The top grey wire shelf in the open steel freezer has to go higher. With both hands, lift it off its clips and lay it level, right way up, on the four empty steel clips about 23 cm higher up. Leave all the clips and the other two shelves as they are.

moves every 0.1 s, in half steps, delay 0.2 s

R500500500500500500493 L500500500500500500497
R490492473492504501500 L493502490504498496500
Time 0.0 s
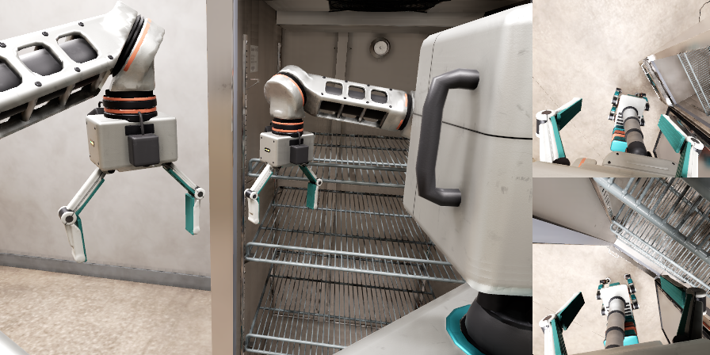C517 R515584457500600500582500558144e597536444 L461566381500600500582500558144e431528308

R473480432478510502485 L486506473509496487493
R460468393466514503500 L477508458515492481500
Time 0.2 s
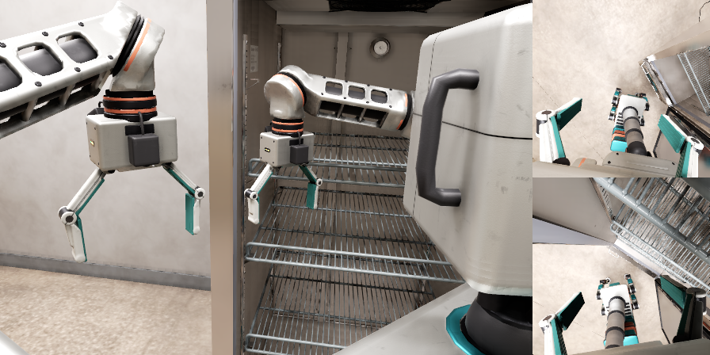C517 R515584456500600500582500558143e597536444 L461566381500600500582500558142e431528308

R450460369460516503493 L472510448518490477497
R451454361456516501500 L472512448518490477500
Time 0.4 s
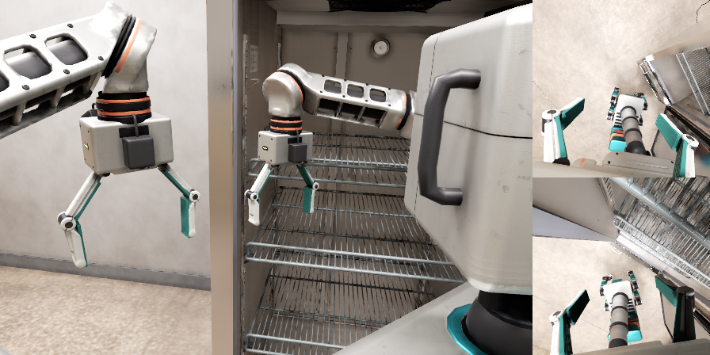C517 R513583451499600494583504555129e595536444 L461567379503600503581496559137e429530305

R457450363454516500493 L476512452518490477496
R462446367450516496500 L479510456520490476500
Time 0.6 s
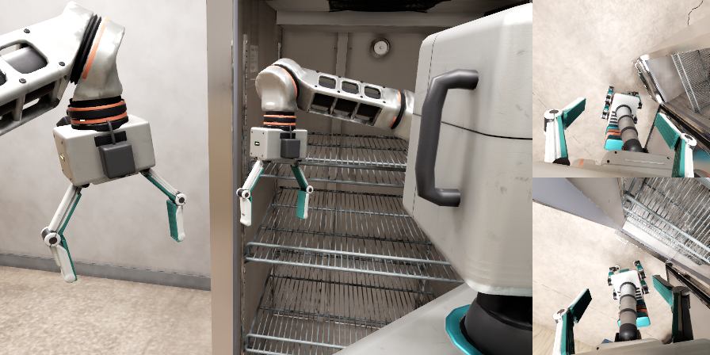C517 R509580440498599483586510551122e592536443 L458568375510599508579487561134e424534299

R464440368449514494493 L479510458520488474497
R464438372449512494500 L479508461520488474500
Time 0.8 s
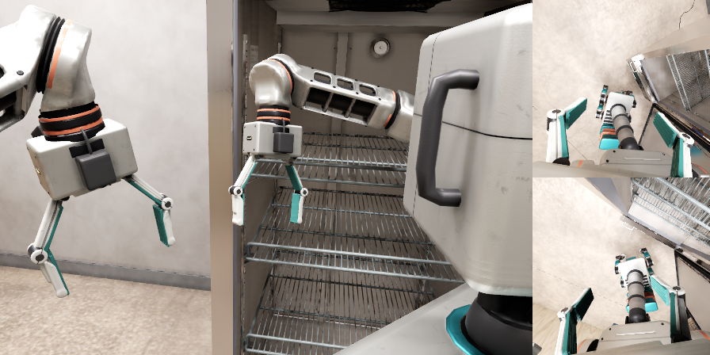C517 R506577432497597474587515547114e589537443 L457568372514598513577481561130e420540293

R467436378449512492493 L481508465520490472496
R467436388447512492500 L486504473520490472500
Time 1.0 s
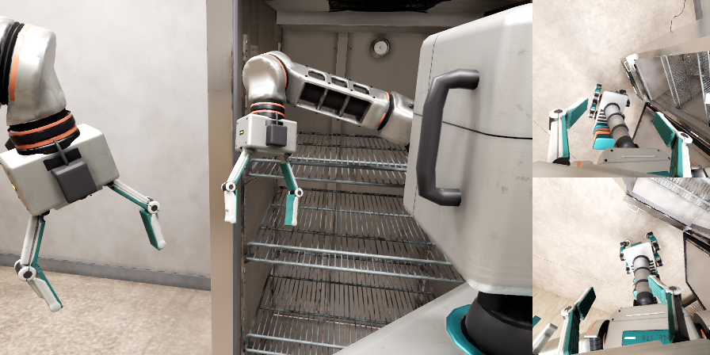C517 R503572422497592461589520540107e585538442 L455569369520596519573473562127e416545286

R468436396447512490493 L486504477522490472497
R467436404447512490500 L487502481522492474500
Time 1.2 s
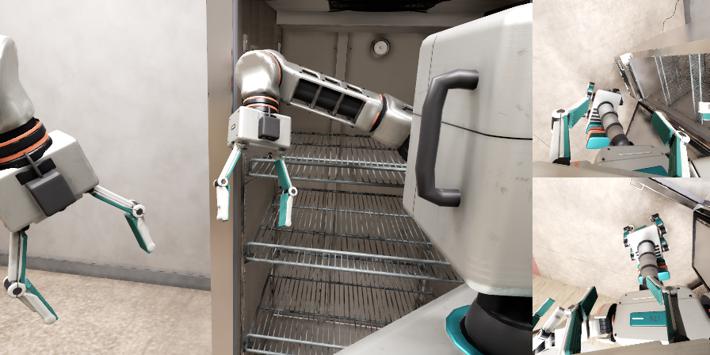C517 R500566409498585447592523533100e581539441 L453570365528592526568462563123e414551280

R465438410449512490493 L487500483522492474496
R464440419449512492500 L487500487522492472500
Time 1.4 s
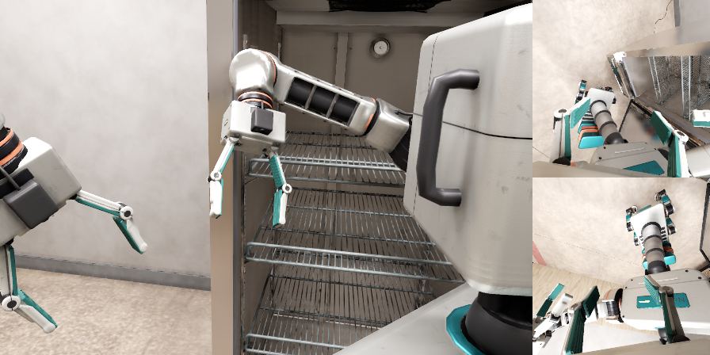C517 R498562403498578438593525528093e577542441 L452570364533589531564455562120e412556274

R460442429449514492493 L489498493522492472497
R457446437449516492500 L488498495522492472500
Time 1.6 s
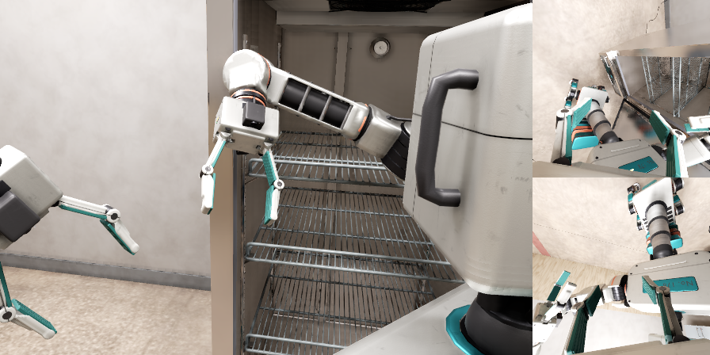C517 R494556393498567426595525520085e574545441 L451570362539583539558445560116e412561269

R451448442449518492493 L488496497520494474496
R450450446451520492500e483550511 L490496499520494474500
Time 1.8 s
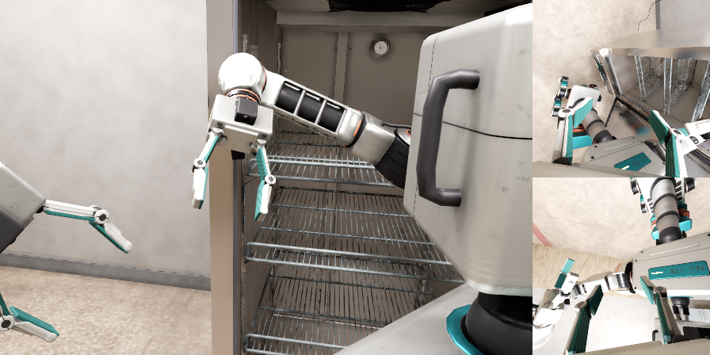C517 R492552389497559419596525515078e571548441 L450570361543579543554439558113e412566264

R448452450451522492494e485548513 L492496501520494474497
R447454458451524492500 L492498501518494475500
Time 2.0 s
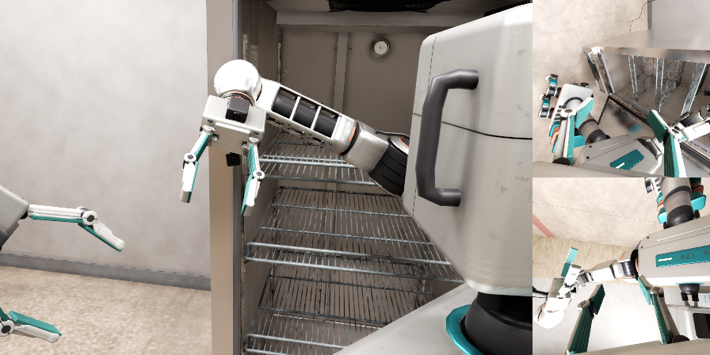C517 R487547383494545411597524505071e568552442 L449570361549572550546430555109e412570260

R445458462453526492494 L492496503518494477497
R445458468453528492500 L494498504516494479500
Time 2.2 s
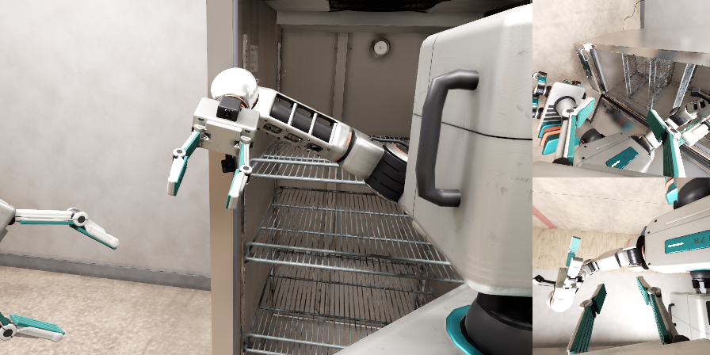C517 R483543379489533406598522497065e567556442 L448570361553565555540424551106e413573256

R448458470455530493494 L496498504514494479500
R450458474455530493500 L500498506515494481500
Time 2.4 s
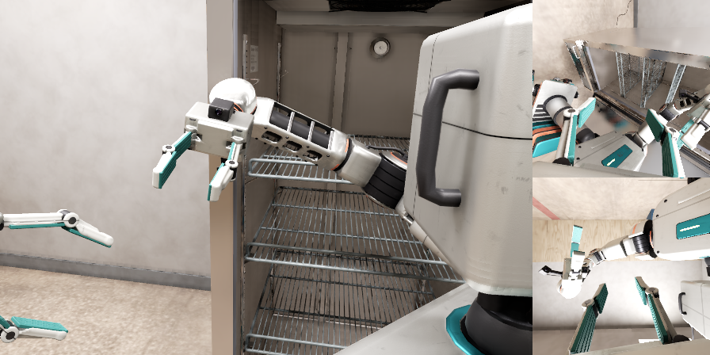C517 R479540376484522404598518488059e566560443 L448569361556559558534419548103e414576253

R452460478455530493495 L501498508515492481495
R455462483455530493500 L503498510513492481500
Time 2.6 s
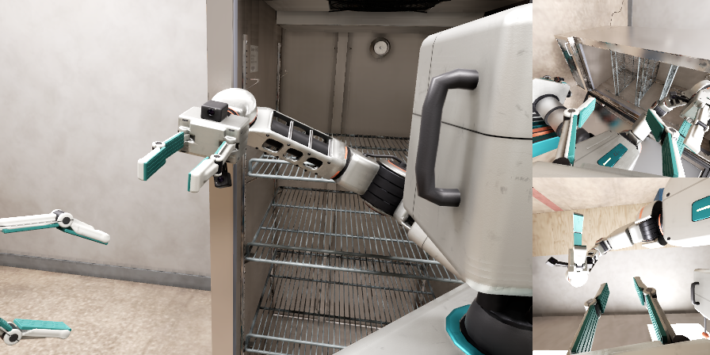C517 R475537374479513403597515480053e566564445 L448569362558555561530417546103e415578250

R459464487456532495494 L505498512513494481497
R463466491458532495500 L507496515513494481500
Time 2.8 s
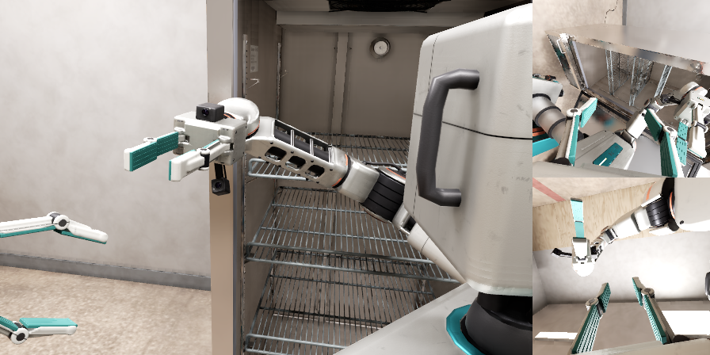C517 R472534372471502404595510471048e566568446 L448569362559549564525413543098e416579248

R467468492458532495494 L509494517513494483497
R474470496458532495500 L512494521513492481500
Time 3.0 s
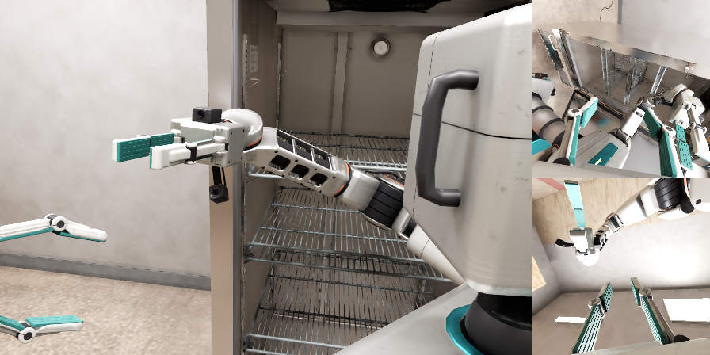C517 R467530370461489409592503461041e567573447 L448569363561542567518410540095e416581246

R478474502458534497494 L512492525513492481497
R484476505458534499500 L512488529511492481500
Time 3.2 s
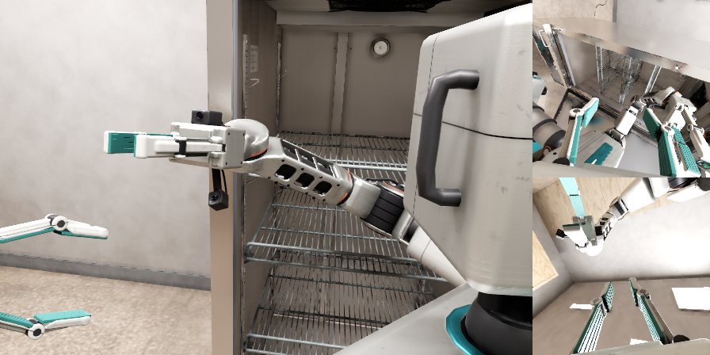C517 R465528369453479414588496453035e567577449 L449568365562537570513408537092e417582245

R489478509460534499494 L512486531511492481497
R495482512460536499500 L515484537513490481500
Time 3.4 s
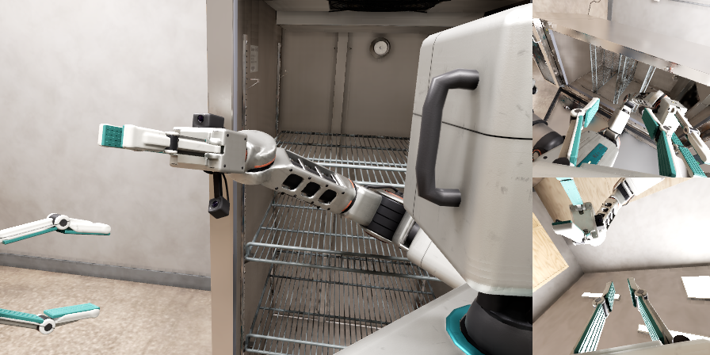C517 R463526369445470422583490446029e568581450 L450568367562531572507406534089e417583244

R501488518462538501497 L515482543512490479500
R510494523464540503500 L518478551512488479500
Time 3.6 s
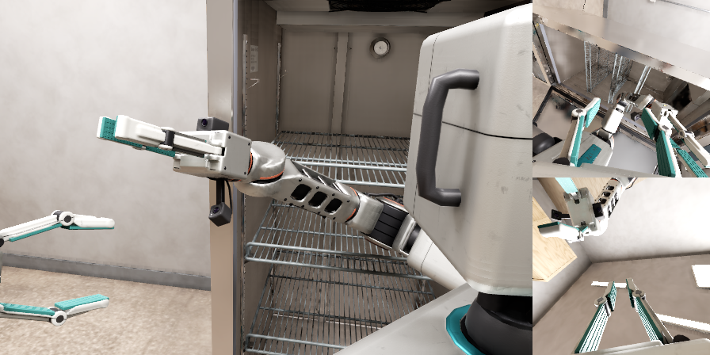C517 R462524370438462431578483440023e569585450 L451566370562526574502405532086e417583244

R516498529466540505500 L516474557512488477500
R521502533468542504500e493560490 L517474563514486477500
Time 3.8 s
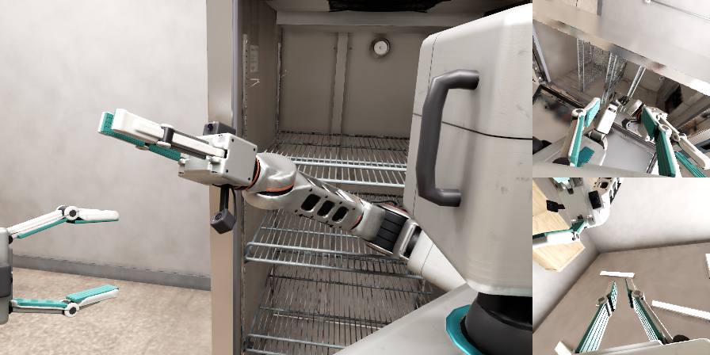C517 R462523371432456442571477434020e570589451 L452565373561520577496404528086e417583244

R523506534470542504500e487562485 L517472567514486477500
R527510538472544506500e482566479 L516472573514484477500
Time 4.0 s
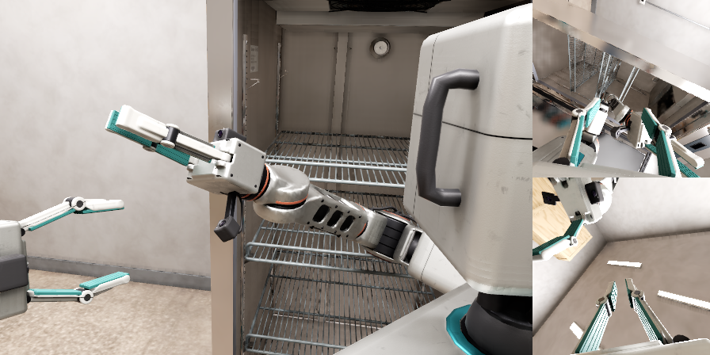C517 R463523373427450454564471429020e570593451 L454563378559514579489404525086e416583246

R532514546474546506500e480566475 L518472577514482477500
R534516552476548506500 L518474581512482477500
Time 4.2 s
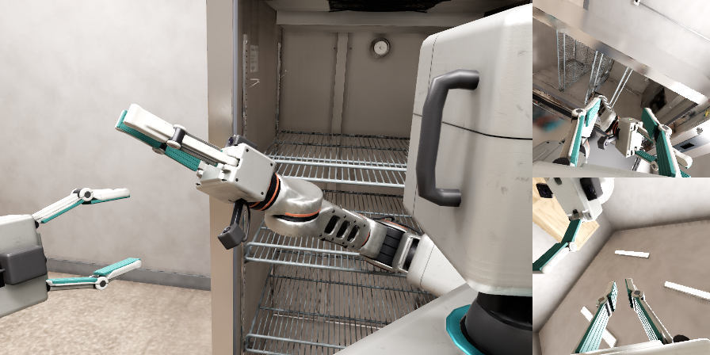C517 R465523376423446467556466425020e569598450 L455561383557507582482404521086e415582248

R534518558478548506500 L518476583514482479500
R535522560478548506500 L520478583515482481500
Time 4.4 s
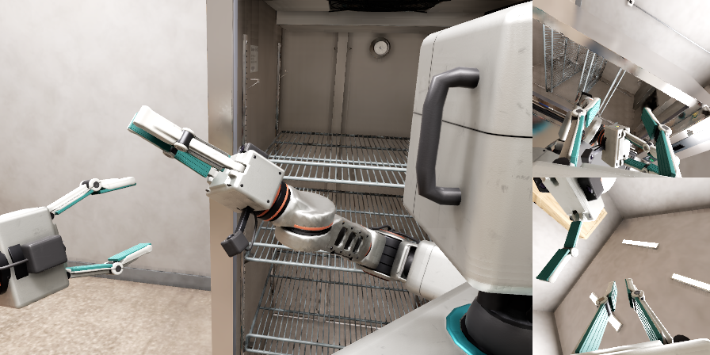C517 R468524380420443480547461421020e568602448 L456558389553501585475404516086e413581252

R535524566478548506500 L522482583515480481500
R535528569478550506500 L526486580513480483500
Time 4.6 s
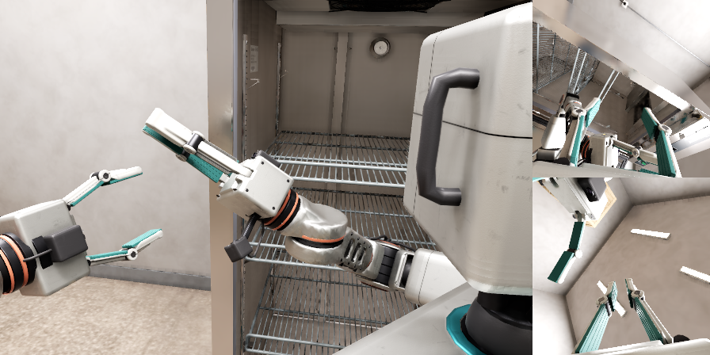C517 R471526384419441494537457418020e567607446 L458557396549495587469406512086e411581257

R538530571478550504500 L530490578513482487500
R538534575476548504500 L534496572515484491500e484498585
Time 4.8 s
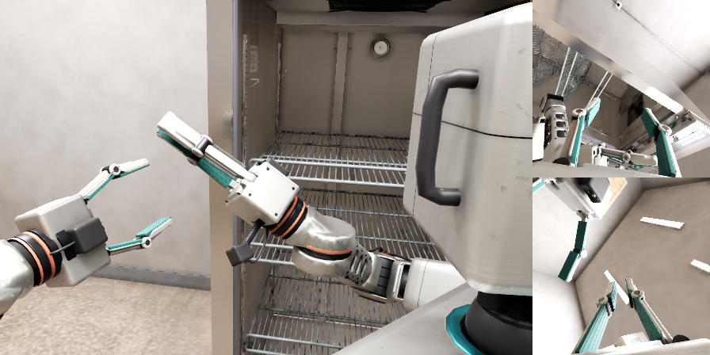C517 R473527388420440505530454417020e565613443 L459555401546490588465407508086e410580263

R540538577474548506500 L535502568515484493500e487506589
R542544581472546506500 L539506561516486497500e491514591
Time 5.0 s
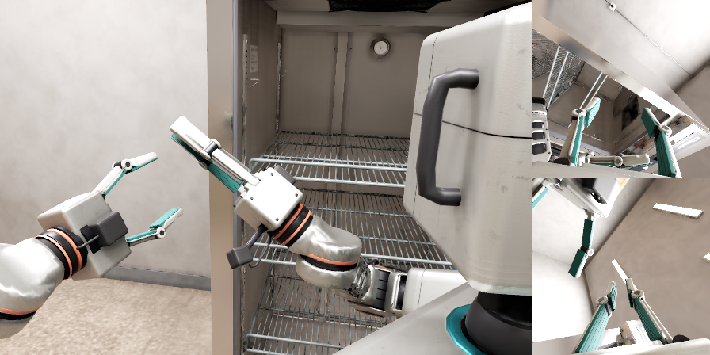C517 R476530395423440522516448416020e563619439 L462554409540484590460408501086e408579270

R548548583473546508500e488562447 L542506555516486499500
R555552584471544510500e497548462 L548510550516488501500
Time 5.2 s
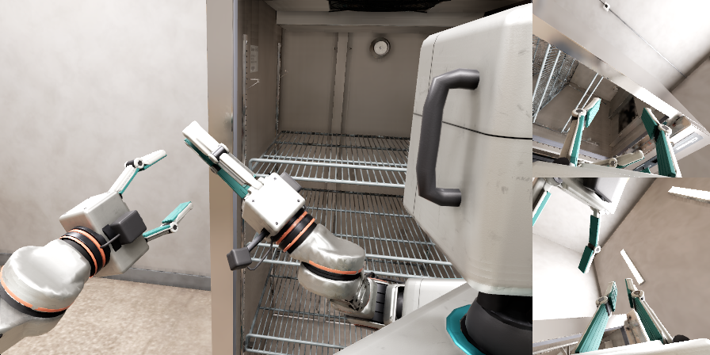C517 R480533401427441536507442419020e561624435 L465555415536480591459409496086e407579277

R561554584471544512500e502536476 L550512546516490503500
R567558585469544514500e506536477 L550514546517492507500
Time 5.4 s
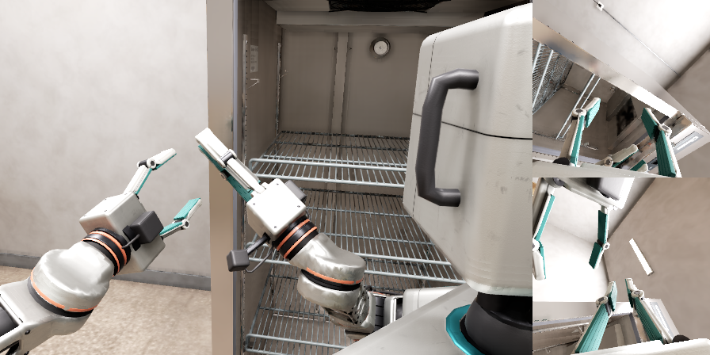C517 R484537408433443548498436423020e560630431 L468555419532476591459409490086e406580284

R573562585469542516500e510540475 L550514544519492509500
R581564584469542518500e516550471 L552514546519494511500
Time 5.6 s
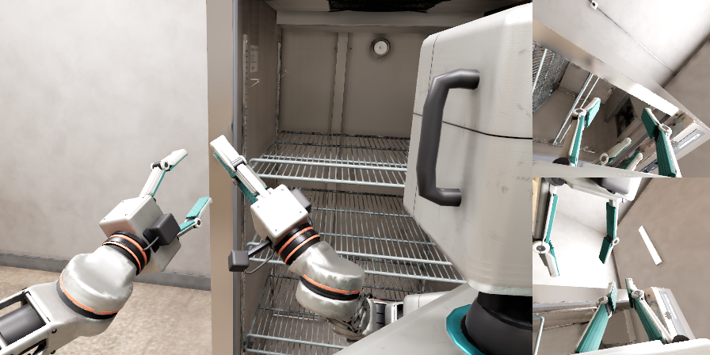C517 R488542415441446560492430429020e560633429 L472556423530472591460410485086e406581291

R589566583471540518500 L552516548519494511500
R597568583471540520500 L550518554517494513500
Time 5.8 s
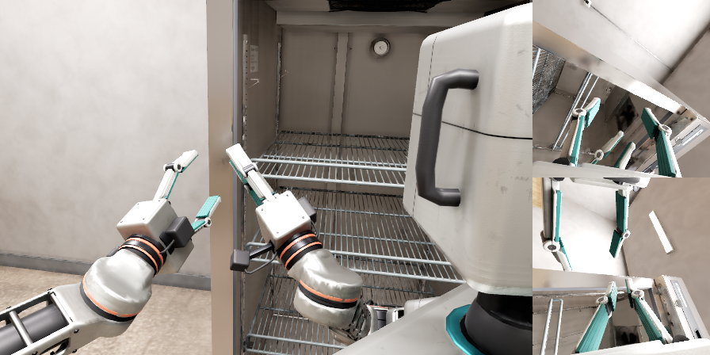C517 R494547421451449571488424436020e561636427 L476557426529468590463409480086e407583298

R603570582474540522500 L551522560517494513500
R608572580474540522500 L550526570517492513500
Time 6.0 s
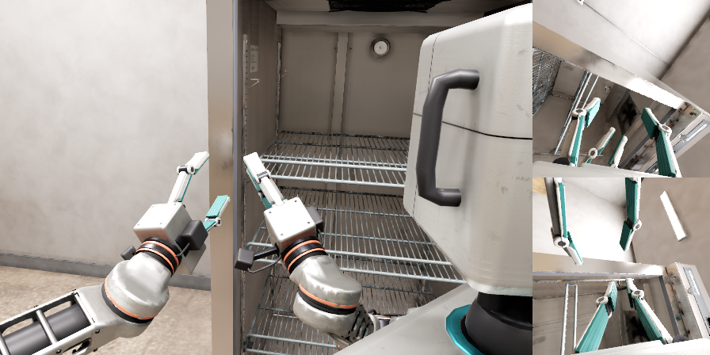C517 R501552428462453579485418444020e563640425 L480558430529464589466409475086e408586305

R610574578476538522500 L550530578515492513500
R614574576477538520500 L553532584515492515500
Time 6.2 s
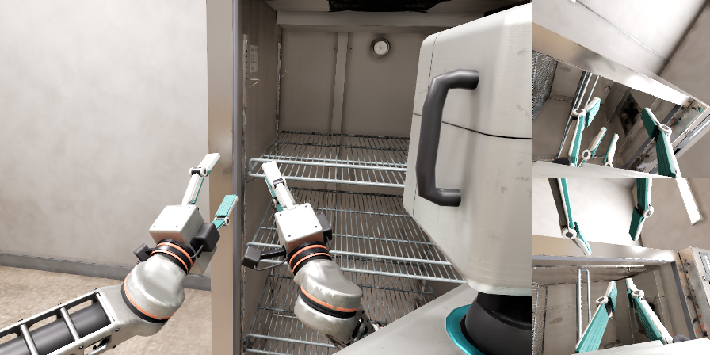C517 R510557435473457586485414452020e566645422 L484560435529461588470410470086e409589313

R616574573479536518500 L555536588513492515500
R618572569479536518500 L559538594513492515500
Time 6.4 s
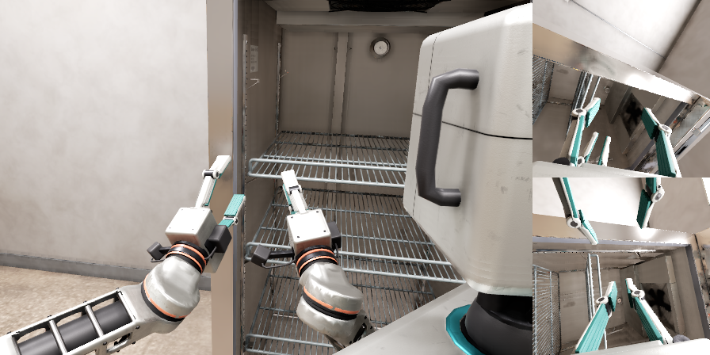C517 R518563441484462591485410459020e569650419 L488562442528458586474410465086e412592321

R617572567481536515500 L562540598513490515500
R619572563481536515500e556542476 L568542599513490515500
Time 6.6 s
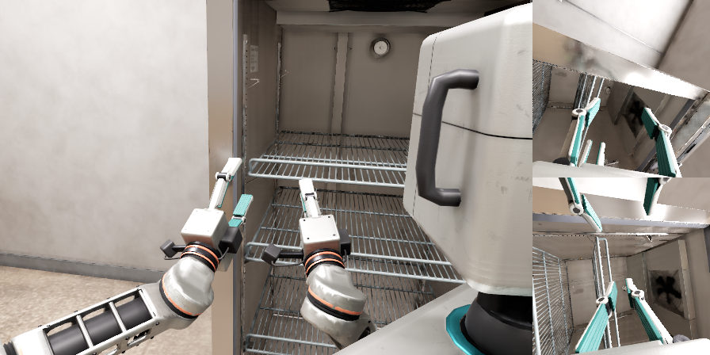C517 R528569447495466594486407466020e574655417 L492565449528456585479410461086e416595329

R621570557483536513500 L574544599511490517500
R602556542487530511500 L564536579509492513500
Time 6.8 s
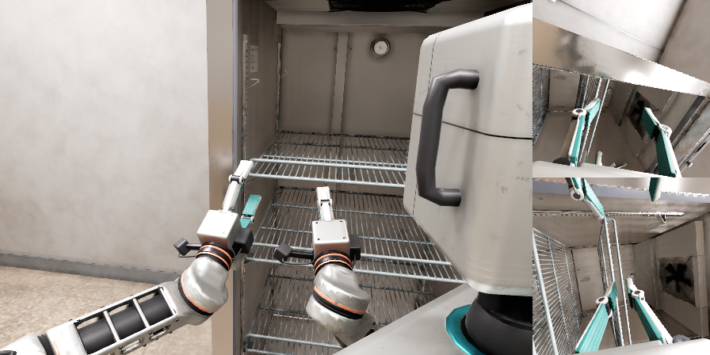C517 R535573451503470595487405471020e578659415 L496567455528455585482411458086e421598337

R564536525 L542524549505494510500
L518512521
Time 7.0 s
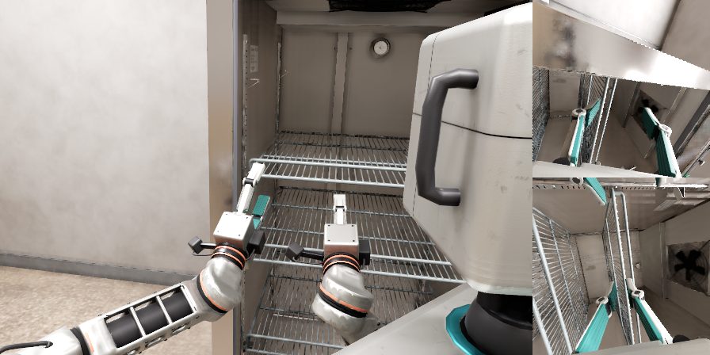C517 R547580457515476596489403478020e583662413 L503572465528453583489412454086e427601345

hold
hold
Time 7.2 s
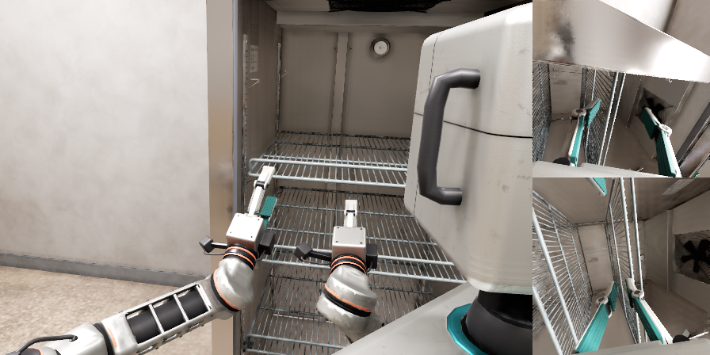C517 R552583459520479596489403480020e587664412 L507574469528452583491413452086e432603350

hold
R515502545501500512500 L504500506502500500500
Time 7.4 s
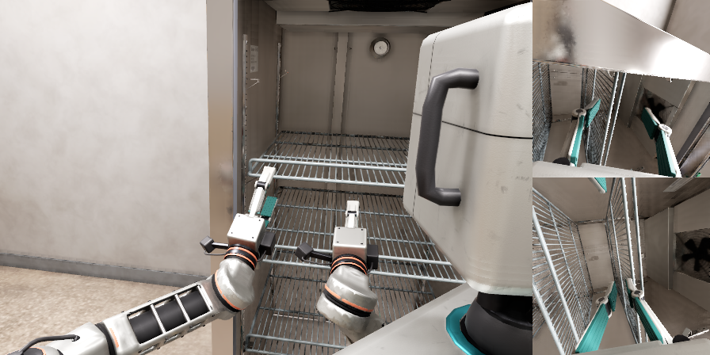C517 R552584459521479595489402481020e587665411 L507574469528452583492413452086e433603351

R531502586504500522500 L507500508506500498500
R543504621506502530500e549494538 L509502513510500497500
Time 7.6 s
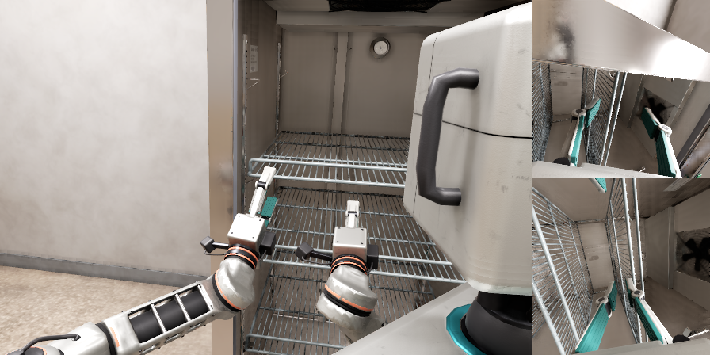C517 R553584459522479595489402481020e587665411 L507574469528452583492412452086e433603351

R550506635506502532500e551492542 L511502515510500497500
R551504637507500534500e549488542 L509502513510500499500
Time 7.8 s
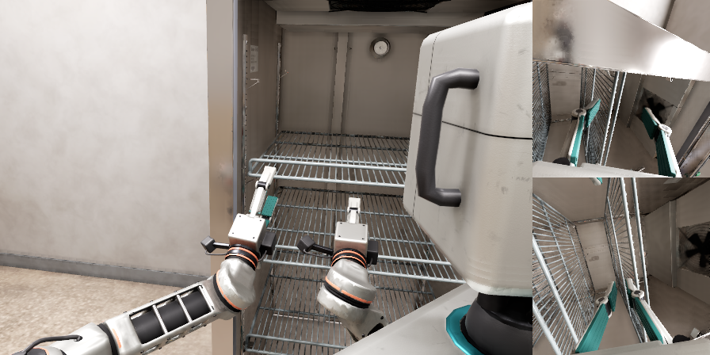C517 R555584467523480595496402480020e589665412 L507574470527451582492413451086e434603352

R549504637507500534500e543486541 L509500511512500499500
R551504637507500534500 L509502513512500497500
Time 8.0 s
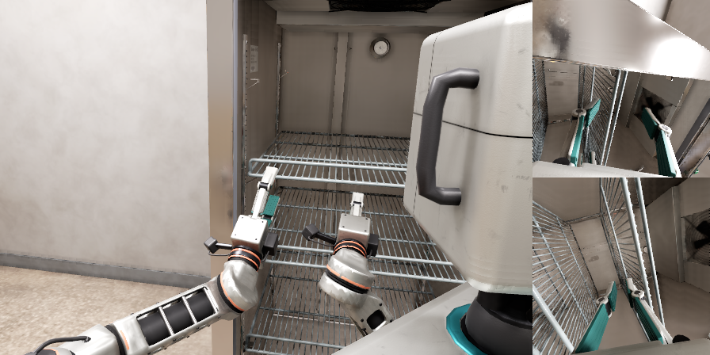C517 R558584475525480595502402479020e593664416 L508574471527449581491414449086e436605353

R549506637507500534500 L509504513510500497500
R536502626511496537500 L509502513508500497500
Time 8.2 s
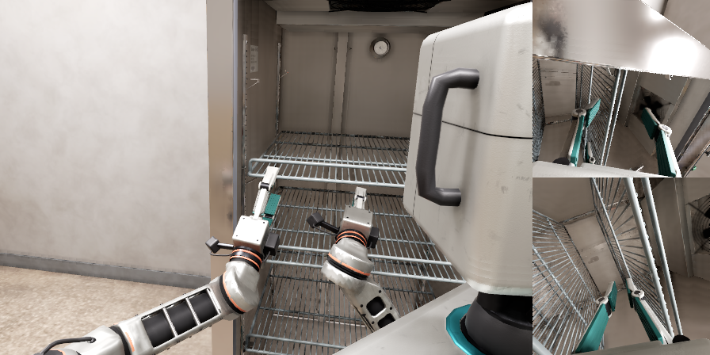C517 R562584486527480594511403477020e597663419 L509574472527446580491416446086e437606354

R519498611515494539500 L505498512
R502494598517492543500 L507494514
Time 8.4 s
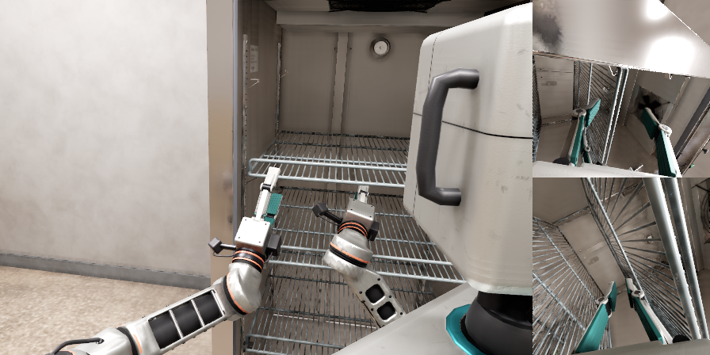C517 R567585499530482594522406474020e599662422 L510575473527443578490418443086e440608356

R493494593519490545500e496478528 L505494516
R491492589521488544500 L505494516
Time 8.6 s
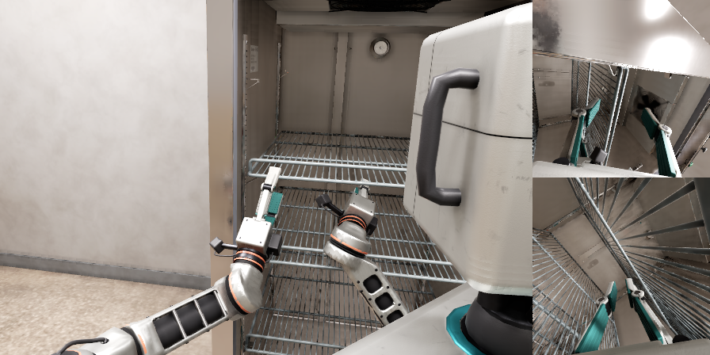C517 R568585508531481593533410471020e600660424 L510574474526442577490419442086e441609357

R488492585521488544506 L505494516
R489492571521488544500 L507494515
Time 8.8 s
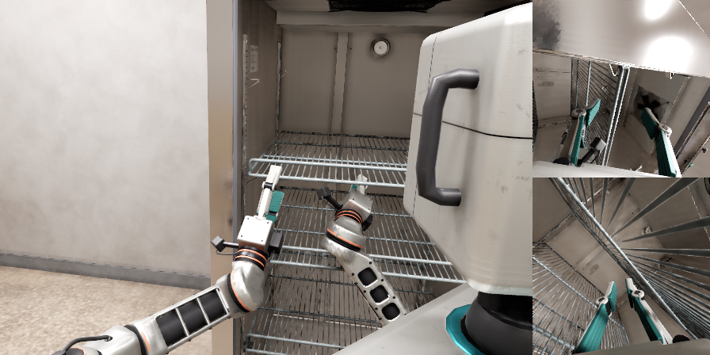C517 R567584515531480593544417467020e599658426 L511574475526442577490419442086e442608358

R492492555521488544517 L507492517
R495494535521486544500 L506492520
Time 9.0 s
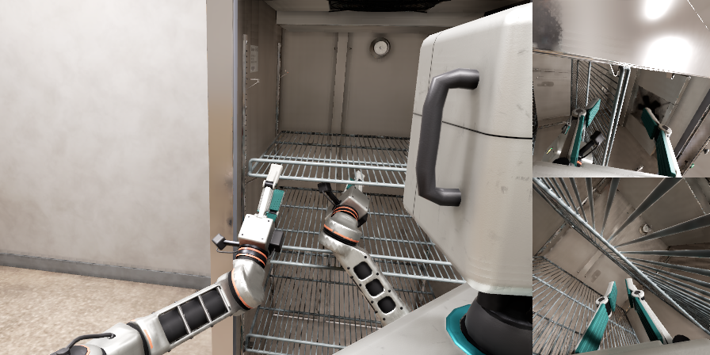C517 R567584522531478592555425464020e599656429 L511573477526442577490419442086e443608359

R497494518519486545510 L508492521
R499494508520486547500 L508492523
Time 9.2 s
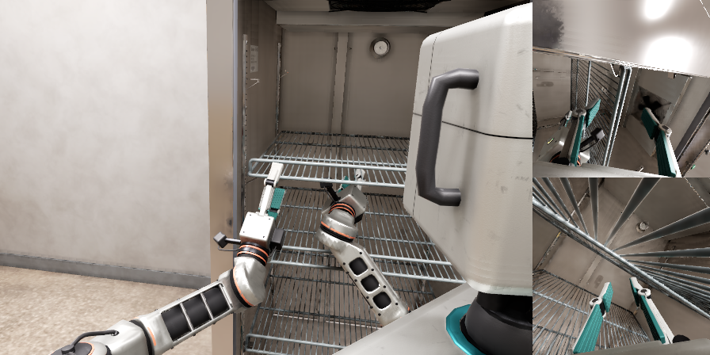C517 R566583527531476592565435461037e597655430 L512573478526442577490419442086e444608359

R498494504519486545511 L510492523
R498494502519486545500e489504491 L508492523
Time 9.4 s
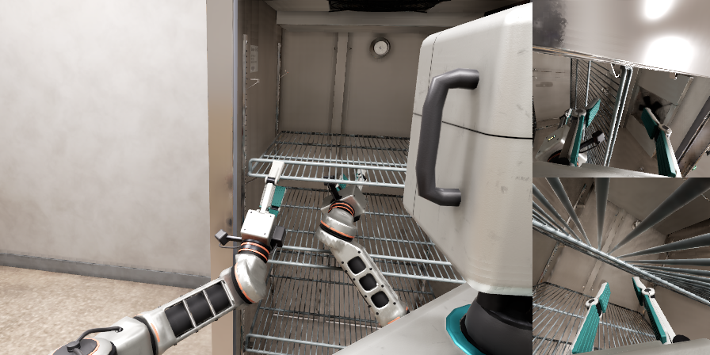C517 R566583528531475592574446461048e596655430 L512572480526442577490419442086e446607361

R500494502519486545511 L510492523
R502494502519486545500 L508490525
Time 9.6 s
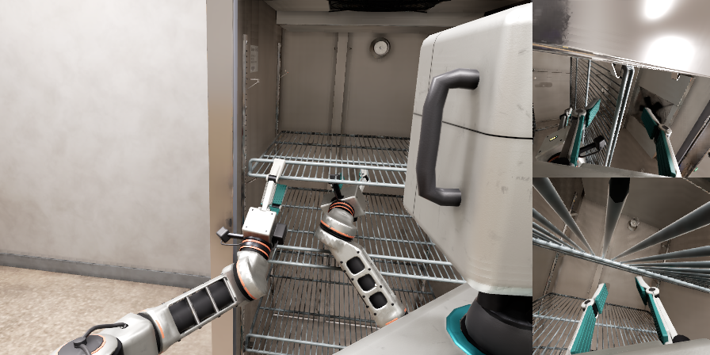C517 R566582528530474592582458461059e594655429 L513571482526441577490419442086e447606362

R500494504519486545510 L508490525
R500492504519486543500 L508490525
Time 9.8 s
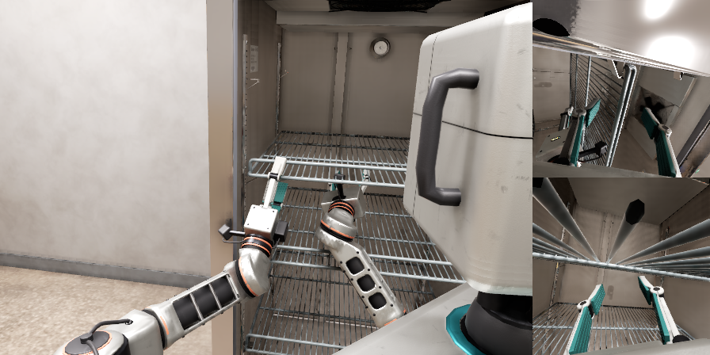C517 R566582528530473591588470462070e594656428 L514571484526442577490419442086e449606363

R500488504519488539509 L508490525
R500478502520492525500 L510490525
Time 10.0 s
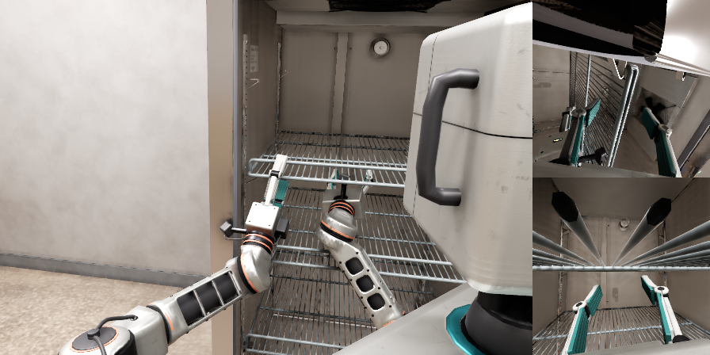C517 R566581529530472591591480464081e593656427 L514570485526442577490419442086e451605364

R500468500519496511500 L510490525
R500472500514498501500 L506494520
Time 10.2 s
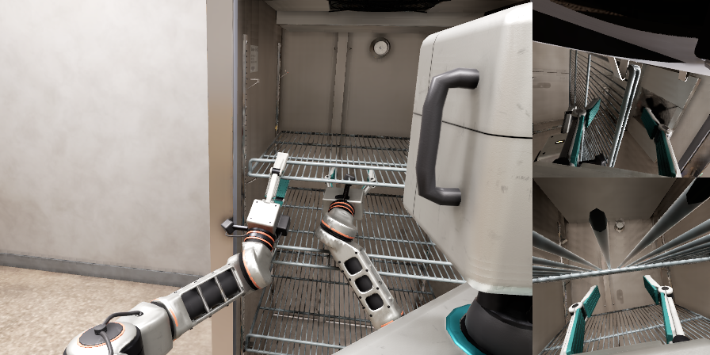C517 R566580529530470591594495467090e591656426 L515569488526442577490419442086e452604366

L505496512
hold
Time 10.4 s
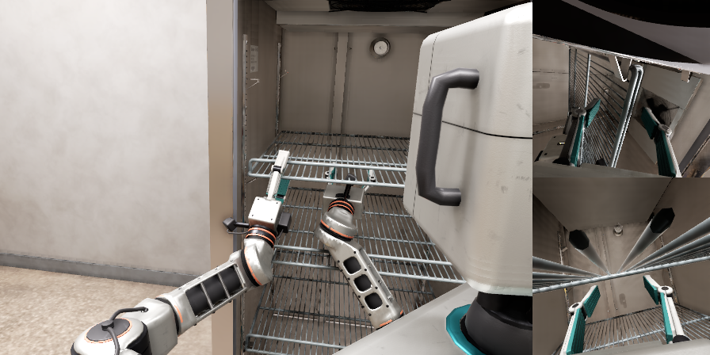C517 R566578529530467589595500468090e591656427 L516568490526441577490419442086e454603367

L500500502500500500460
L500500502500500500460
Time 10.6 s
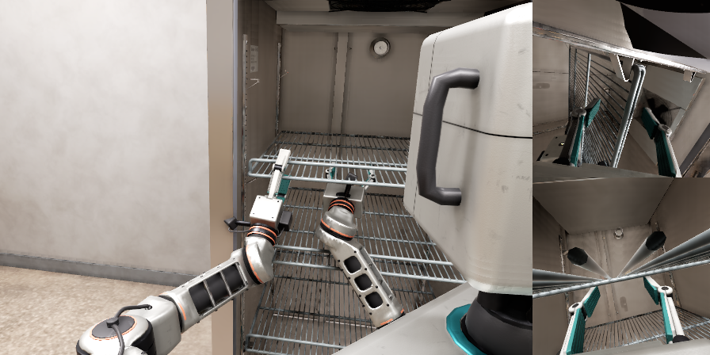C517 R566576529530465589595500468090e592656427 L516568491526442577490419442086e456603368

L500500502500500500460
L500500500500500500460
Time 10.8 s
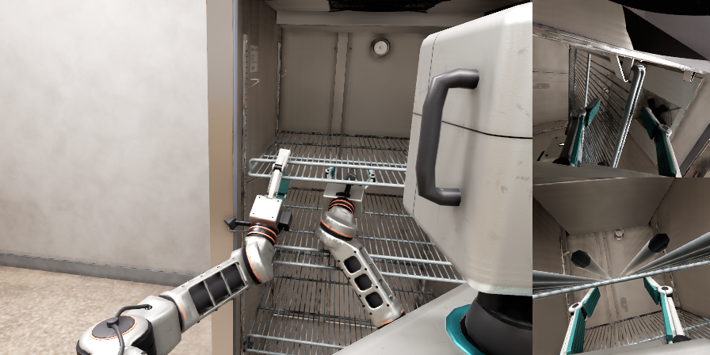C517 R566576529530464589595500468090e592656428 L516568491526442577490419442083e456603368

L500496498500500500460
L500496498502500500490
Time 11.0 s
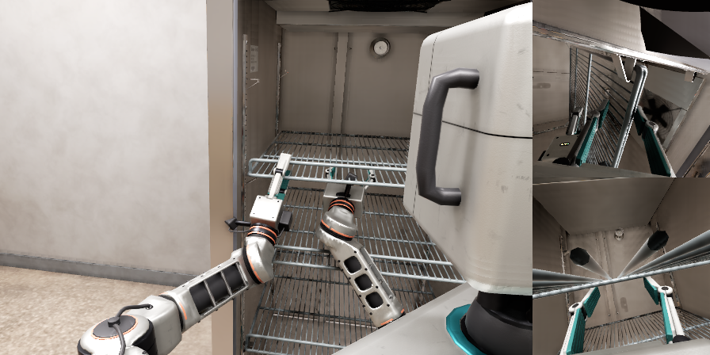C517 R566576529530464589595500468090e592656428 L516568491526442577490419442051e456603368

L500496498502500500490
L500496498504500500490
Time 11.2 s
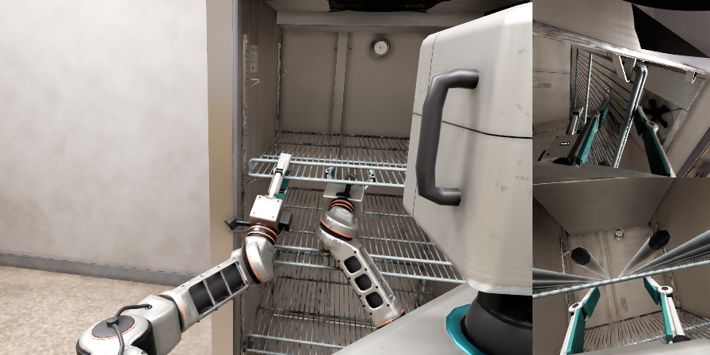C517 R566576529530464589595500468090e592656428 L516568491527442577490419443051e456603368

hold
hold
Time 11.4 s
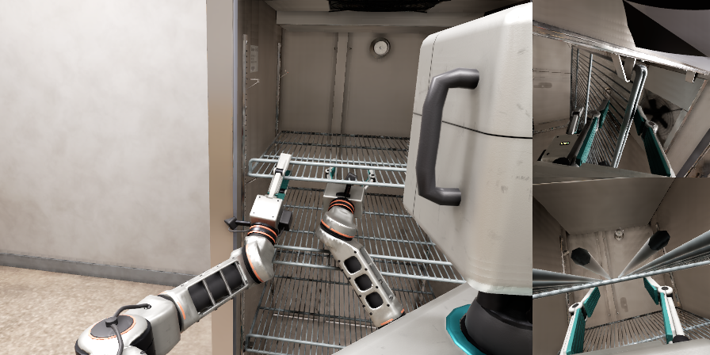C517 R566576529530464589595500468090e592656428 L516568491527443578490418444050e455602368

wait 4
R500490500 L500492498
R500482500 L500488500
R502474500e497488514 L500482500
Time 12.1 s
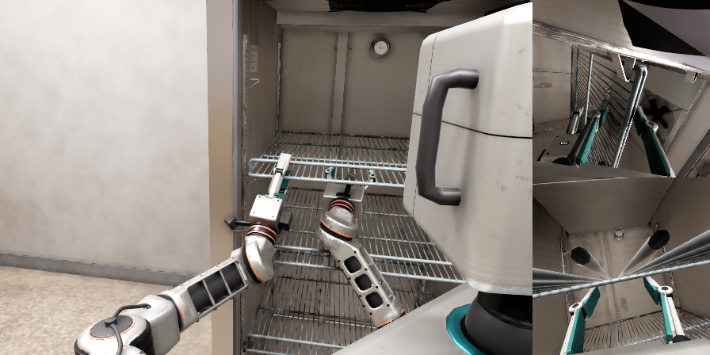C517 R566576529530464589595500468090e592656428 L516568491527443578490418444050e455602368

R502470498e497486516 L500478500e502484504
R502462496 L502474496
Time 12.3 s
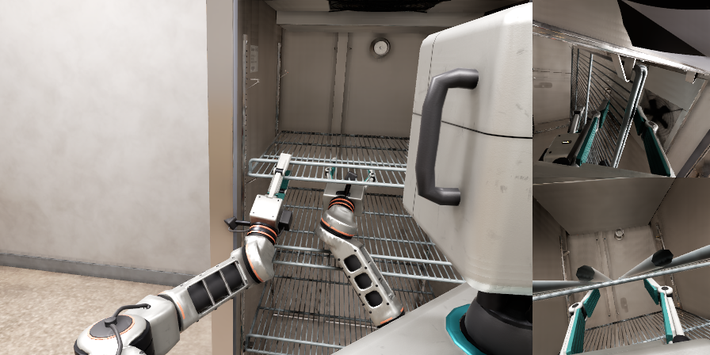C517 R566575529530465589595500468090e592655428 L516568491527443578490418444050e455602368

R504458496 L502476494506498502500
R502456496 L502480494
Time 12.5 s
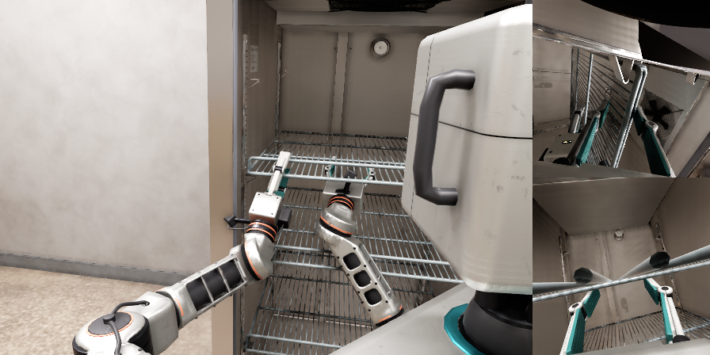C517 R566574530530465589595501468090e591655429 L516567492527444579490417445050e455601368

R502454496 L500482494
R502456494
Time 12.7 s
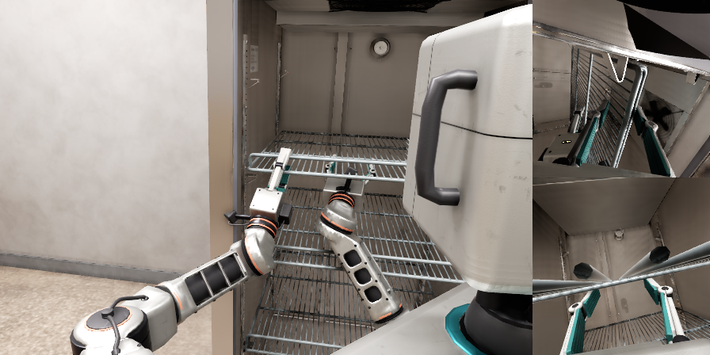C517 R566573530530466589595500468090e591654429 L516565492527445579490416446049e454599368

R501464492
R502474494504500498500
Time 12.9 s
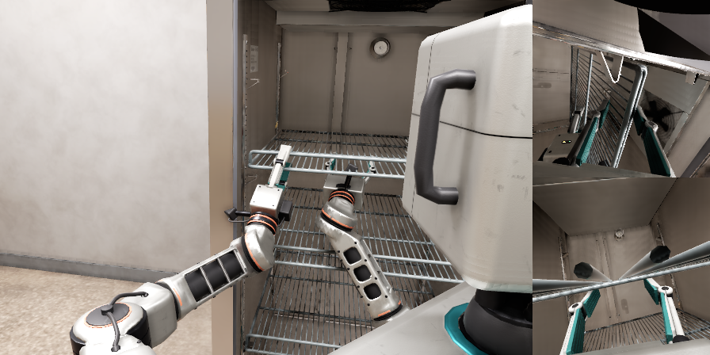C517 R566571530530466589595500468090e590653430 L516563492527445579490417445050e454598368

hold
hold
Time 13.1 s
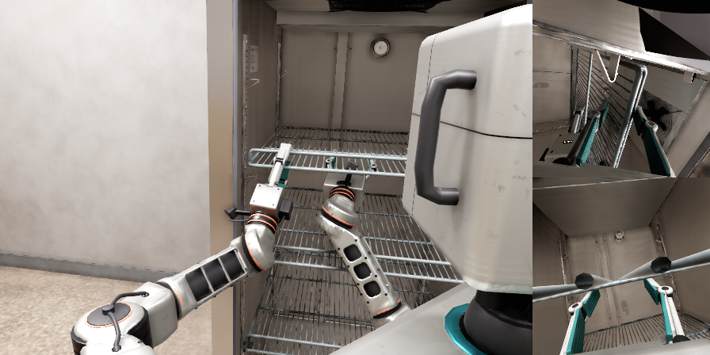C517 R566569530530466589595501468091e589652431 L516562491527444578489418444050e454598368

hold
R502458494502500498500 L500472496502498502500
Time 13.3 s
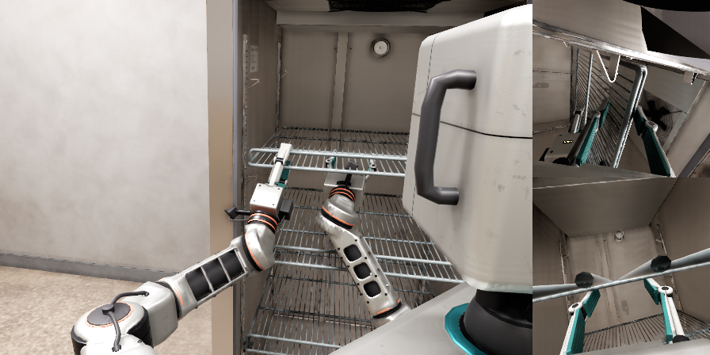C517 R566570530530466589595501468091e589652431 L516562492527444579490417445050e454598368

R504436498498500498500 L500442500494498502500
R504416500496500498500 L500414504490498505500
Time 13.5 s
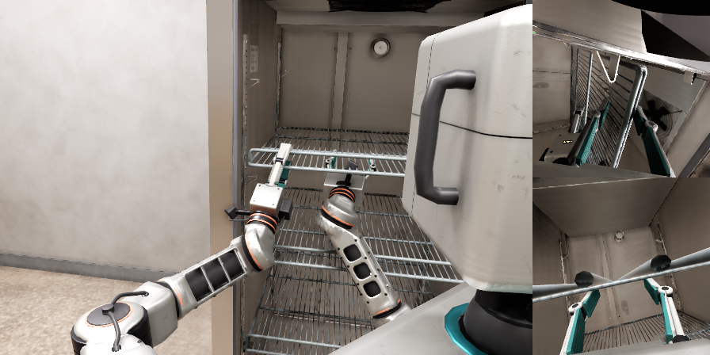C517 R566570530530466589595501468091e589652431 L516562492527444579490417445050e454598368

R504408500496500498500 L500404504490500505500
R504410502496500498500 L502406506490500505500
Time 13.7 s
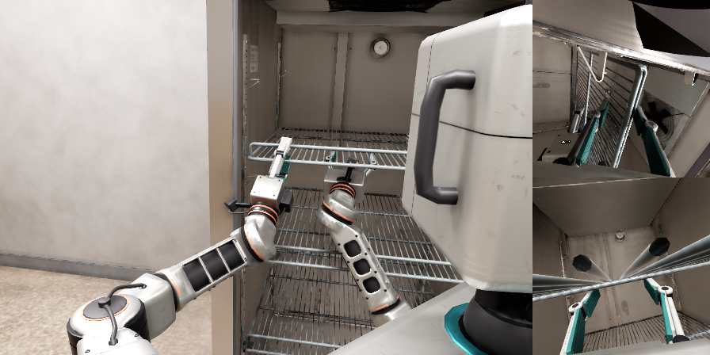C517 R566567531530468590595499469090e588651432 L516557493526448581491415449050e453595368

R505416508498500498500e479444538 L503408512488500505500
R505420514498500498500e483442539 L503412518488500505500
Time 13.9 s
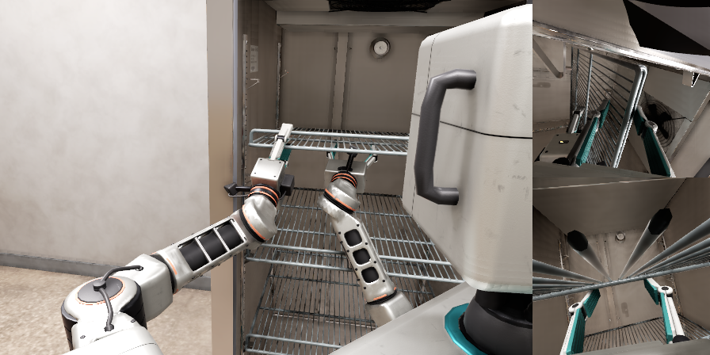C517 R566561531530470591595498468090e585647434 L516549493527453584491412453049e453588368

R505422516498500498500 L504412522488500505500
R507426517498500498500 L506418522490500505500
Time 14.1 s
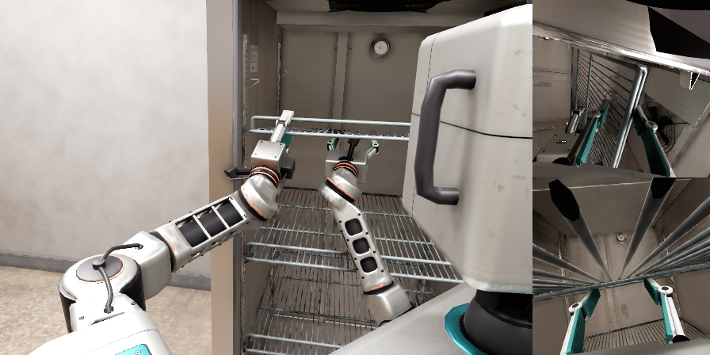C517 R566556532530472591595497468090e582643436 L517542495528458586492410458049e453579367

R507430517 L506424520490500503500
R505432516500500498497 L503430518492500503500
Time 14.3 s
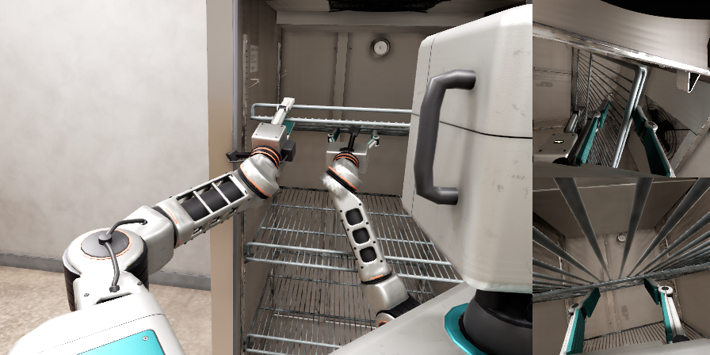C517 R567551534530474592595496469091e581639439 L517534498528463588493407463049e455570367

R505422514500500498509 L503432514494500502500
R505416508 L500434506
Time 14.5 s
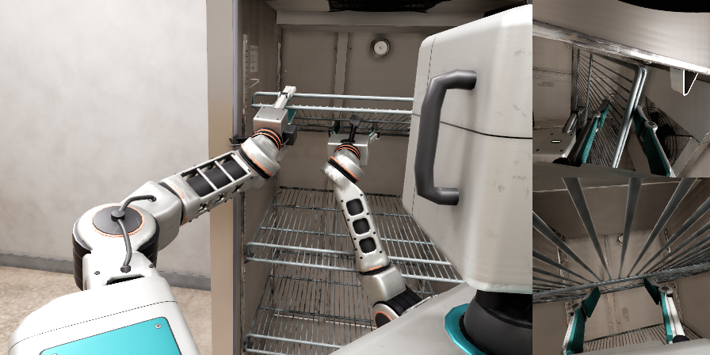C517 R567549535529475592595496469091e579635441 L518530499529466590494406467049e459561366

R504412500 L500436496
R503414490508502499500 L497442486508500499500
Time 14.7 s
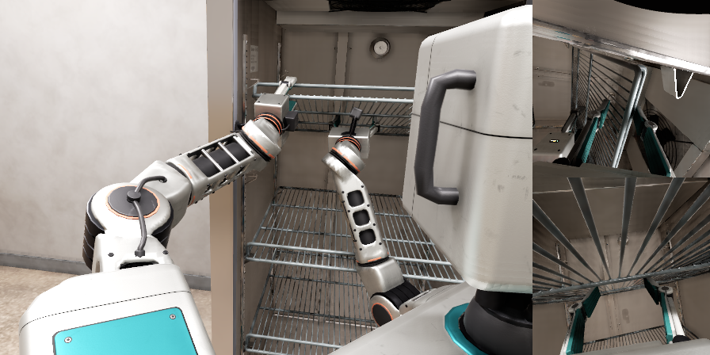C517 R567543537529477593595495469090e578631442 L518523502529471591495404471049e463554366

R501416484 L494448478510500499500
R498420476e497464514 L492454471510500499500
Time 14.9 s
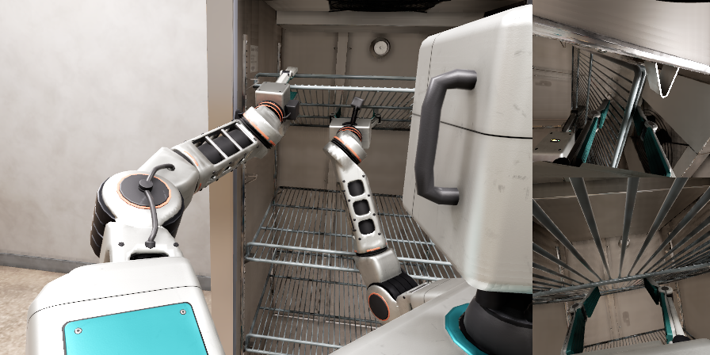C517 R567538537528478593595495470090e576627444 L518517502529471591495404471049e466550365

R497424466508502499500 L491458461512500499500
R494428450510502499500 L488464445514500499500
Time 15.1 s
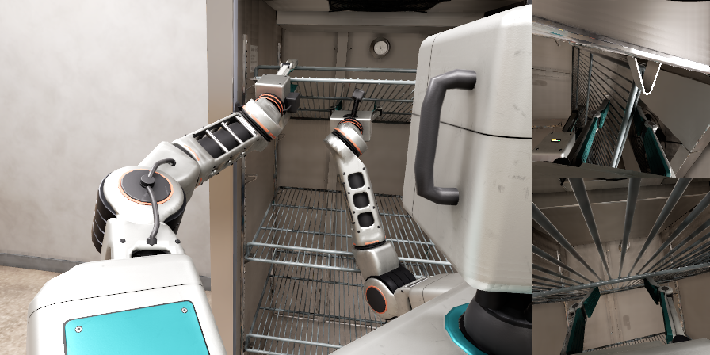C517 R567533537529477593595495470090e574623445 L518513501529469591494405470049e467549365

R493430438512502499500 L487472429516500499500
R489434429512502499500 L482480419518500499500
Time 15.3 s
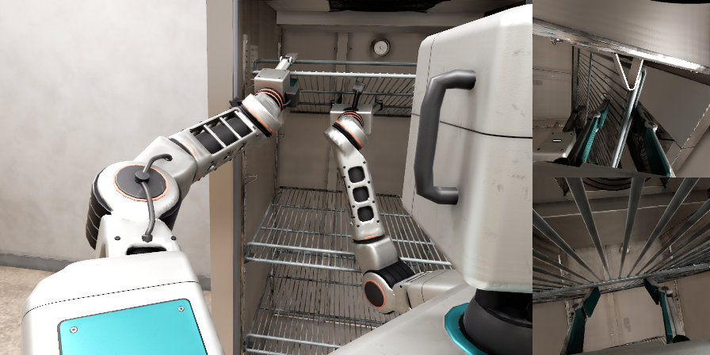C517 R567529535529477593595495470090e573620446 L518510499529468590494405468049e466547363

R486436425512502499500 L479484415520500496500
R488436423514502499500 L481488415522500498500
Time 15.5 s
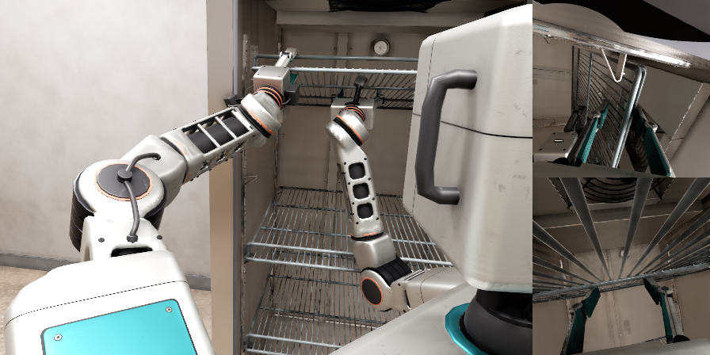C517 R566525530529475593595496469090e571618445 L517508494529464589493407464049e462546361

R490436425514502499500 L484492417524500496500
R491440440514502501500 L487500433524500498500
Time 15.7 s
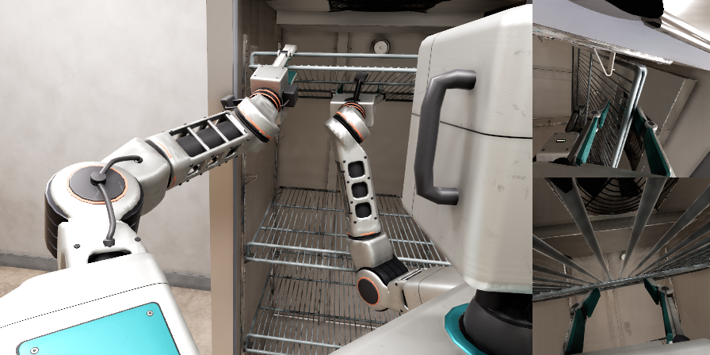C517 R565521524529474592595496469090e569617444 L516506487528460587493409460049e456546358

R495446458512502501500 L490504453524498498500
R496452476512500501500 L492508473524498498500
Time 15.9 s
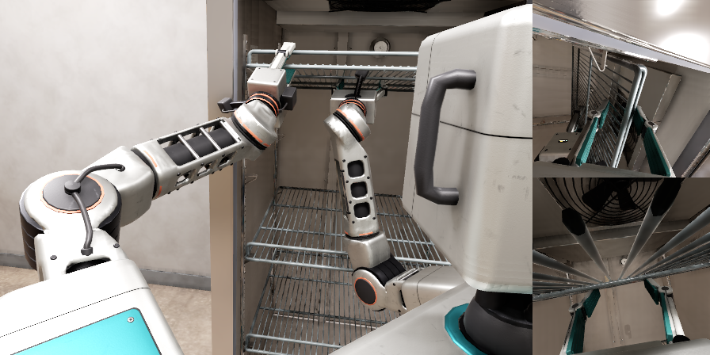C517 R564518519529471591595497469090e567617443 L515505481528455585491411455049e451548356

R497456488512500499500 L495512484524498498500
R500458496514500499500e521494516 L498512494524498498500
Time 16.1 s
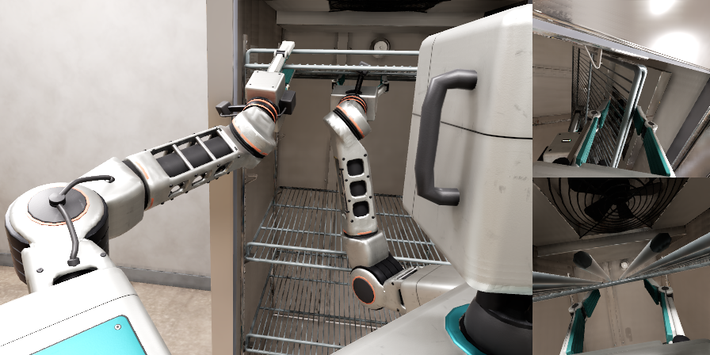C517 R564515516530469590595499468091e566615443 L514505478528450582490414450049e448552356

R500460504512500497500e525496518 L498512500522498498500
R503468518510500497500e530496520 L501514516
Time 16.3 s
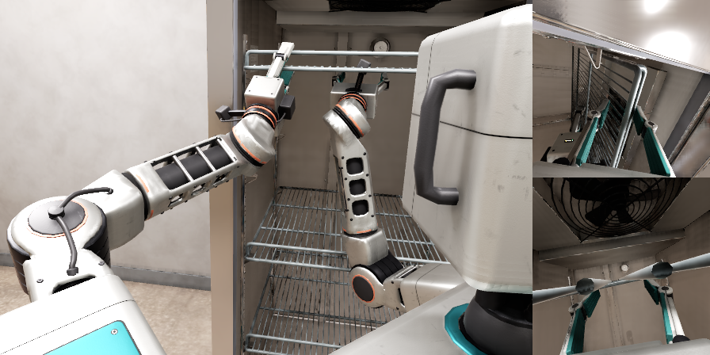C517 R564513515530467590595500468090e565615443 L514506477527445579490417445049e447556357

R507476536e532494522 L505514534512496499500
R510484547e532496520 L508514548
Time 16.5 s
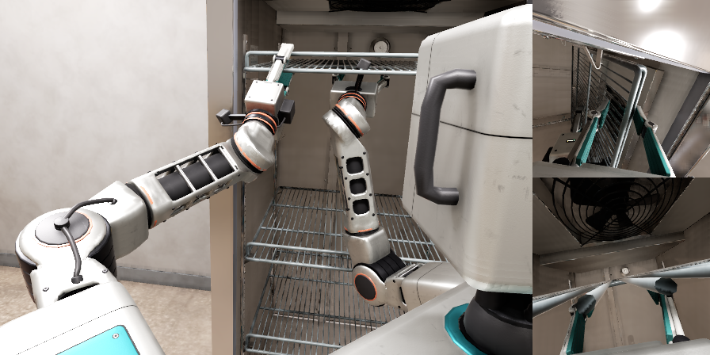C517 R564511516530464589595501468090e567614444 L514506477527441576489420441049e447561360

R510488551e530492520 L508514552
R509490543e527496516 L508516546502496502500
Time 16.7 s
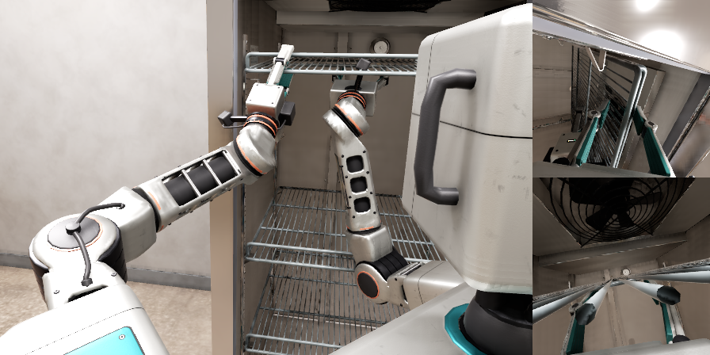C517 R564511519530463588595501469090e569614446 L514507480527439575488421440049e450563362

R506504530502502498510e521498512 L503516534
R503510514500502498500e517506507 L502518520
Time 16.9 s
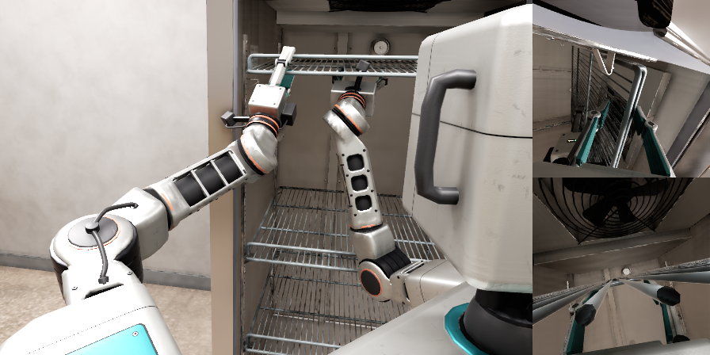C517 R565511524529463588595501469090e571613447 L515507485527439575489421440049e453564365

R502514504500502498506 L501518510502498502500
R500512496 L498516502
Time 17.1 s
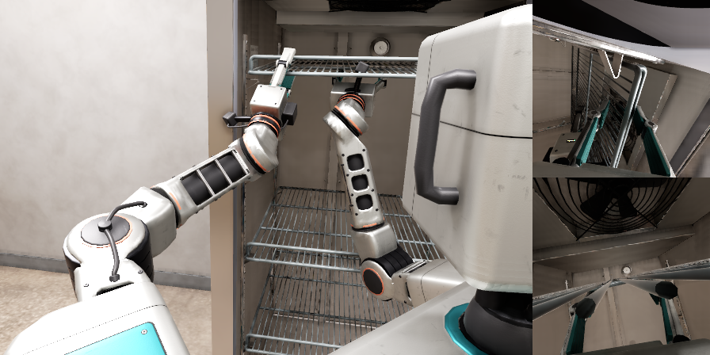C517 R566513527530464588595501469093e572613448 L516508488527440576489420441049e456565366

R501510492 L502514498
R501510490502500498500 L502512494
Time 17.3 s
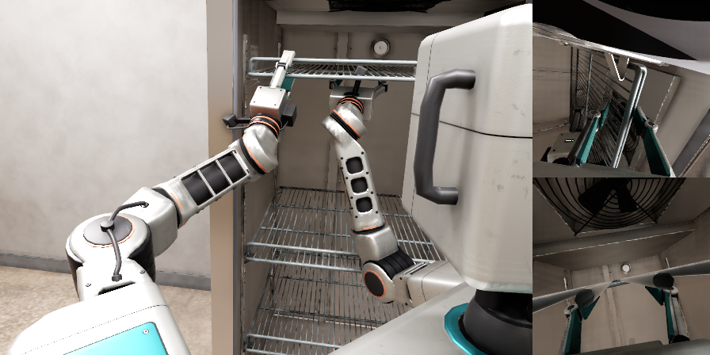C517 R566515528530465589595501468098e573615448 L516509489527441577489419442049e457565367

R501510492 L502512494
R501508492
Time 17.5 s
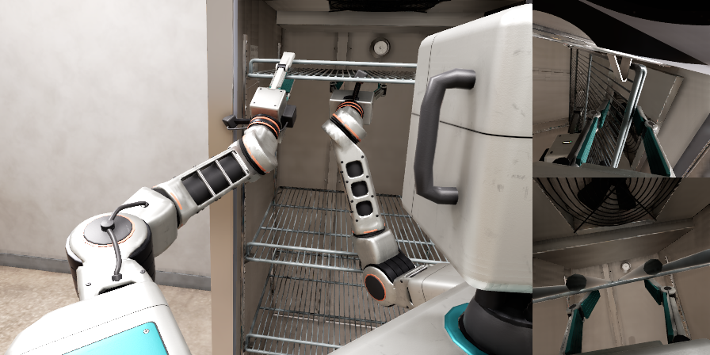C517 R566517528530465589595501469095e574617447 L516511490527442577489419443049e457565367

R500508494
hold
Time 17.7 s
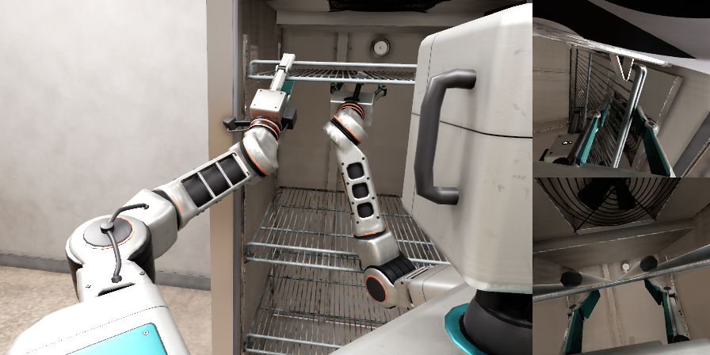C517 R566518528529464589595501469095e574618447 L516511490526442577489419443049e457565367

R500508498498502498504
hold
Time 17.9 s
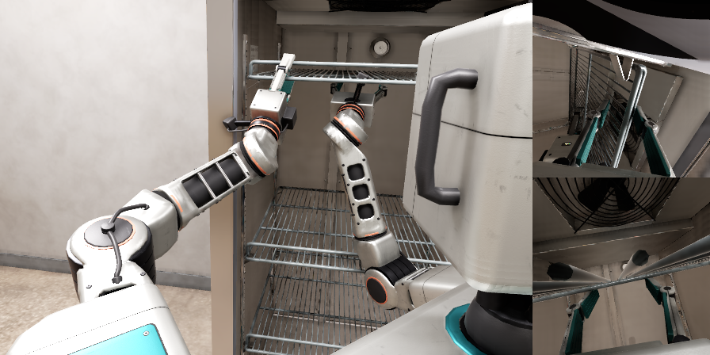C517 R566518527529463588595501469096e575618447 L516511490526442577489419443049e457565367

hold
R500506500
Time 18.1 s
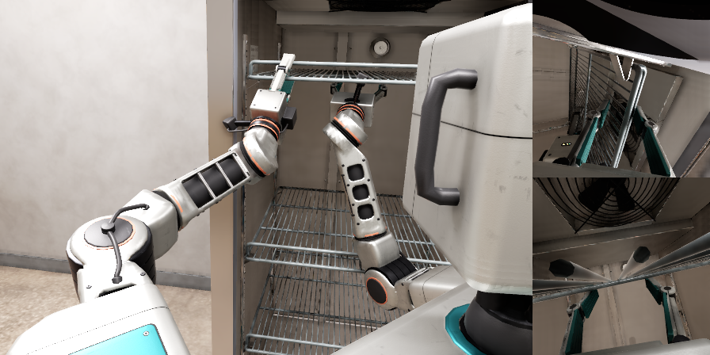C517 R566518527529463588595501469096e575618447 L516511490526442577489419442049e457565367

hold
hold
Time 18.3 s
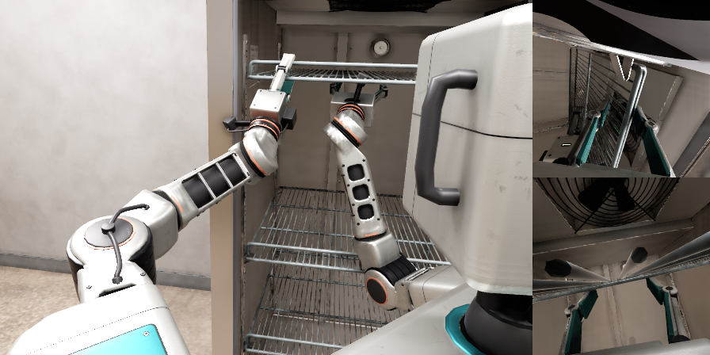C517 R566518527529463588595501469100e575618447 L516511490526442577489419442049e457566367

R500506500498502498510 L502506496506498502535
hold
hold
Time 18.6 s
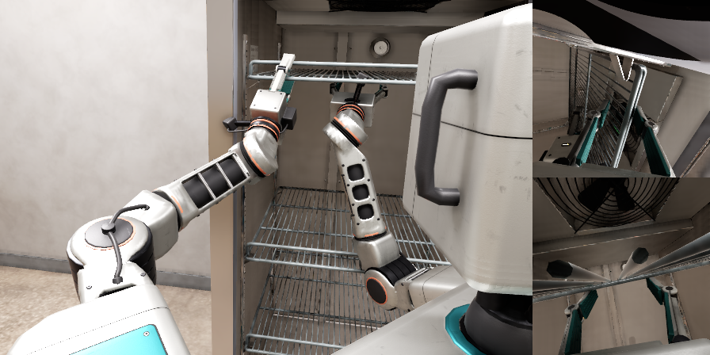C517 R566518527529464588595502469103e574618447 L516511490526442577489419442049e457566367

hold
R500508496 L498500494
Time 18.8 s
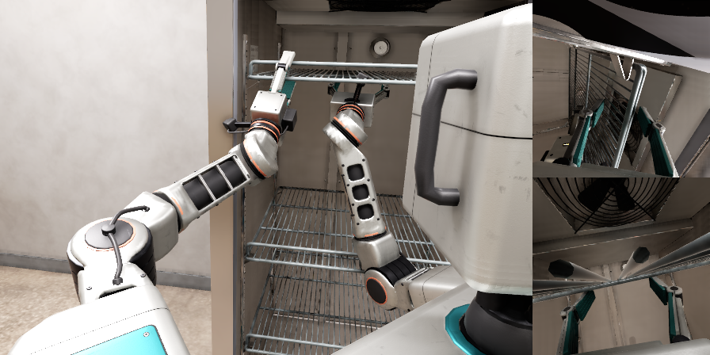C517 R566518527529463588595502469109e574618447 L516512489526441576490420441082e457566367

R496518474 L494506480
R492532450 L489512465
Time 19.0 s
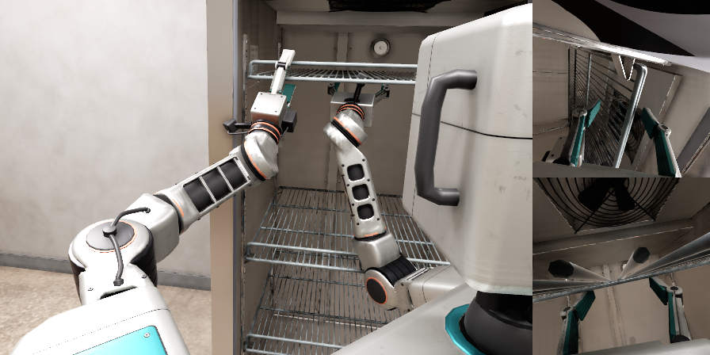C517 R566518527529463588595502469109e574618447 L516512489526440576490420440084e458567368

R487542429 L484516453
R482546421 L480518447
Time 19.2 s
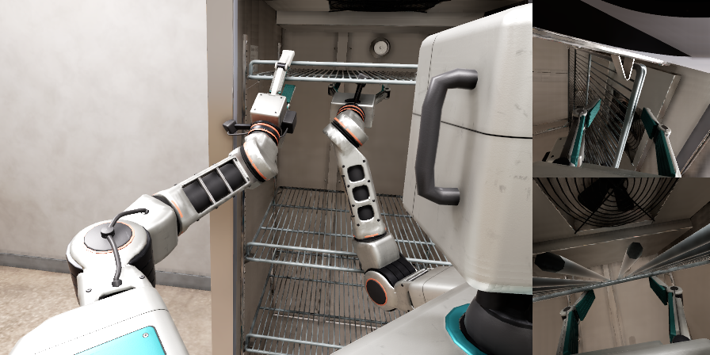C517 R566519526529463588595502469110e574619447 L516513488526440576490420440084e457567367

R481548415 L480522447
R481546403e474550454 L482524447
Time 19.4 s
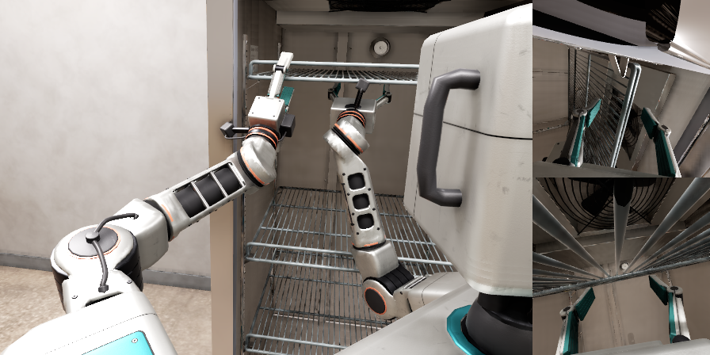C517 R565521519529463588595501469110e573622444 L514514484526440575490421440084e453568366

R479542385e470548448 L479524439
R478538371e466546444 L477524436
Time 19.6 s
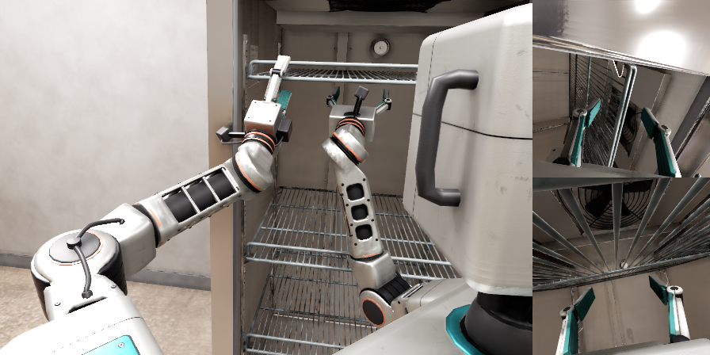C517 R563525512529463588595501469110e571627441 L513516480526440576490420440084e449569363

R476538367e461544439 L477526436
R478538367e461540437 L477526436
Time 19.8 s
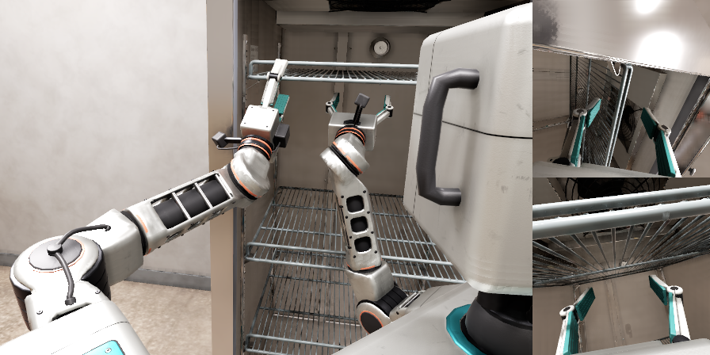C517 R562528503529463588595500469110e569631437 L511517475526440576490421440084e444570360

R478536365e461536433 L477526436
R477536363e461534431 L477524434
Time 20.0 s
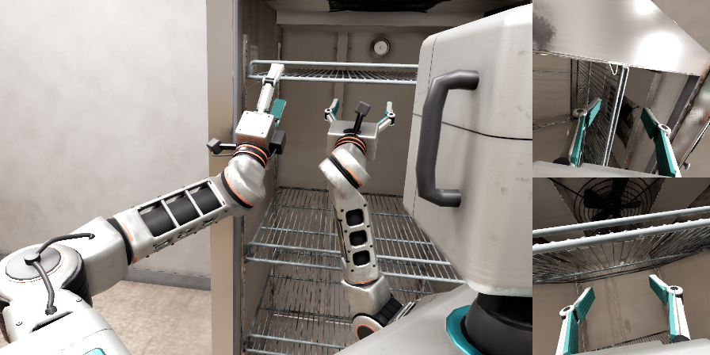C517 R560530494529463588595500469110e566634433 L510519471526440576490420440084e440571357

R475536363e463532431 L477526434
R476536371e472524444 L477524440
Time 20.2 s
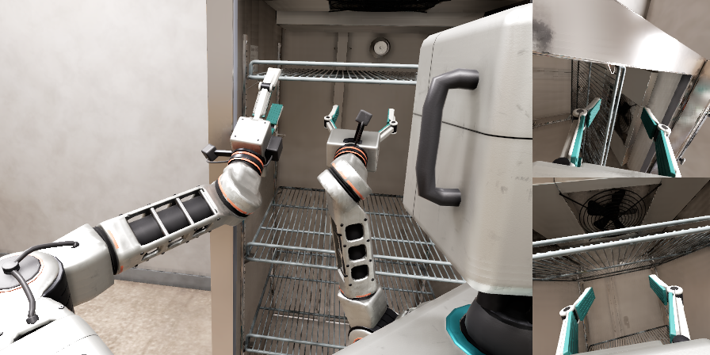C517 R559533484529463588595500469110e564638428 L508521466526440576490420440084e436572354

R483526407e481514463 L485518455
R490516449e491506483
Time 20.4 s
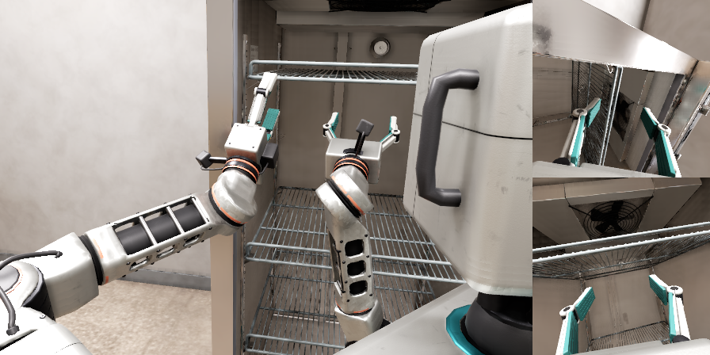C517 R556536470529463588595500469110e561640422 L505524459526440576490420440084e432573350

R497508482
hold
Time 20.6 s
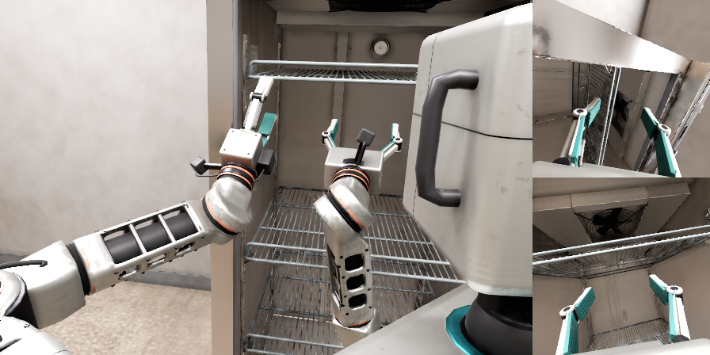C517 R555538462529464588595501469110e559642419 L504525455526440576490421440084e429574347

hold
hold
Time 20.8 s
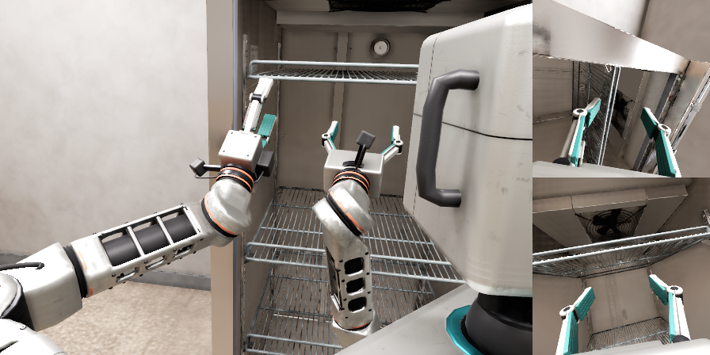C517 R555539461529464588595501469110e558642418 L504525455526440576490421440084e428574346

hold
hold
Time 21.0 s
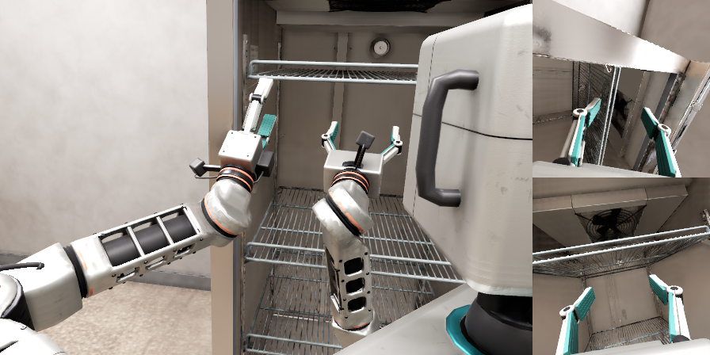C517 R555539461530464588595500468110e558642418 L504525455526440575490421440084e428575346

hold
hold
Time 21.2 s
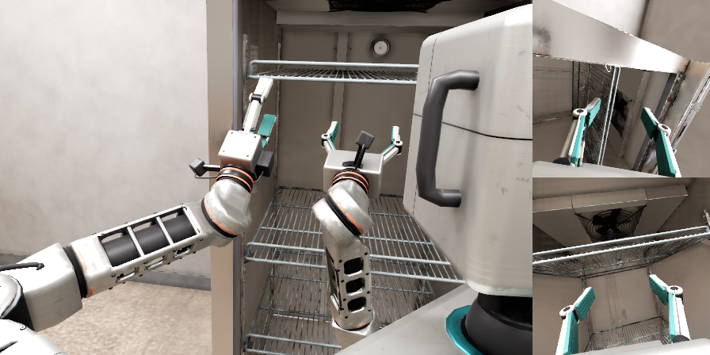C517 R555539461530464588595500468110e558642418 L504525455526440575490421440084e428575346

hold
hold
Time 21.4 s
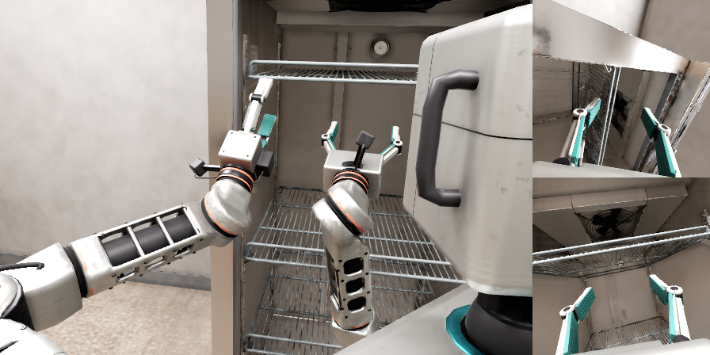C517 R555539461530464588595500468110e558642418 L504525455526440575490421440084e428575346

hold
hold
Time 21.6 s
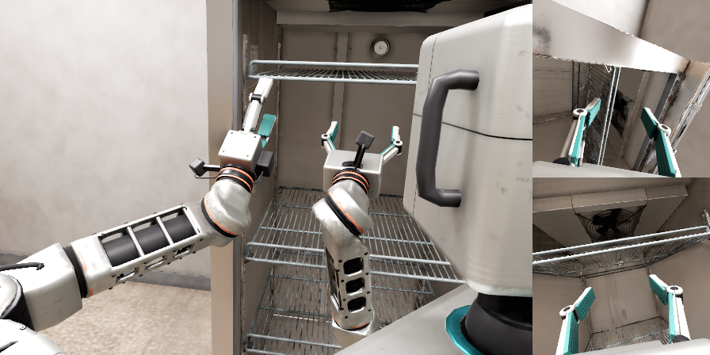C517 R555539461530464588595500468110e558642418 L504525455526440575490421440084e428575346

hold
hold
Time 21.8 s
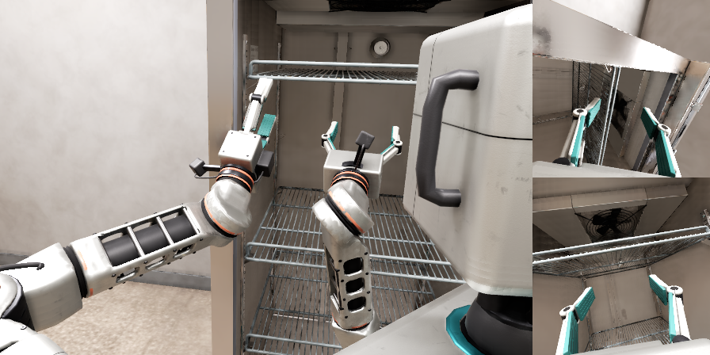C517 R555539461530464588595500468110e558642418 L504525455526440575490421440084e428575346

hold
hold
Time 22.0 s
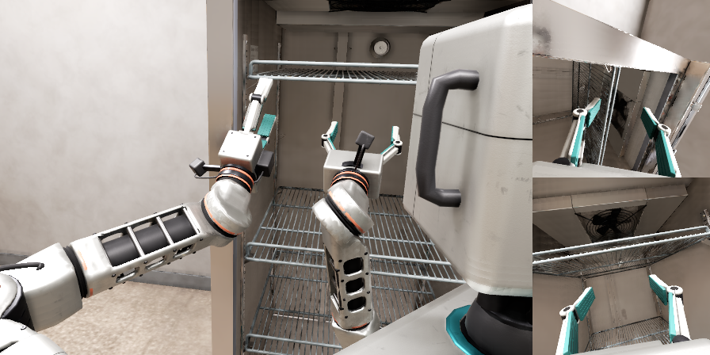C517 R555539461530464588595500468110e558642418 L504525455526440575490421440084e428575346

done
